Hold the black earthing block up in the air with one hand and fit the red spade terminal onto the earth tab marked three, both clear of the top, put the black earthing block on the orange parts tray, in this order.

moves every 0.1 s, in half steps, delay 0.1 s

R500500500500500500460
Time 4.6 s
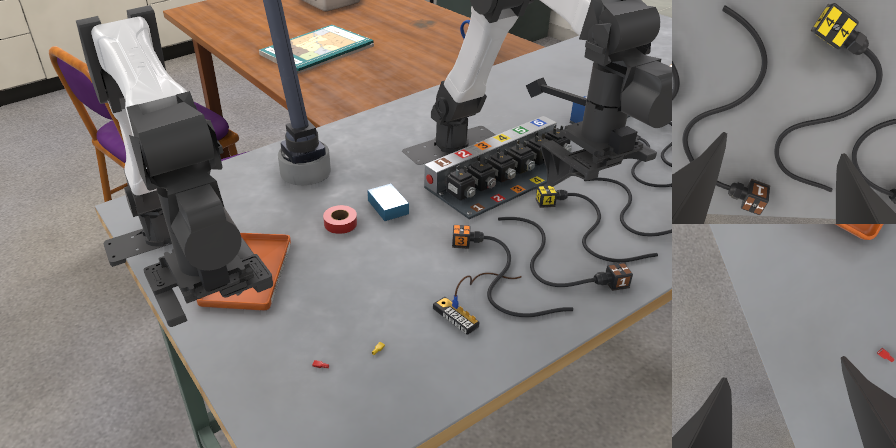C537 R451646405499600503591499542075 L584647468498600502590501543075

R511506499498494499460
R529512495498484496464
R556522490495470494500
R585532488492456491500
R607536486489446489500
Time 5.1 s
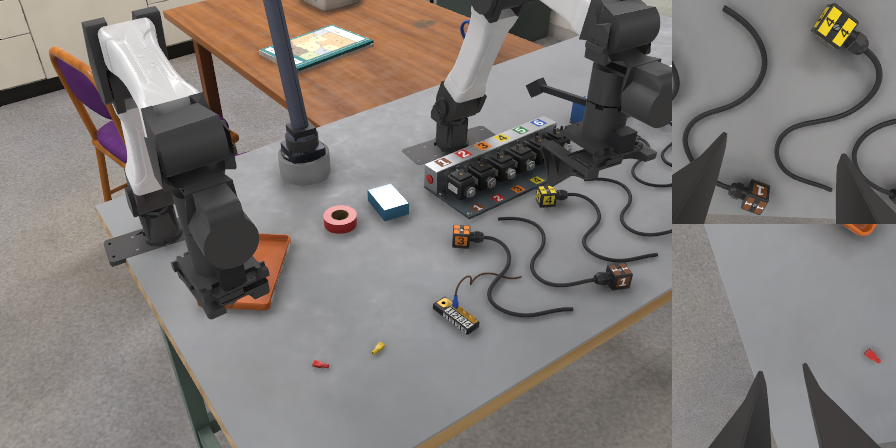C537 R455647404501600501587499549026 L584647468498600502590501543075

R614538487490442487500
R610538489490440487500
R605540488488440486500
R586540493487446487500
R560542498489454489500
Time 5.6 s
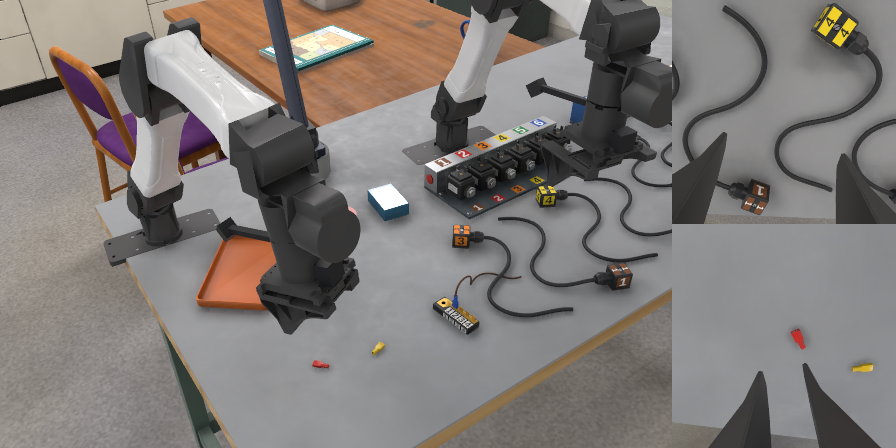C537 R479656402512599495553498585026 L584647468498600502590501543075

R533542503492464491500
R512544507496472495500
R502530507498482496500
hold
hold
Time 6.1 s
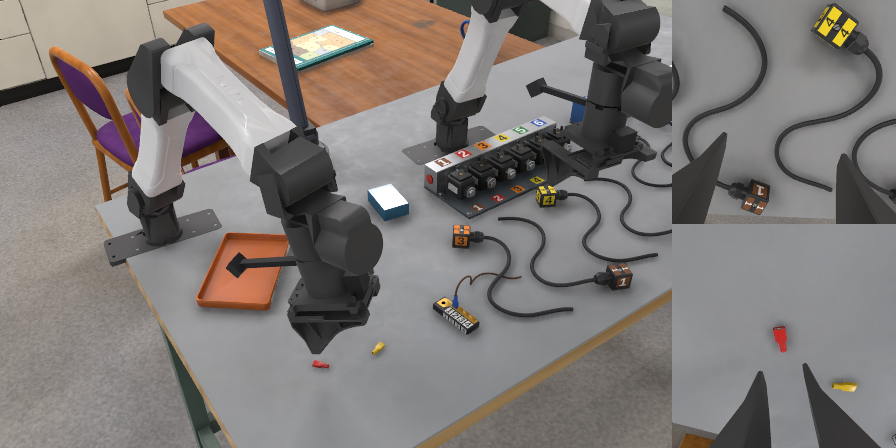C537 R484665402518598494533500594026 L584647468498600502590501543075

R506490502
hold
R502504501501500498500
R494528501504506501500
R492546501508508503500
R492558501509508505500
R492556501
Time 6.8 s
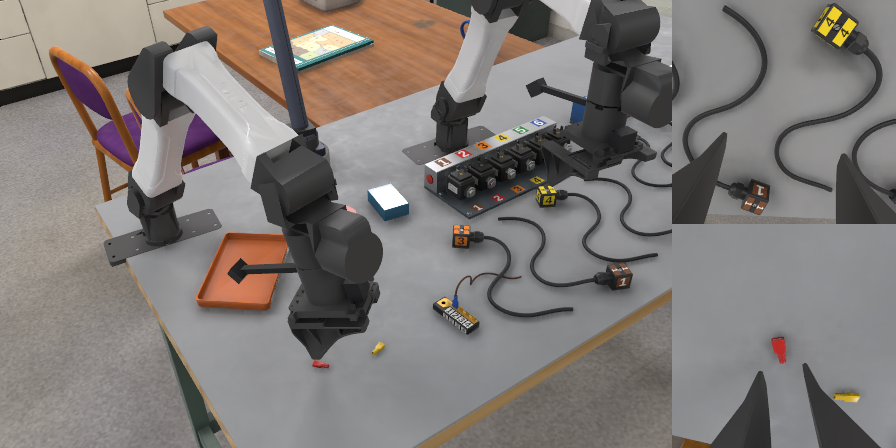C537 R484667401517598494535500594026 L584647468498600502590501543075

R492546504
R494532505
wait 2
R500514497
R502510494
hold
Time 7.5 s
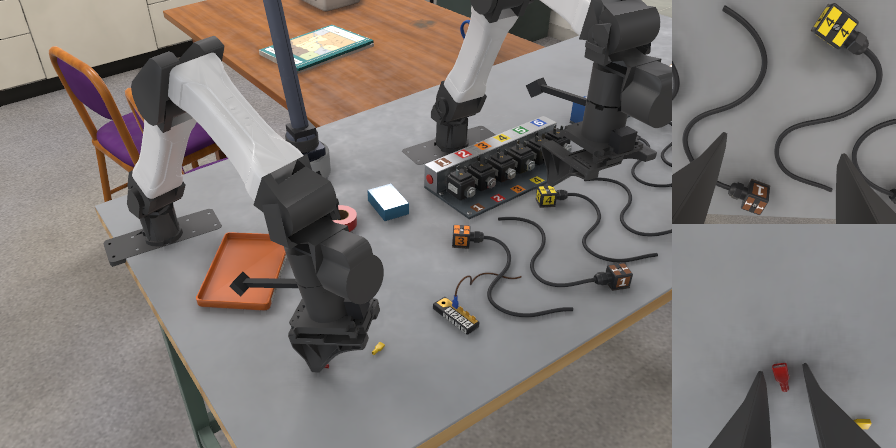C537 R483673401516599496537498593026 L584647468498600502590501543075

hold
R504508495500502500500
R506508495502502501500
hold
hold
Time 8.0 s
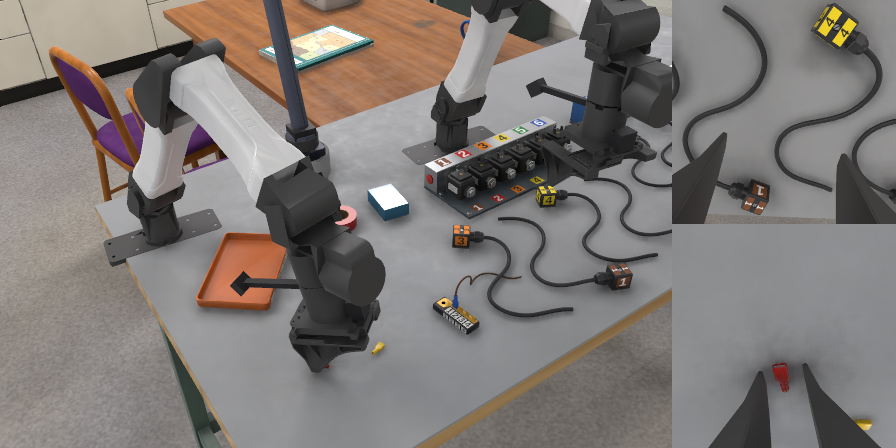C537 R484673402515599497537498593026 L584647468498600502590501543075

R505508494500502500500
R505508494502502501500
hold
hold
R506508495498502499474 L487498490494508501500
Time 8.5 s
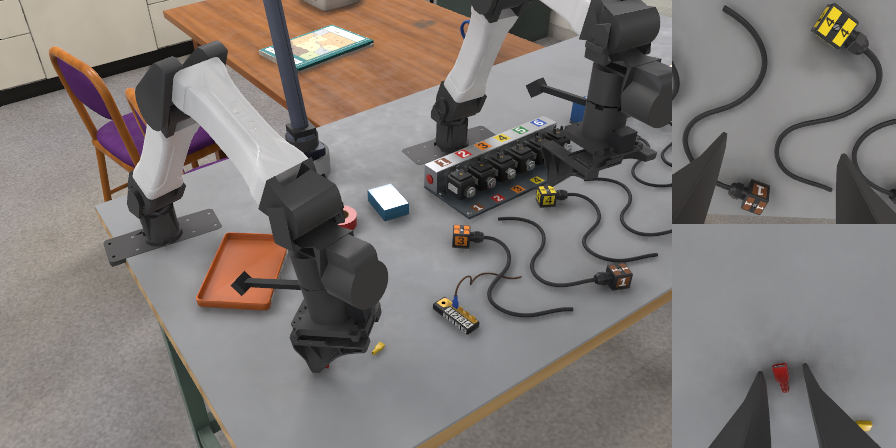C537 R483673401513599498537497593026 L584647468498600502590501543075

L473498476489518501500
L451500455480534502500
R503504492 L433502440475546506500
R502480491496500495500 L417508431474554508500
R502454491496496489500 L412516427474558510500
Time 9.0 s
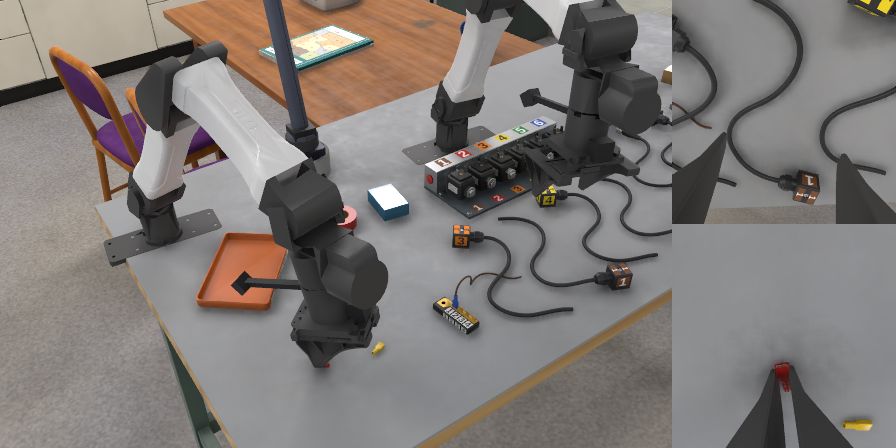C537 R483673401513599498537497593009 L577648461496600493596506526075

R500426500496494482500 L410510420471560508500
R500406510495492474500 L412506417468560508500
R508396522491488463500 L409508415468560508500
R517402541491484453500 L408510413469560507500
R527418566492480445500 L411510413469560507500
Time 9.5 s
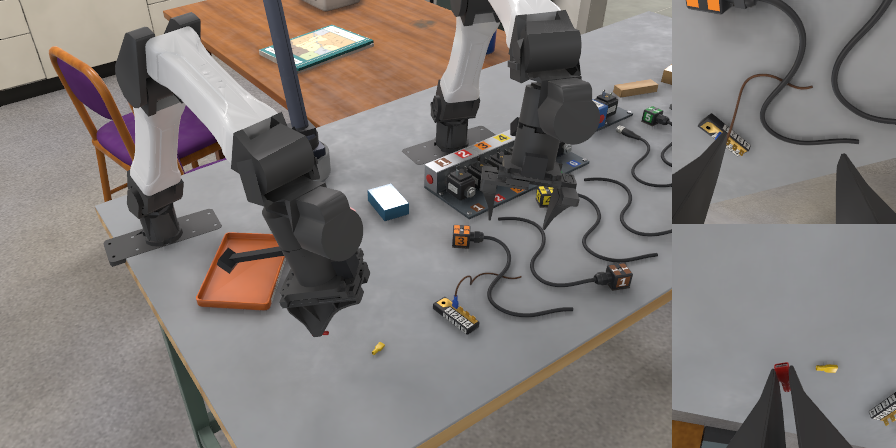C537 R485658404531595496530494595008 L556650442481595474596512473075

R531432590493476441500 L411508413468562508500
R530436599492476438500 L417512418468560508500
R533436601493476437500 L422524427471556508500
R533432604493476434500 L439546448477550507500
R528430605493476437500 L458564470482542507500
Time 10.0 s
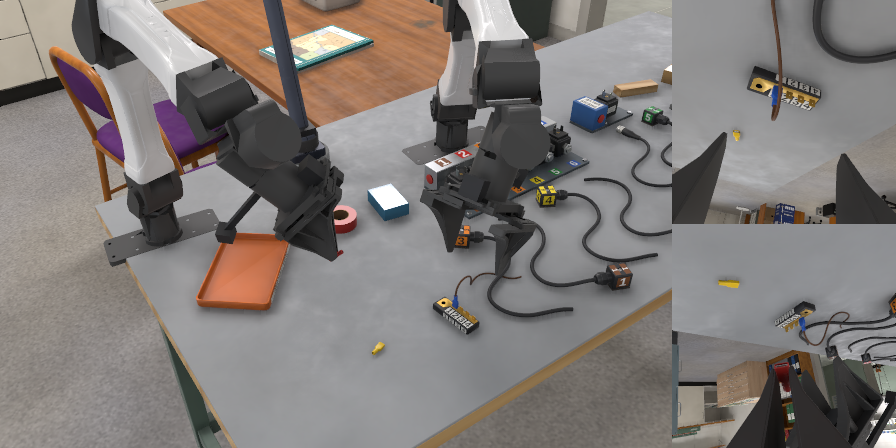C537 R492642423573569500509490599008 L537653425462586466573505432075

R522436596494476439500 L481564488489528504500
R518442585494478445500 L498556496495518504500
R513458568496484456500 L500540500
R508470555498488470500
R504486534499492484500 L502520504502502501500
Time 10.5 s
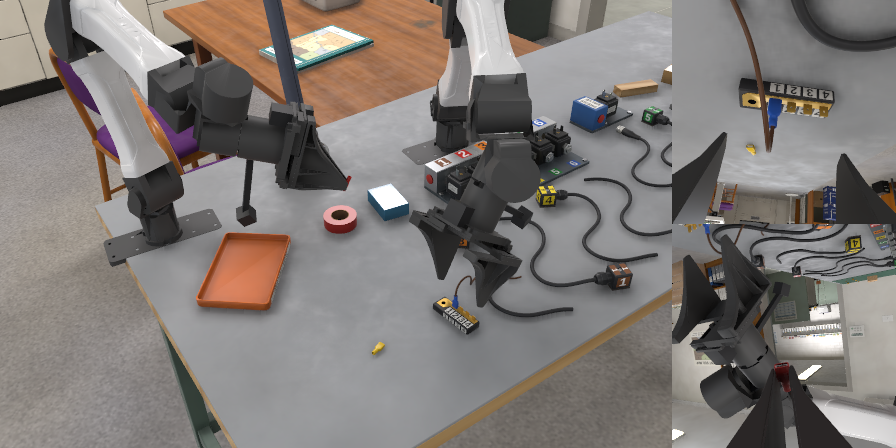C537 R497629441594532510490497599008 L535662421454582466560500420075

hold
hold
R498500509501498498500
hold
L503514502503500502500
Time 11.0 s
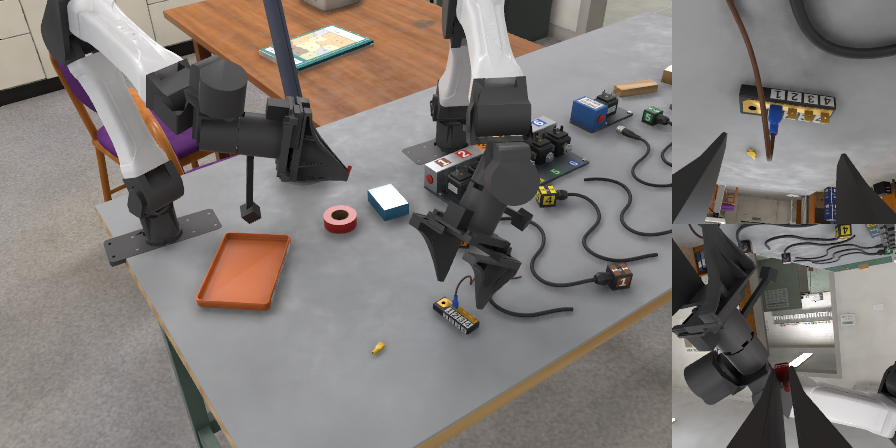C537 R497628443595528512488498599008 L535663422454582466560500420075

L502526504505496504500
L501540506508494506500
L499548507508494506500
L499546507506496505500
hold
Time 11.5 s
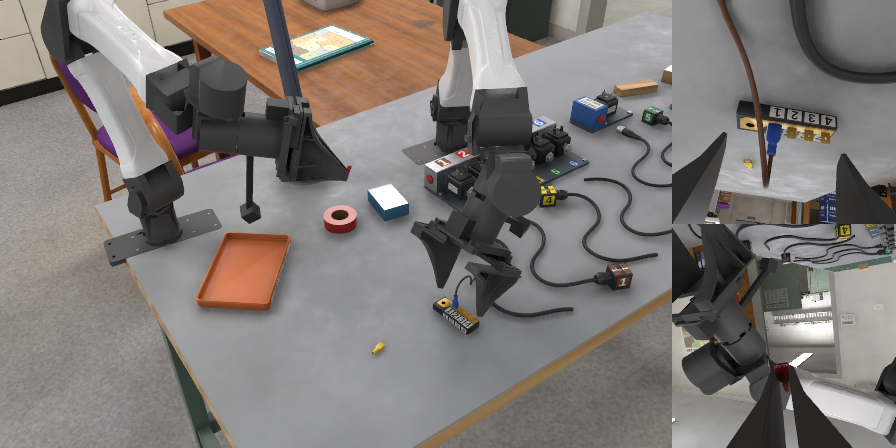C537 R497628444595528512488498599008 L535667422454582467562503422075

L500522503
hold
L500516503505498504500
hold
hold
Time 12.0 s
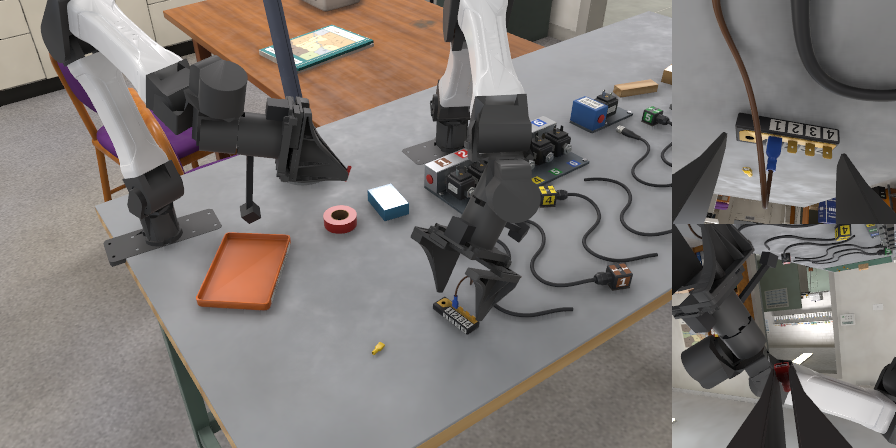C537 R497628444595528512488498599008 L535669422453582467562504422075

L499522502
L498530503
L499534504
L499534507
L498528506
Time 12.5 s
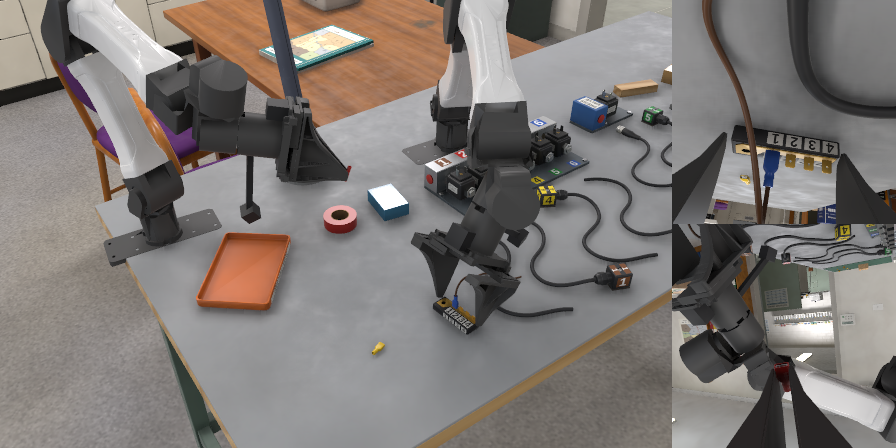C537 R497628444595528512488498599008 L535672422453582467562504422075

hold
hold
L499518504505500504460
L499518504505500504460
L499518504504500501490
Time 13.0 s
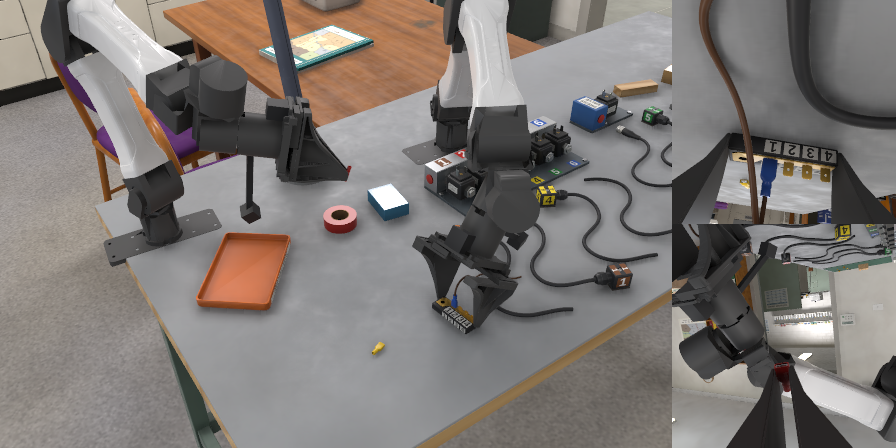C537 R497628444595528512488498599008 L535673422453582467562504422069

L499518504504498501490
L498502503502502501490
L488472499496508502500
L480442502492514504500
L469410507488520509500
L454392520487526513500
L441388537487532517500
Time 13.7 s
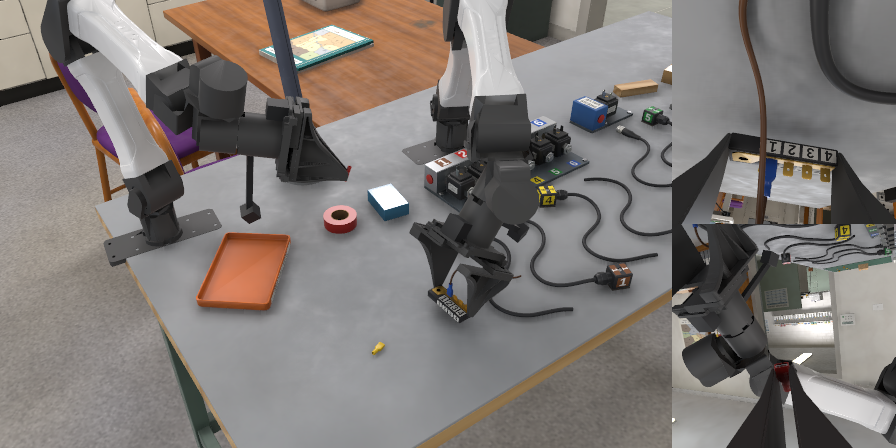C537 R497628444595528512488498599008 L531666425448580471555506417069

L429392559487536520500
L421396576486542522500
L420406587488542521500
L424414595491542521500
R506498505 L435426584492536519500
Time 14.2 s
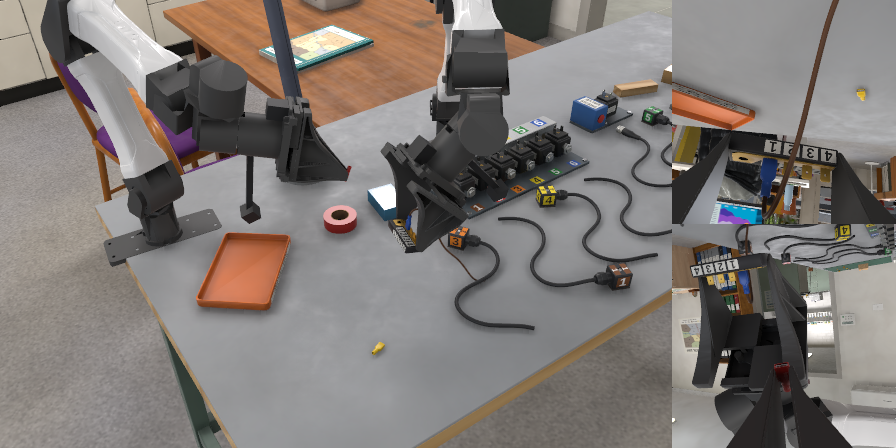C537 R497628444595528512488498599008 L516645439430570483528504404069

R518498499502500497500 L450440565493528515500
R524500496 L467458543497518510500
L480474525498510506500
R510498497
L492484507
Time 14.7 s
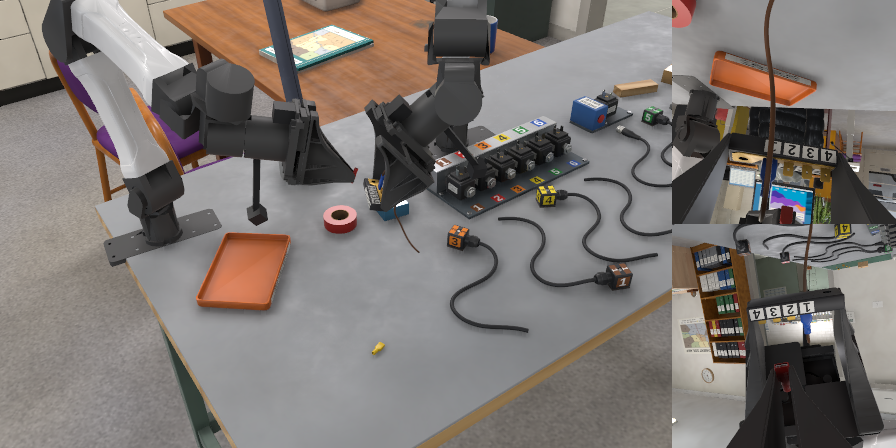C537 R500629443595528513488496599008 L508637450423564493513504401069

hold
hold
hold
hold
hold
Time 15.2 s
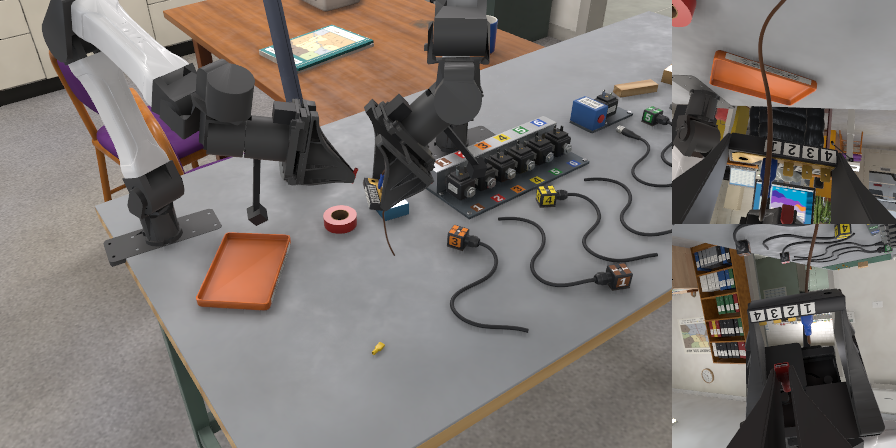C537 R500629443595528513488496599008 L508637450423564493513504401069

hold
hold
hold
hold
hold
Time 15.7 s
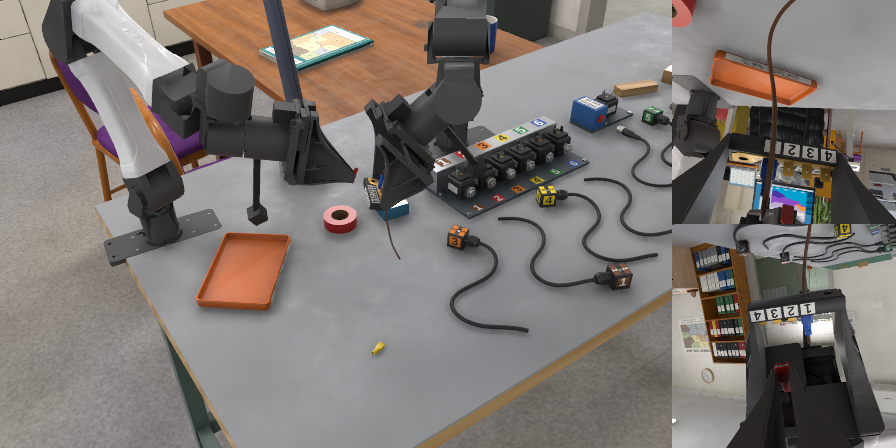C537 R500629443595528513488496599008 L508637450423564493513504401069

hold
hold
hold
hold
hold
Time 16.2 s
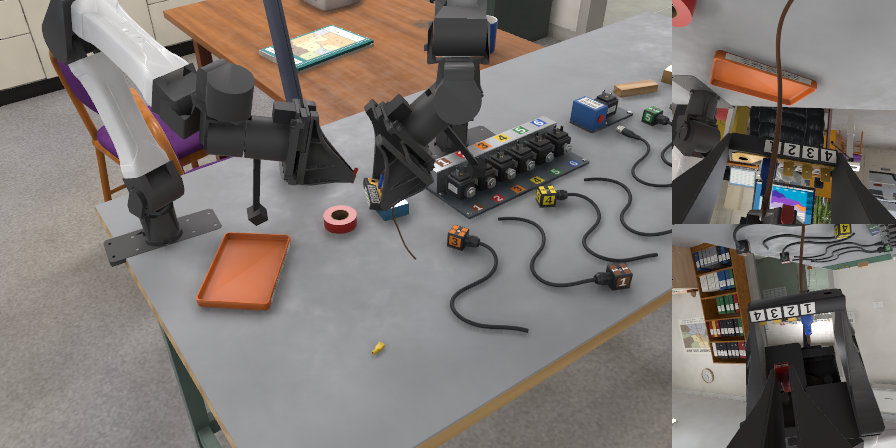C537 R500629443595528513488496599008 L508637450423564493513504401069

hold
hold
hold
hold
hold
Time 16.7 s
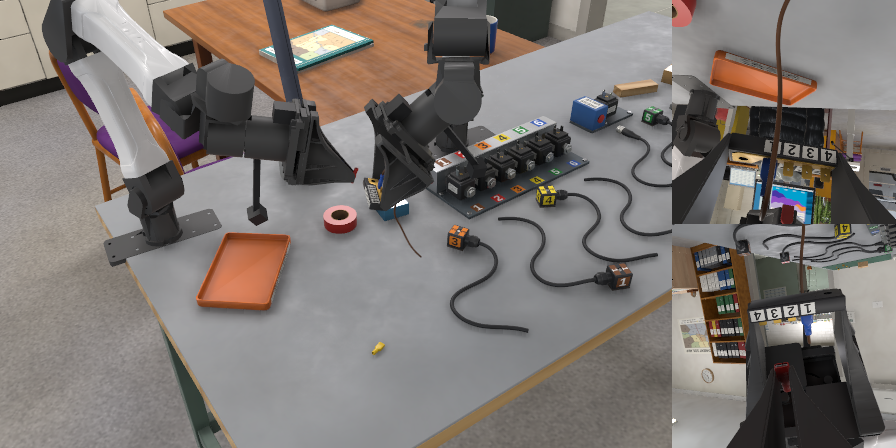C537 R500629443595528513488496599008 L508637450423564493513504401069

hold
hold
hold
hold
hold
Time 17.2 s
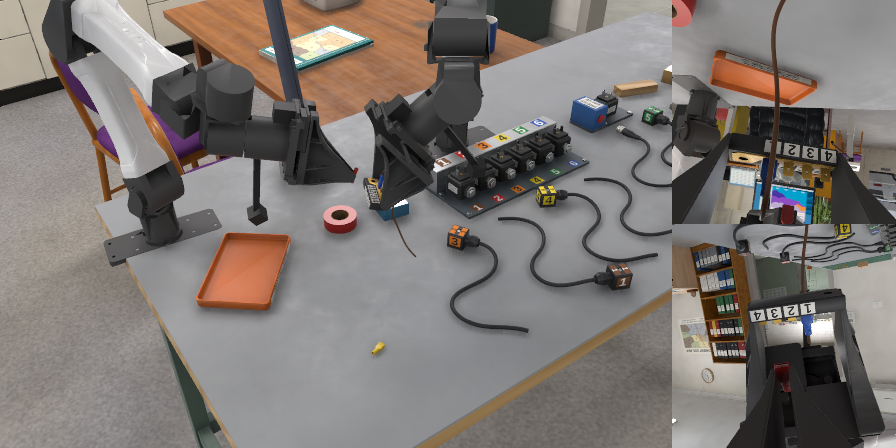C537 R500629443595528513488496599008 L508637450423564493513504401069

hold
hold
hold
hold
hold
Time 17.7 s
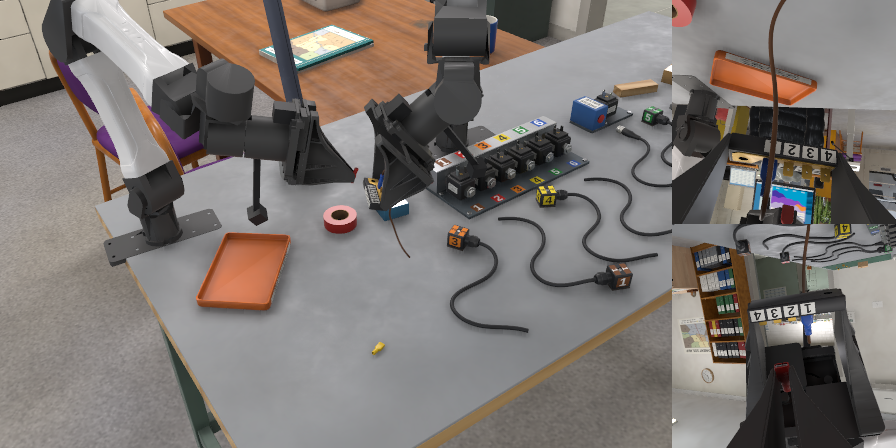C537 R500629443595528513488496599008 L508637450423564493513504401069

hold
hold
hold
hold
hold
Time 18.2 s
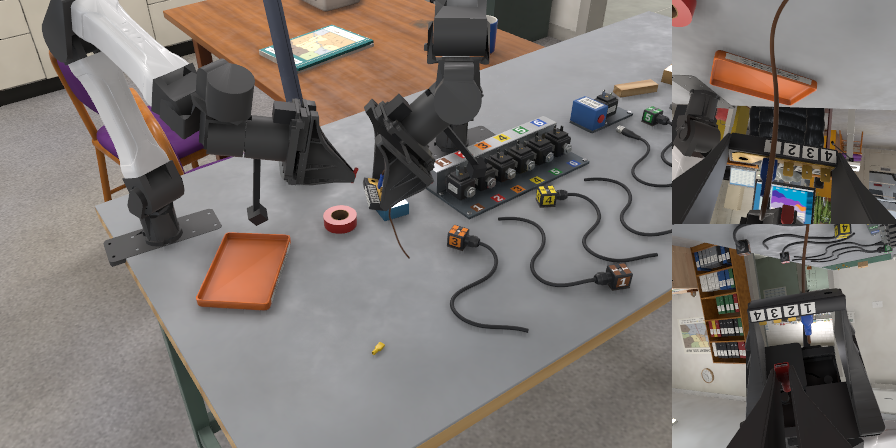C537 R500628443595528513488496599008 L508637450423564493513504401069

hold
hold
R513506500502502497500
R519518502505502494500
R531526506507504491500
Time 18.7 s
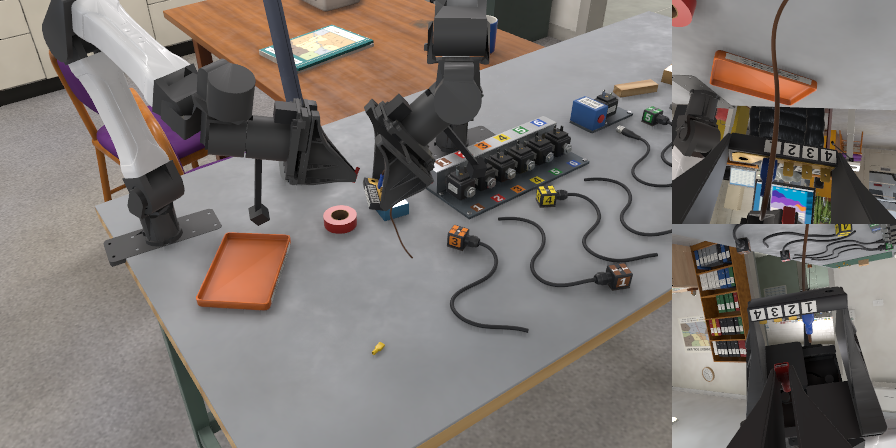C537 R501628443596526512488496599008 L508637450423564493513504401069

R535530510509506489500
R537528511509504489500
R534526509507504491500
R526520505506504492500
R519514505505502494500
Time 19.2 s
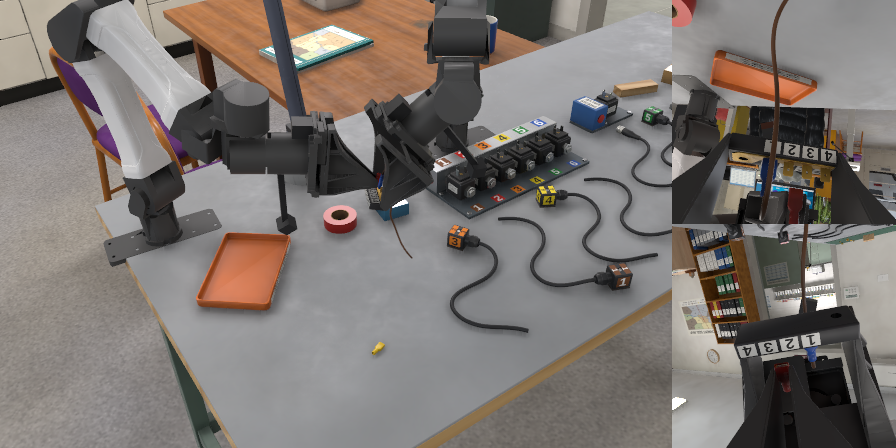C537 R509633444598516510491492599008 L508637450423564493513504401069

hold
hold
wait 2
R497512500500502503500 L492486504495504504500
R497512498498502503500 L492486501494506505500
R497512498498502503500
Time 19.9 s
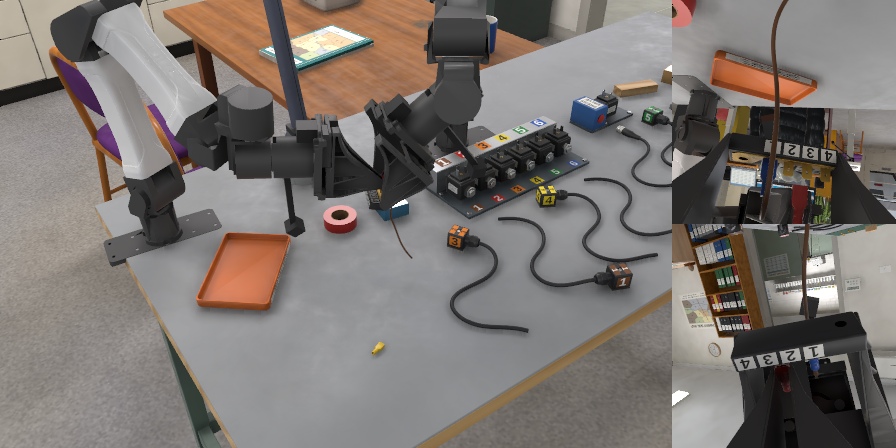C537 R510633444599514509492492599008 L508637450423564493512504401069

hold
hold
hold
hold
hold
R497510500498500503500
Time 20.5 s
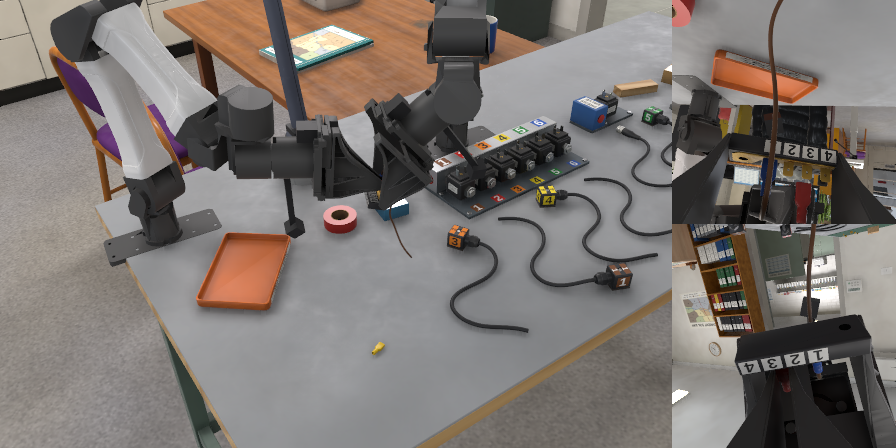C537 R510633444599514509492493599008 L508637450423563493511503401069

R496512499495500504500 L493486502
R496514499
R495516504499500504500 L494484501496502505500
R492526504504500508500 L494478498494502505500
R488536506507500513500 L491472495492502507500
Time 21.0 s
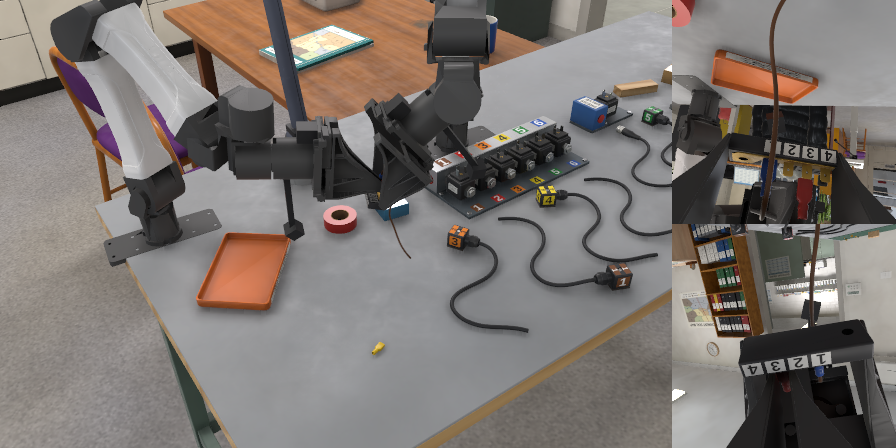C537 R510634443599515509492495600008 L508637450423563493511503401069

R488538509
hold
L491472495
hold
R489534507 L491472495491502505500
R495520506505500506500 L494478495492502504500
R500504503503502500500 L497484498493500502500
R500502503501502498500
R500504503
R499506504
hold
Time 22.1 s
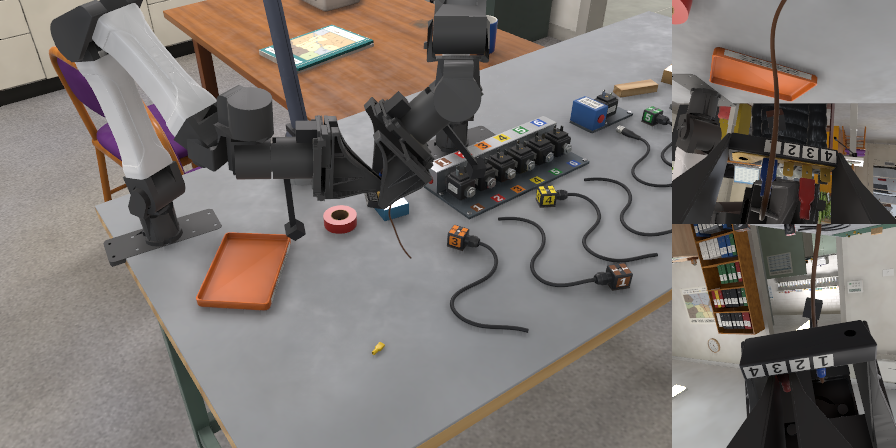C537 R510633443599513508492496600008 L508636449423563492511502401069

hold
hold
hold
R500500503501500498500 L498490499497500500500
R502494501
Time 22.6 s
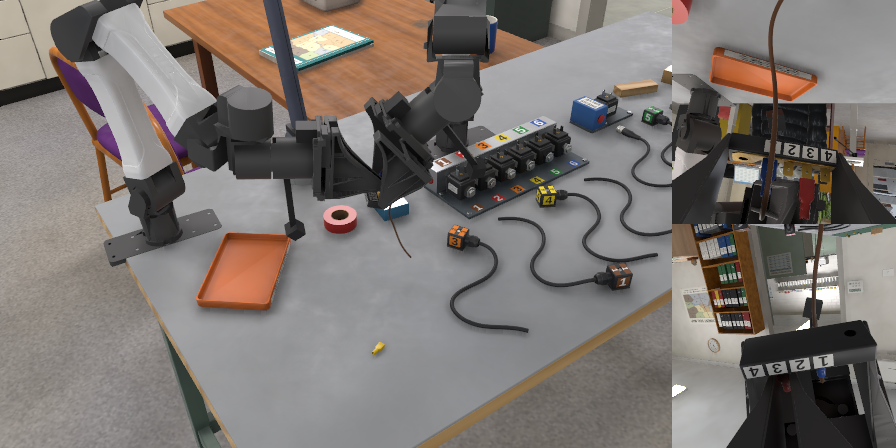C537 R510633443599513508492496600008 L508636449423563492511502401069

R502494501501500498500
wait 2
R499500504502500501500 L499490502499500502500
R496504505505500504500 L499490502502498501500
R496508505 L497488500
R498508503505500504500 L497488498499498502500
R495520506507500508500 L496482495495500504500
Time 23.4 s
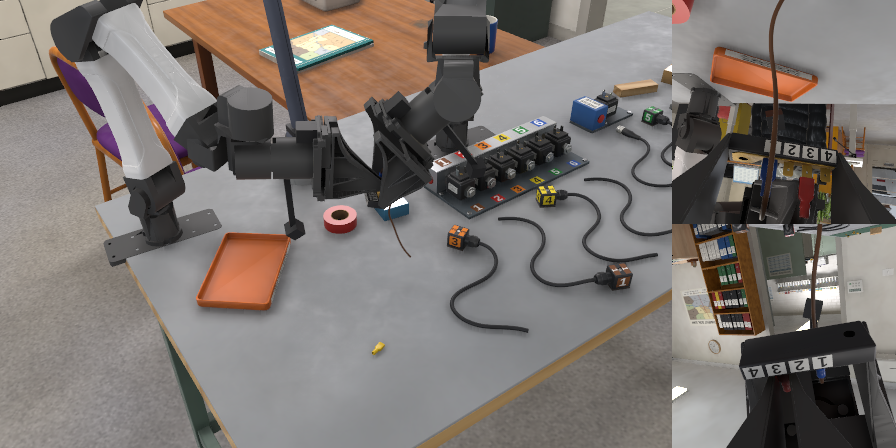C537 R510633443599514508492495600008 L508636450423563492512503401069

R493532509511500511500 L499478492494500505500
R491534508 L495476494
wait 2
R481564515517502523500 L495464486487500507500
R470592522524502531500 L495452484483502509500
R465602526527502536500 L493446479479502511500
R464604527527502536500 L492446481
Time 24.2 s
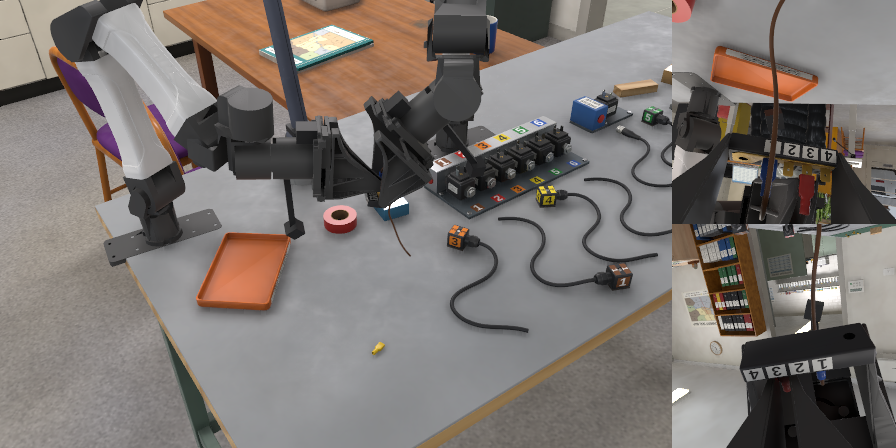C537 R510634444599515508493494600008 L508636450423563492512503401069

R473578522522502527500 L494458485484502508500
R485546513513500515500 L496472489489502504500
R493522509505500506500 L498484493495500504500
R498502506500500500510 L502492497499500502500
R498498506500500500506 L501494498
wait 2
R496498505496498499500
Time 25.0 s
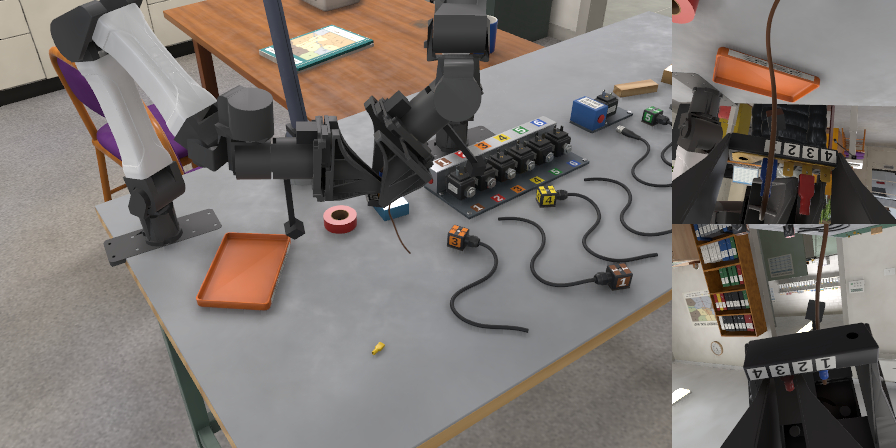C537 R510634444599514508493494600014 L508636450423563493512504401069

R483498502486496499500
R468498498470492500500
R457498500449486501500
R452500496428482502540
R466502501413478501540
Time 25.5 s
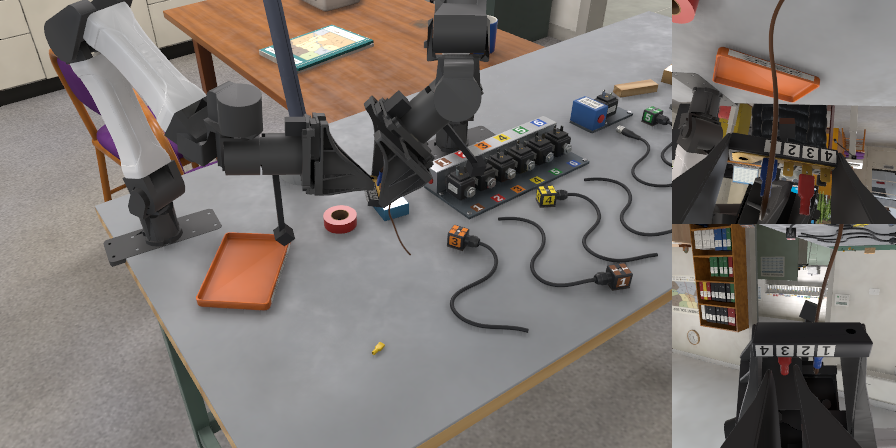C537 R505632443598515510487518598015 L508636450423563493512504401069

R482506504405476502539
R492508504400474501500
R496508505400474501500
R495508504400474501500
R493506502405474502500
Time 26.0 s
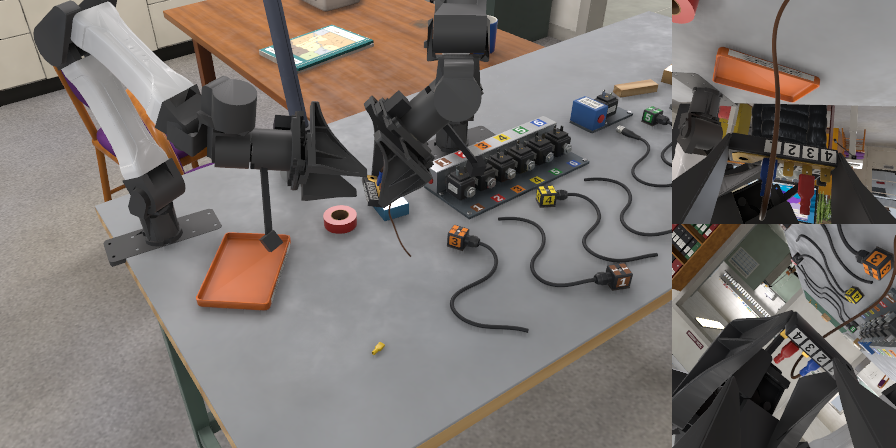C537 R502632442596525513472581552064 L508636450423563493512504401069

R493506502422480503500
R495506504443484502500
R496508505468492503500
R496508505486496502500
hold
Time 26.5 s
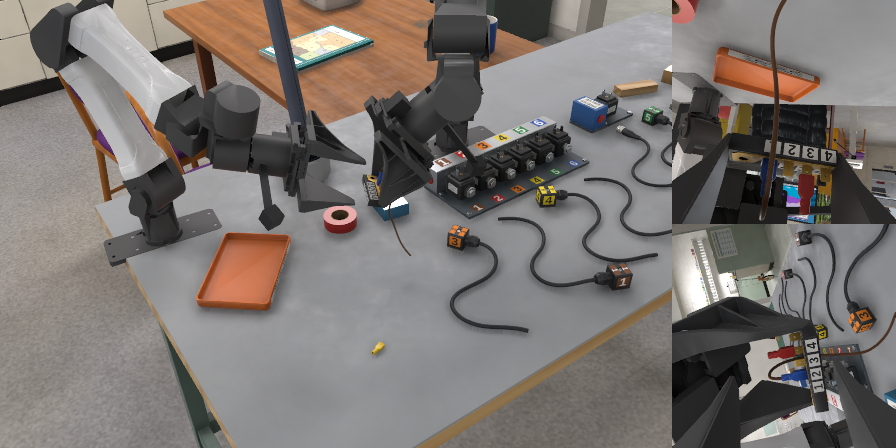C537 R502632442594531512468595505064 L508636450423563493512504401069

hold
R505512504500500503500
R512518504500502503500
R526516505
R536512505500502500500
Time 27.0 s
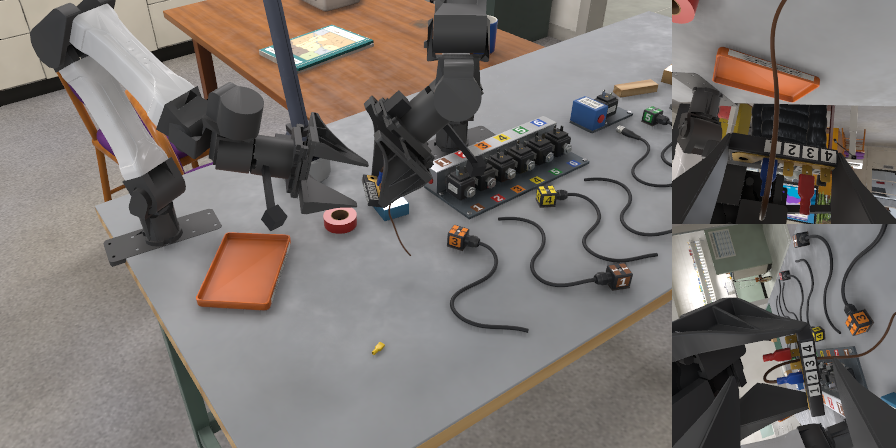C537 R503633442594532511468595503064 L508636450423563493512504401069

R539512505500502500500
R540506501
R534496499
R525492497
R517492498
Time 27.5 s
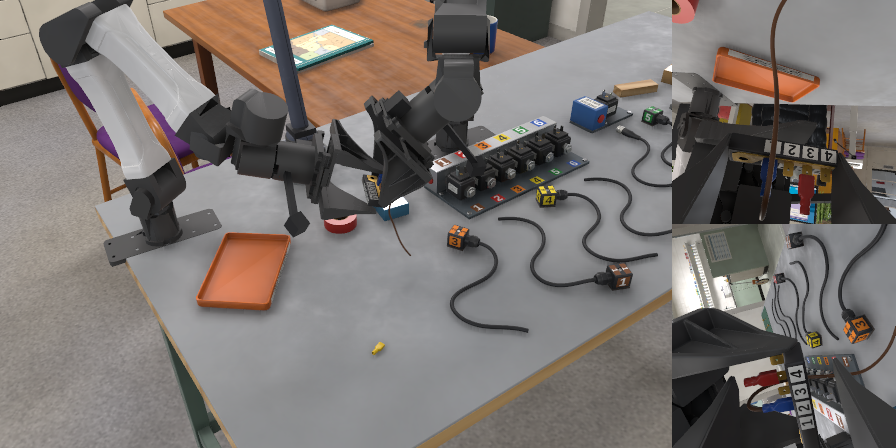C537 R510638444594533510466594504064 L508636450423563493512504401069

hold
hold
hold
R507490498500500497460
R507490498500500497460
R508490499500500497460
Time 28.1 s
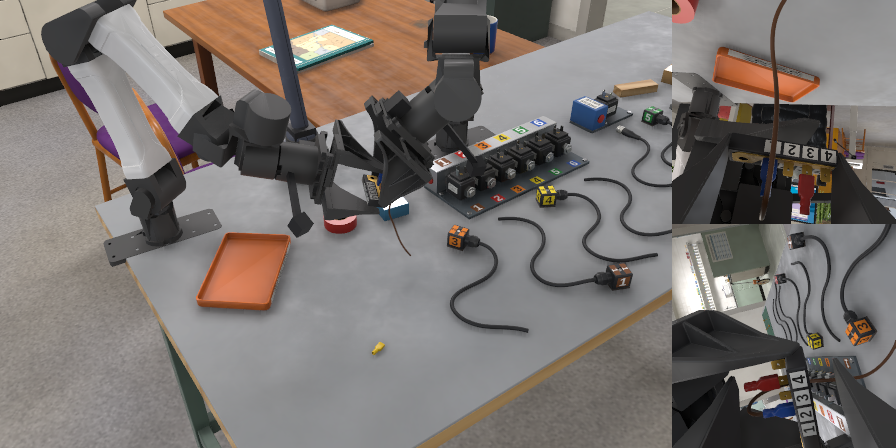C537 R511638443594533510466594504056 L508636450423563493512504401069

R506498499500502500462
hold
hold
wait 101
R505494496501502498515
hold
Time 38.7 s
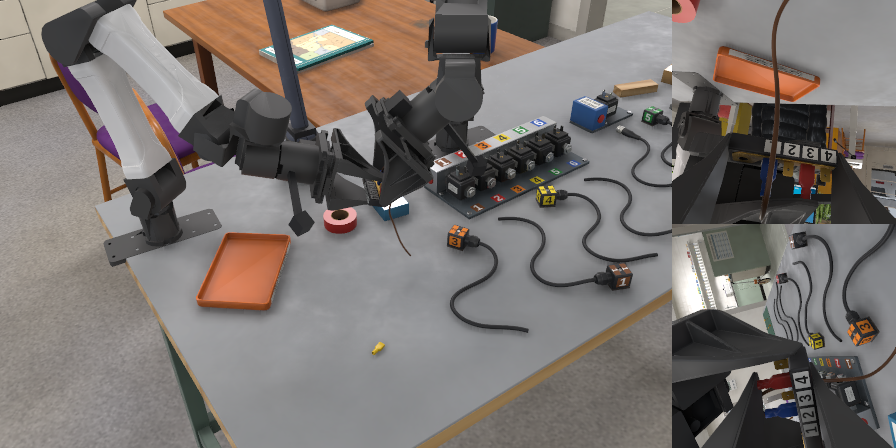C537 R511637444594533510467594503033 L509636450423563493512504401069

hold
R506494499498500499500
R497494498
R475494496
R452492490502502501500
R428492472505510504500
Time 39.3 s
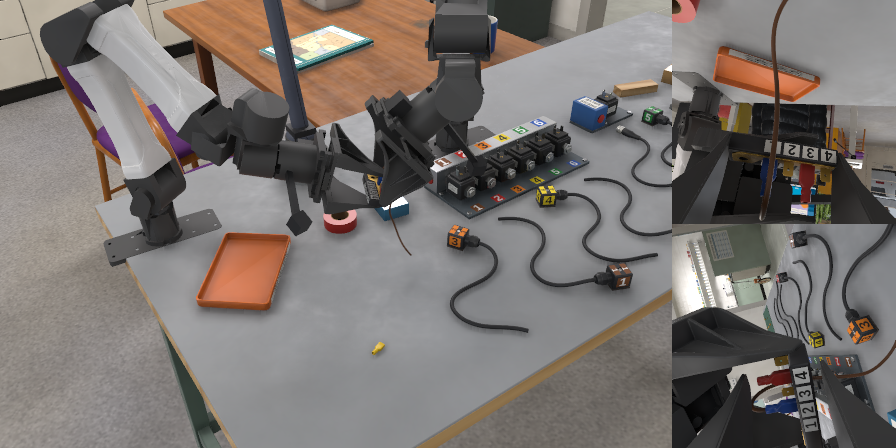C537 R509637443594532510467594504048 L509636450423563493512504401069

R418496442512524507500
R416506402520540510500
R416516377529552512500 L492498497496500499500
R414512370534558511500 L476504502496502495500
R406502374532560507500 L453520509497502490500
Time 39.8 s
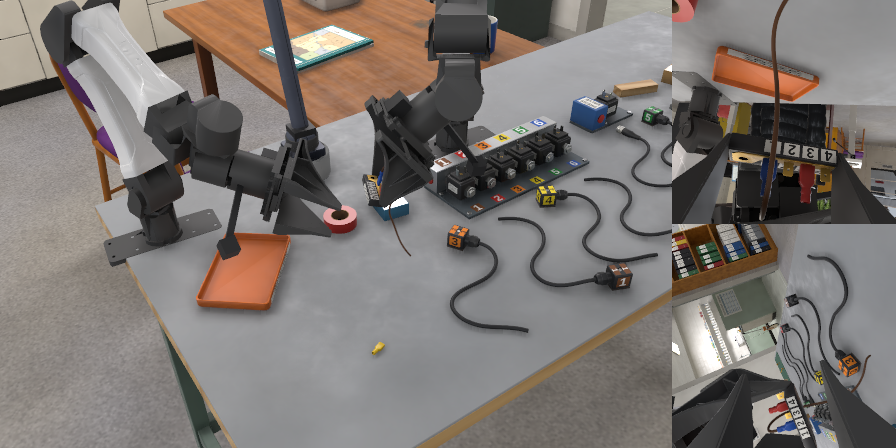C537 R493637427592538492465591521048 L508636450423563493512504401069

R395504378531560506500 L415546518502506484500
R381514385532562504500 L390564518502508478500
R372520394533562503500 L375564512498508476500
R365522403534562501500 L371564506497506478500
R365518413533562500500 L371564504498506476500
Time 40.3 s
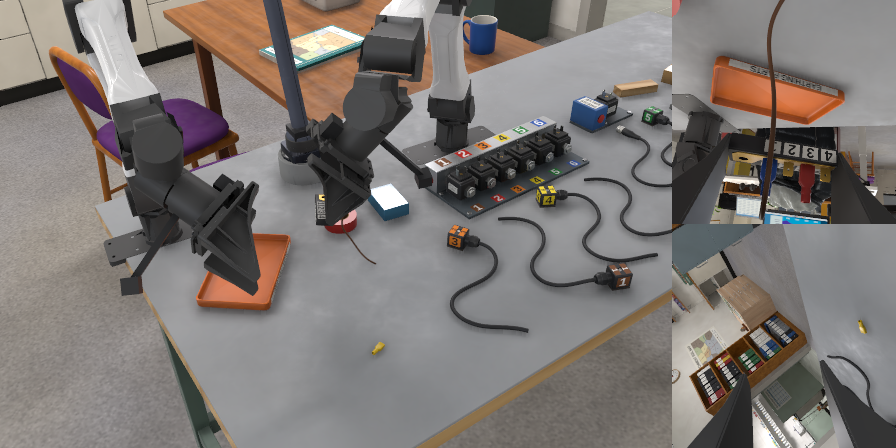C537 R465641398576549458483578560048 L486646453432573496508501400069

R377514427528556499500 L376564500497508478500
R399510447522546497500 L383566498496506482500
R427506466515532497500 L400564498496504489500
R458502483508518499500 L422554500
L447538500498502499500
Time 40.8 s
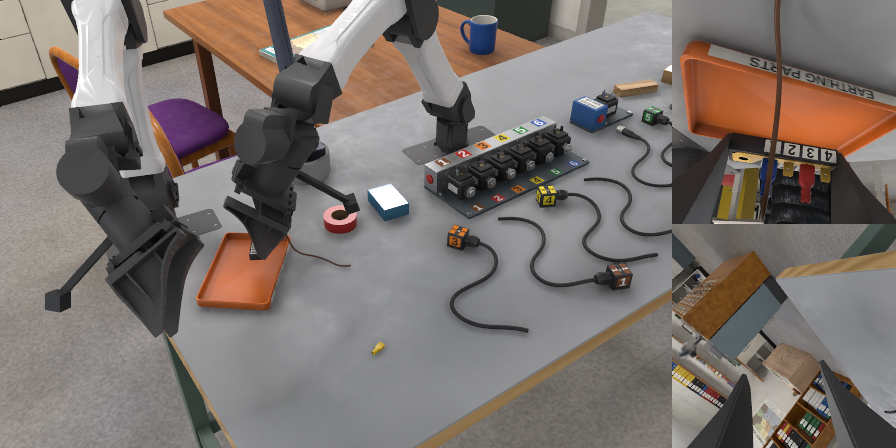C537 R442643385559557443508566575048 L462661454443582497504499400069

L470522497
hold
hold
hold
L485510496
L476518502
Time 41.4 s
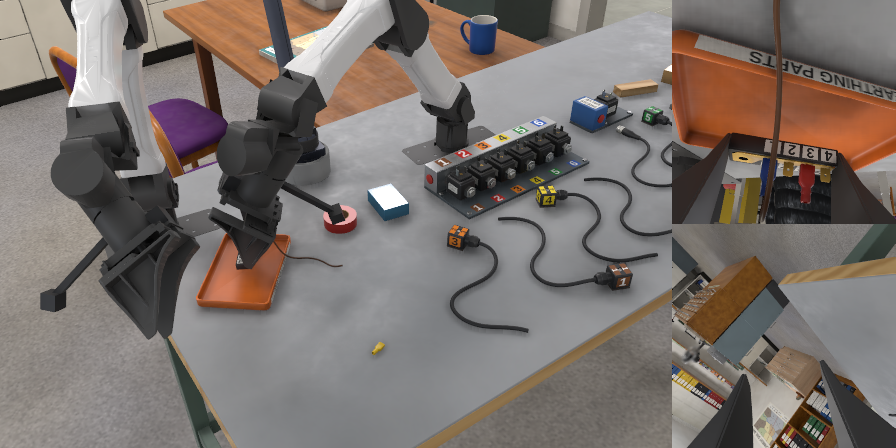C537 R441643385559558443509565575048 L457665455444583499502500400069

L468532506
L466542511500500500500
L477548513501500498500
L492550514
L500544510504498495500
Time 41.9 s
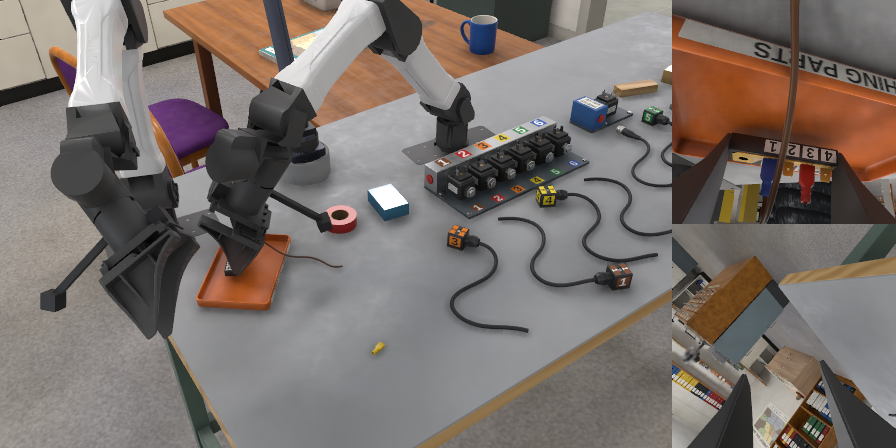C537 R441643385559558443509565575048 L452669456443582498502499400069

L504542508
hold
L507544511
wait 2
L510544510505500494510
hold
L510544513
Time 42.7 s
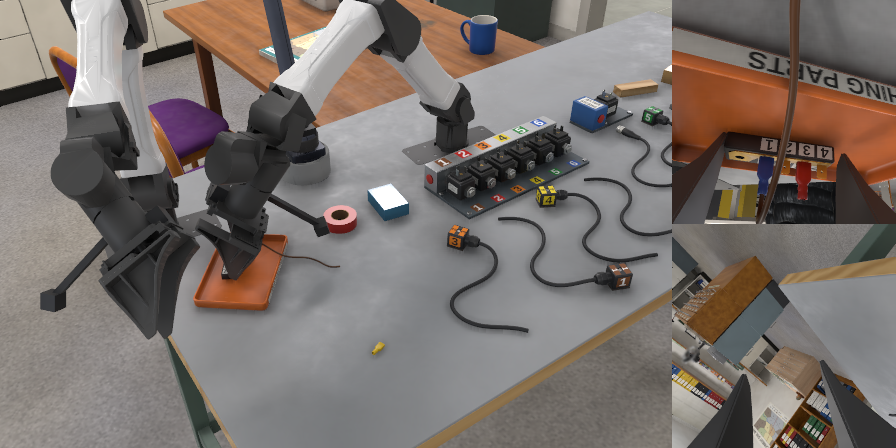C537 R441643385559558443509565575048 L450670455441580496503498400075

hold
L511524511503500492500
L502486507500500497500
L501456506498500499500
L501434506
L497404500494500501500
L490374497
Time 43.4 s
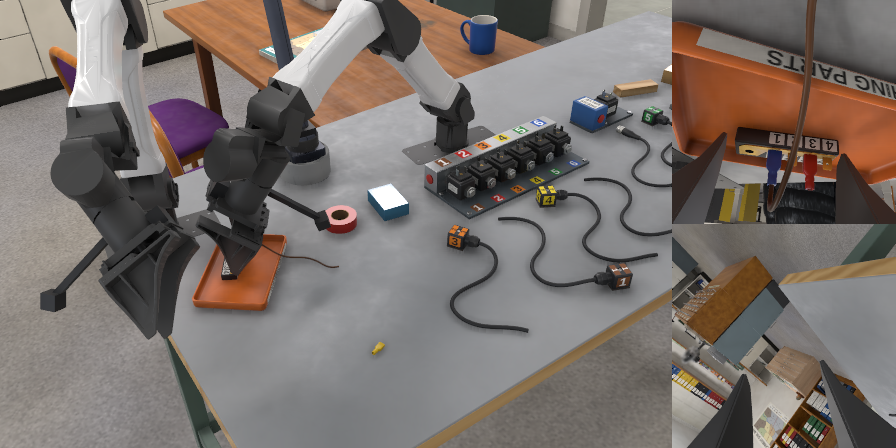C537 R441643385559558443509565575048 L451667457443582499503501400075

L490378497491500505500
L494416498496500502500
L502456501501500498500
hold
hold
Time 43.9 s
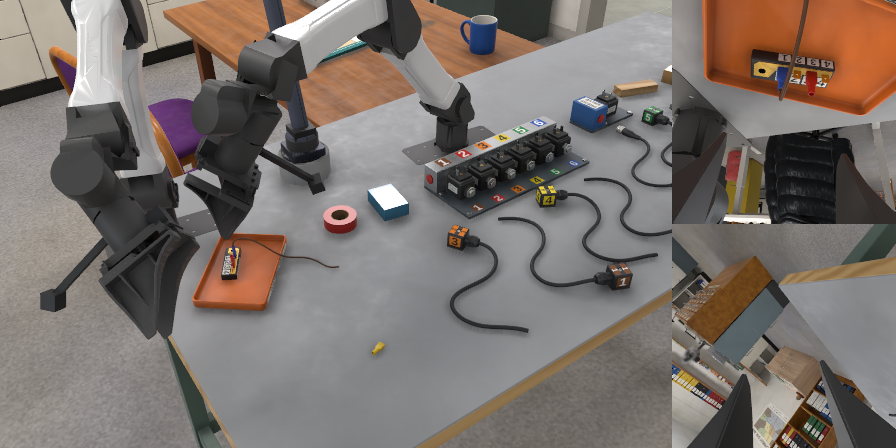C537 R441643385559558443509565575048 L450650456442582498502499400075

hold
hold
L522498492501490498500
L550490481501478498500
L587494469502464497500
L618494455504452495460
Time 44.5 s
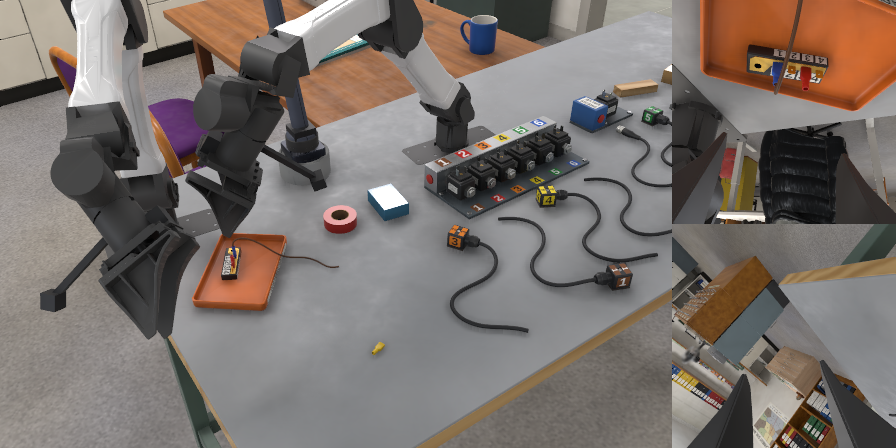C537 R441643385559558443509565575048 L453649455442582495507499400075

L633494449502444494460
L633494449502442494464
L632496450505442494500
L633500449506444492500
L637504454509444492500
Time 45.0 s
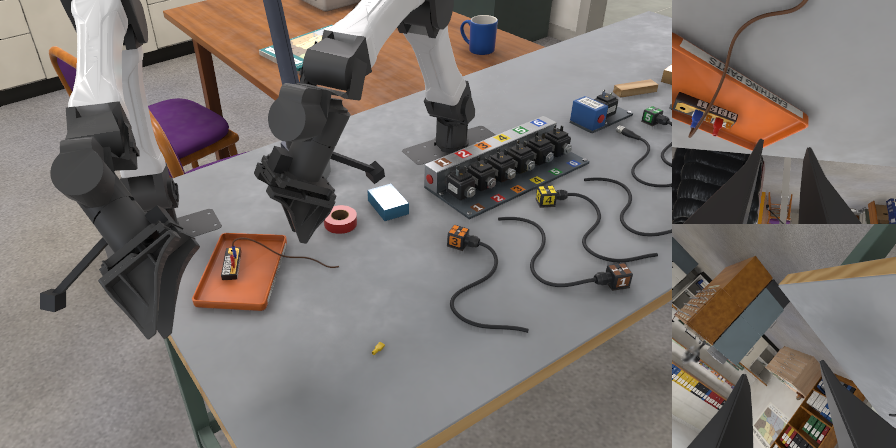C537 R441643385559558443509565575048 L479651445452585479543502410028

L643510462510442490500
L643516462510442490500
L641520458510444490500
L639520458512444491500
L628524462513444490500
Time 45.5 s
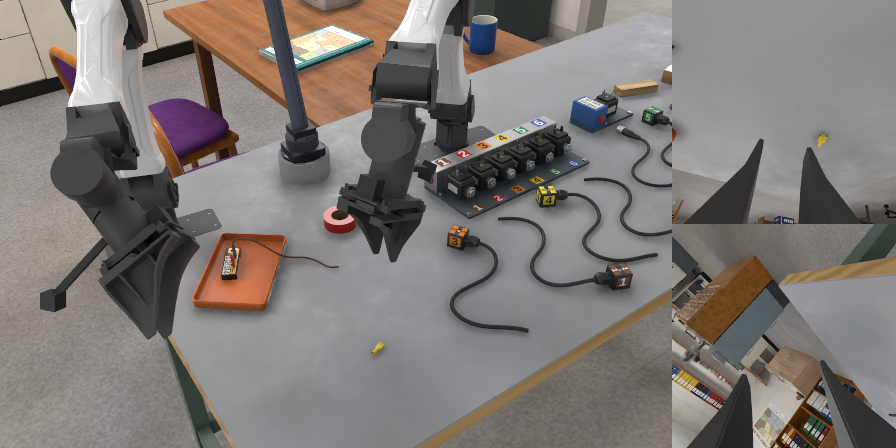C537 R441643385559558443509565575048 L513655433472590467581503441028

L601542474513448490500
L570560488512452491500
L535562497511464493500
L509554502506476495500
L502540504
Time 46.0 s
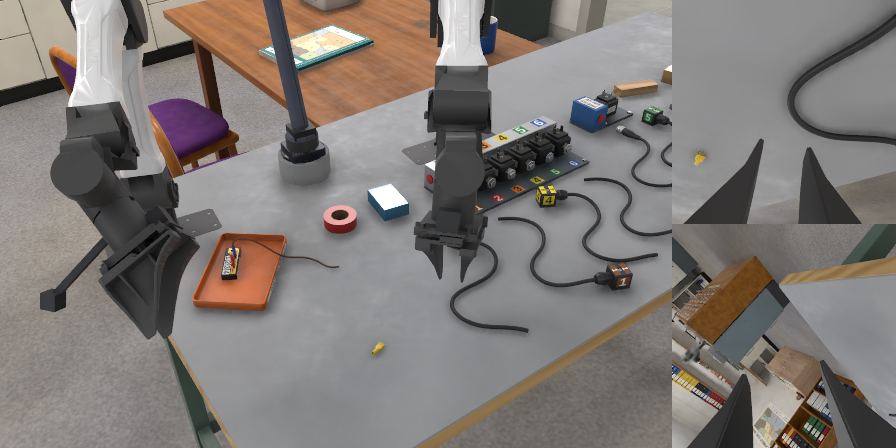C537 R441643385559558443509565575048 L532661428489594466596501473028

L501528506504494498500
hold
hold
L500532503
L500546503
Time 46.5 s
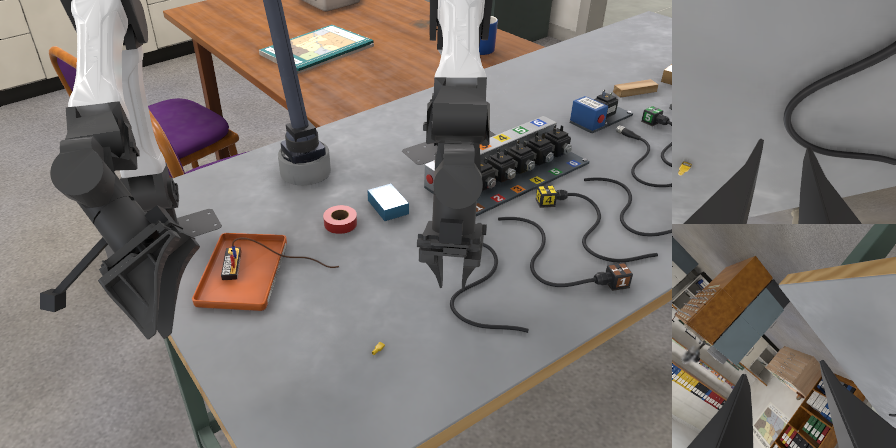C537 R441643385559558443509565575048 L533665428493594467598500480028

L499556504
L501554506
L502544504
L502534504
hold
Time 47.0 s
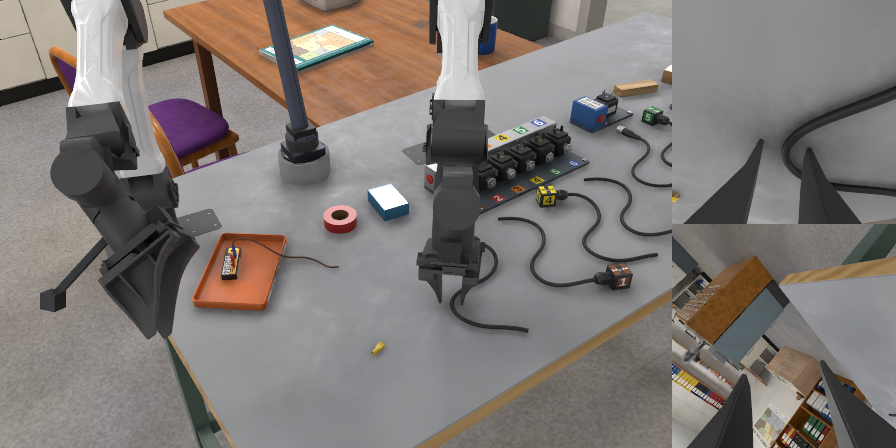C537 R441643385559558443509565575048 L533673428493594467598500480028

L499524504
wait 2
L502524504501498498472
hold
L505524504502498497500
L514524501
hold
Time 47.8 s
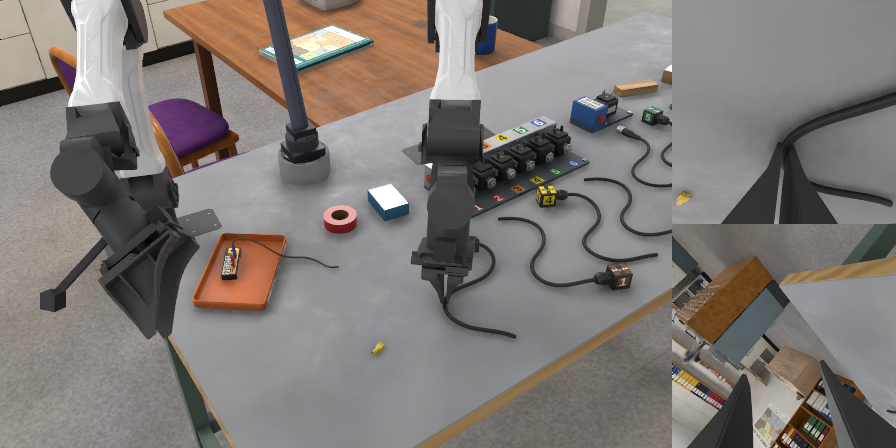C537 R441643385559558443509565575048 L531673428491594467598502480005

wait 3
L518496496500492497500
L525474494496486499500
L545472497496474499500
L560476501497464498500
L568480500496458499500
L564486496496460499500
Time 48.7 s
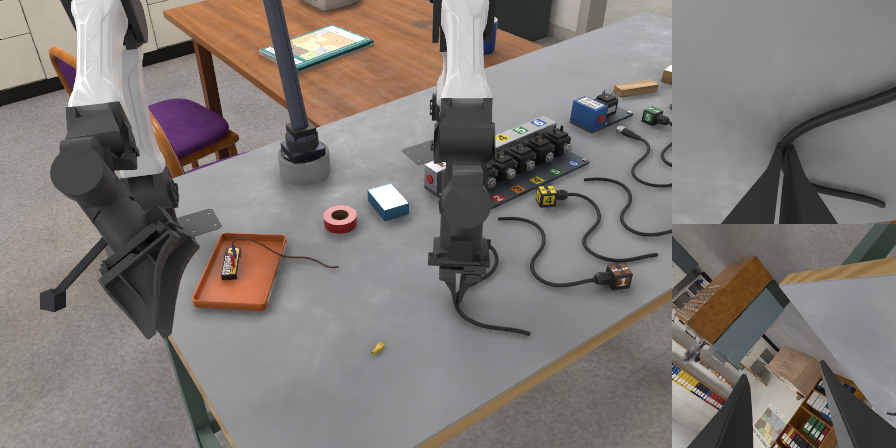C537 R441643385559558443509565575048 L537672428496594467600502493005

L550502498498468499500
L532512502501478498500
L518514503
hold
L508510503
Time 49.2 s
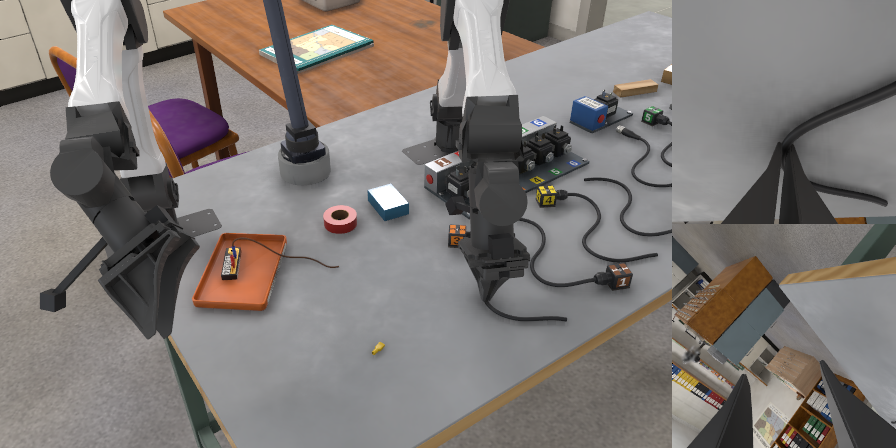C537 R441643385559558443509565575048 L546673428503594466599502514005

hold
L508510503501496498523
hold
L508508503
hold
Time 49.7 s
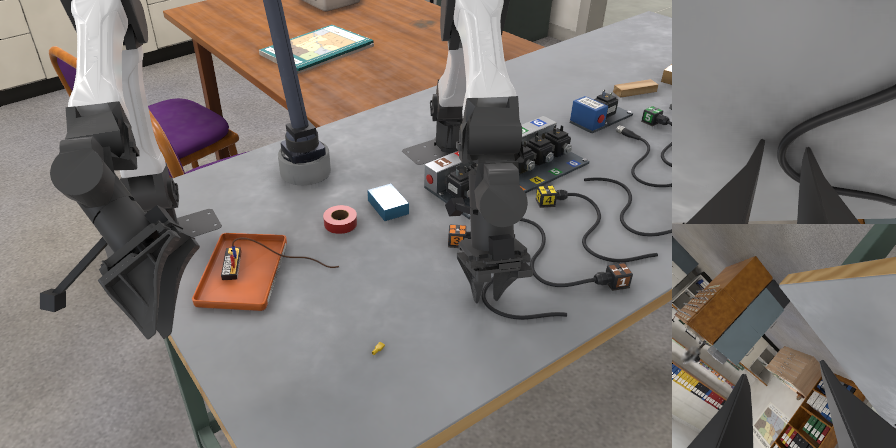C537 R441643385559558443509565575048 L546673428503594466599502514028

L507502501
L505482496498498499500
L503458492494498501500
L507432498493500499500
L508408509
L514390524
L518386532493500502500
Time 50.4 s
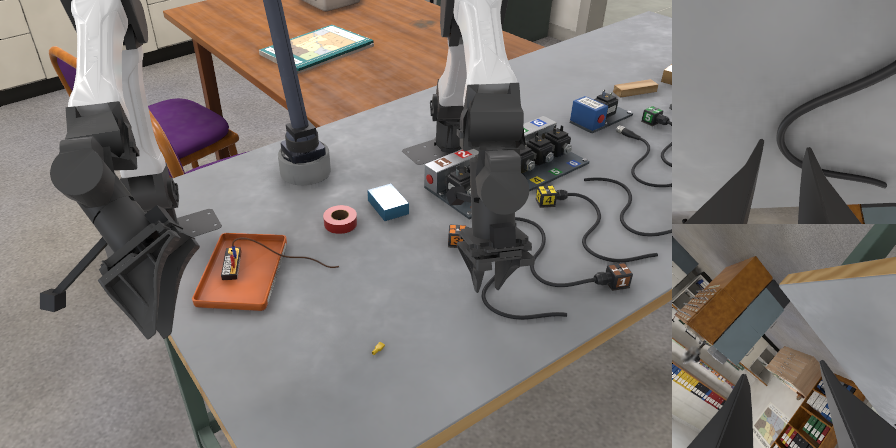C537 R441643385559558443509565575048 L546666430503594467599502514028

L518402532
L513428523
L506456512
L502474504497502500500
hold
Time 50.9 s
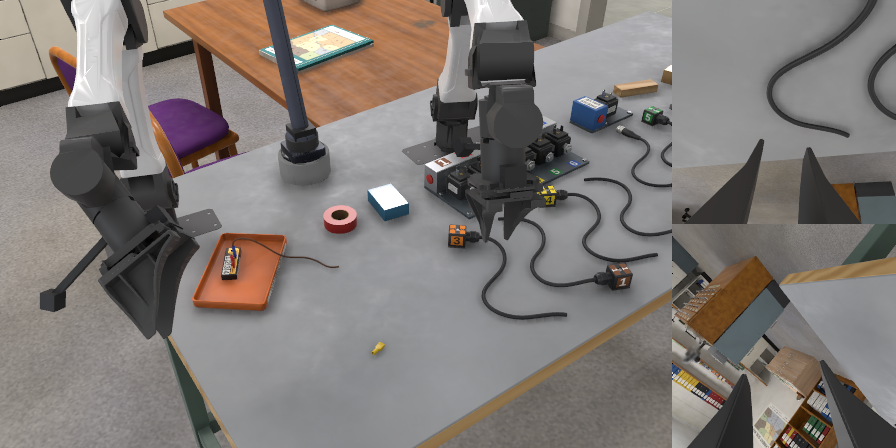C537 R441643385559558443509565575048 L549650435503594465599503514028

hold
hold
hold
hold
hold
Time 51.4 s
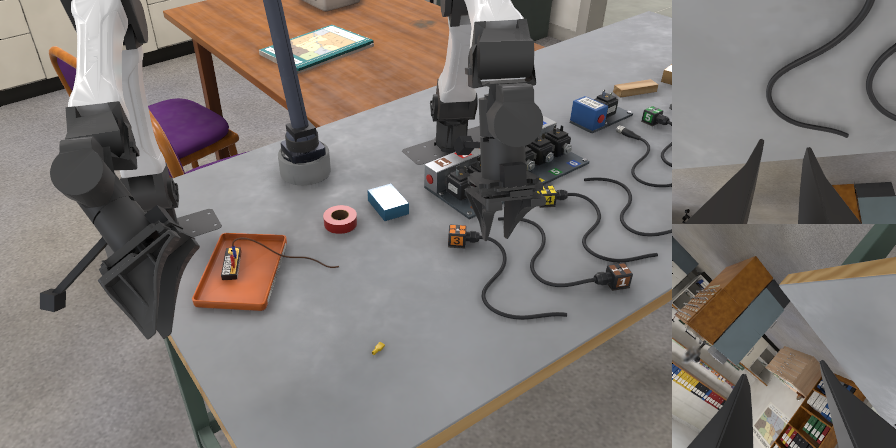C537 R441643385559558443509565575048 L549650436503594465599502514028

hold
hold
hold
hold
hold
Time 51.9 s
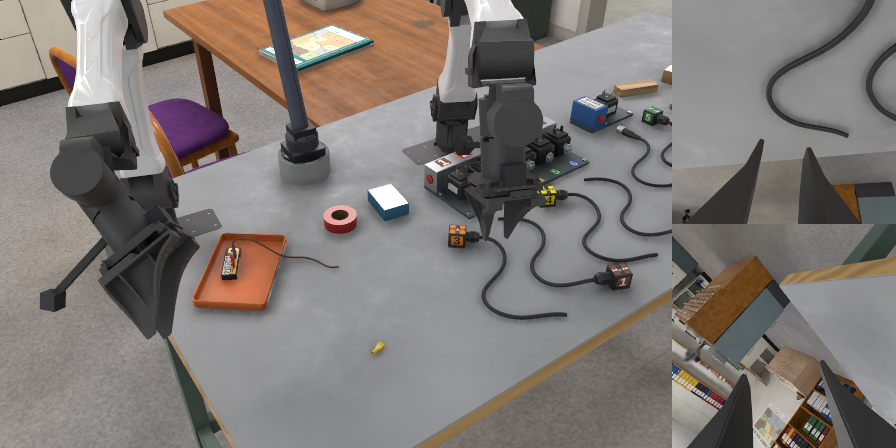C537 R441643385559558443509565575048 L549650436503594465599502514028

done
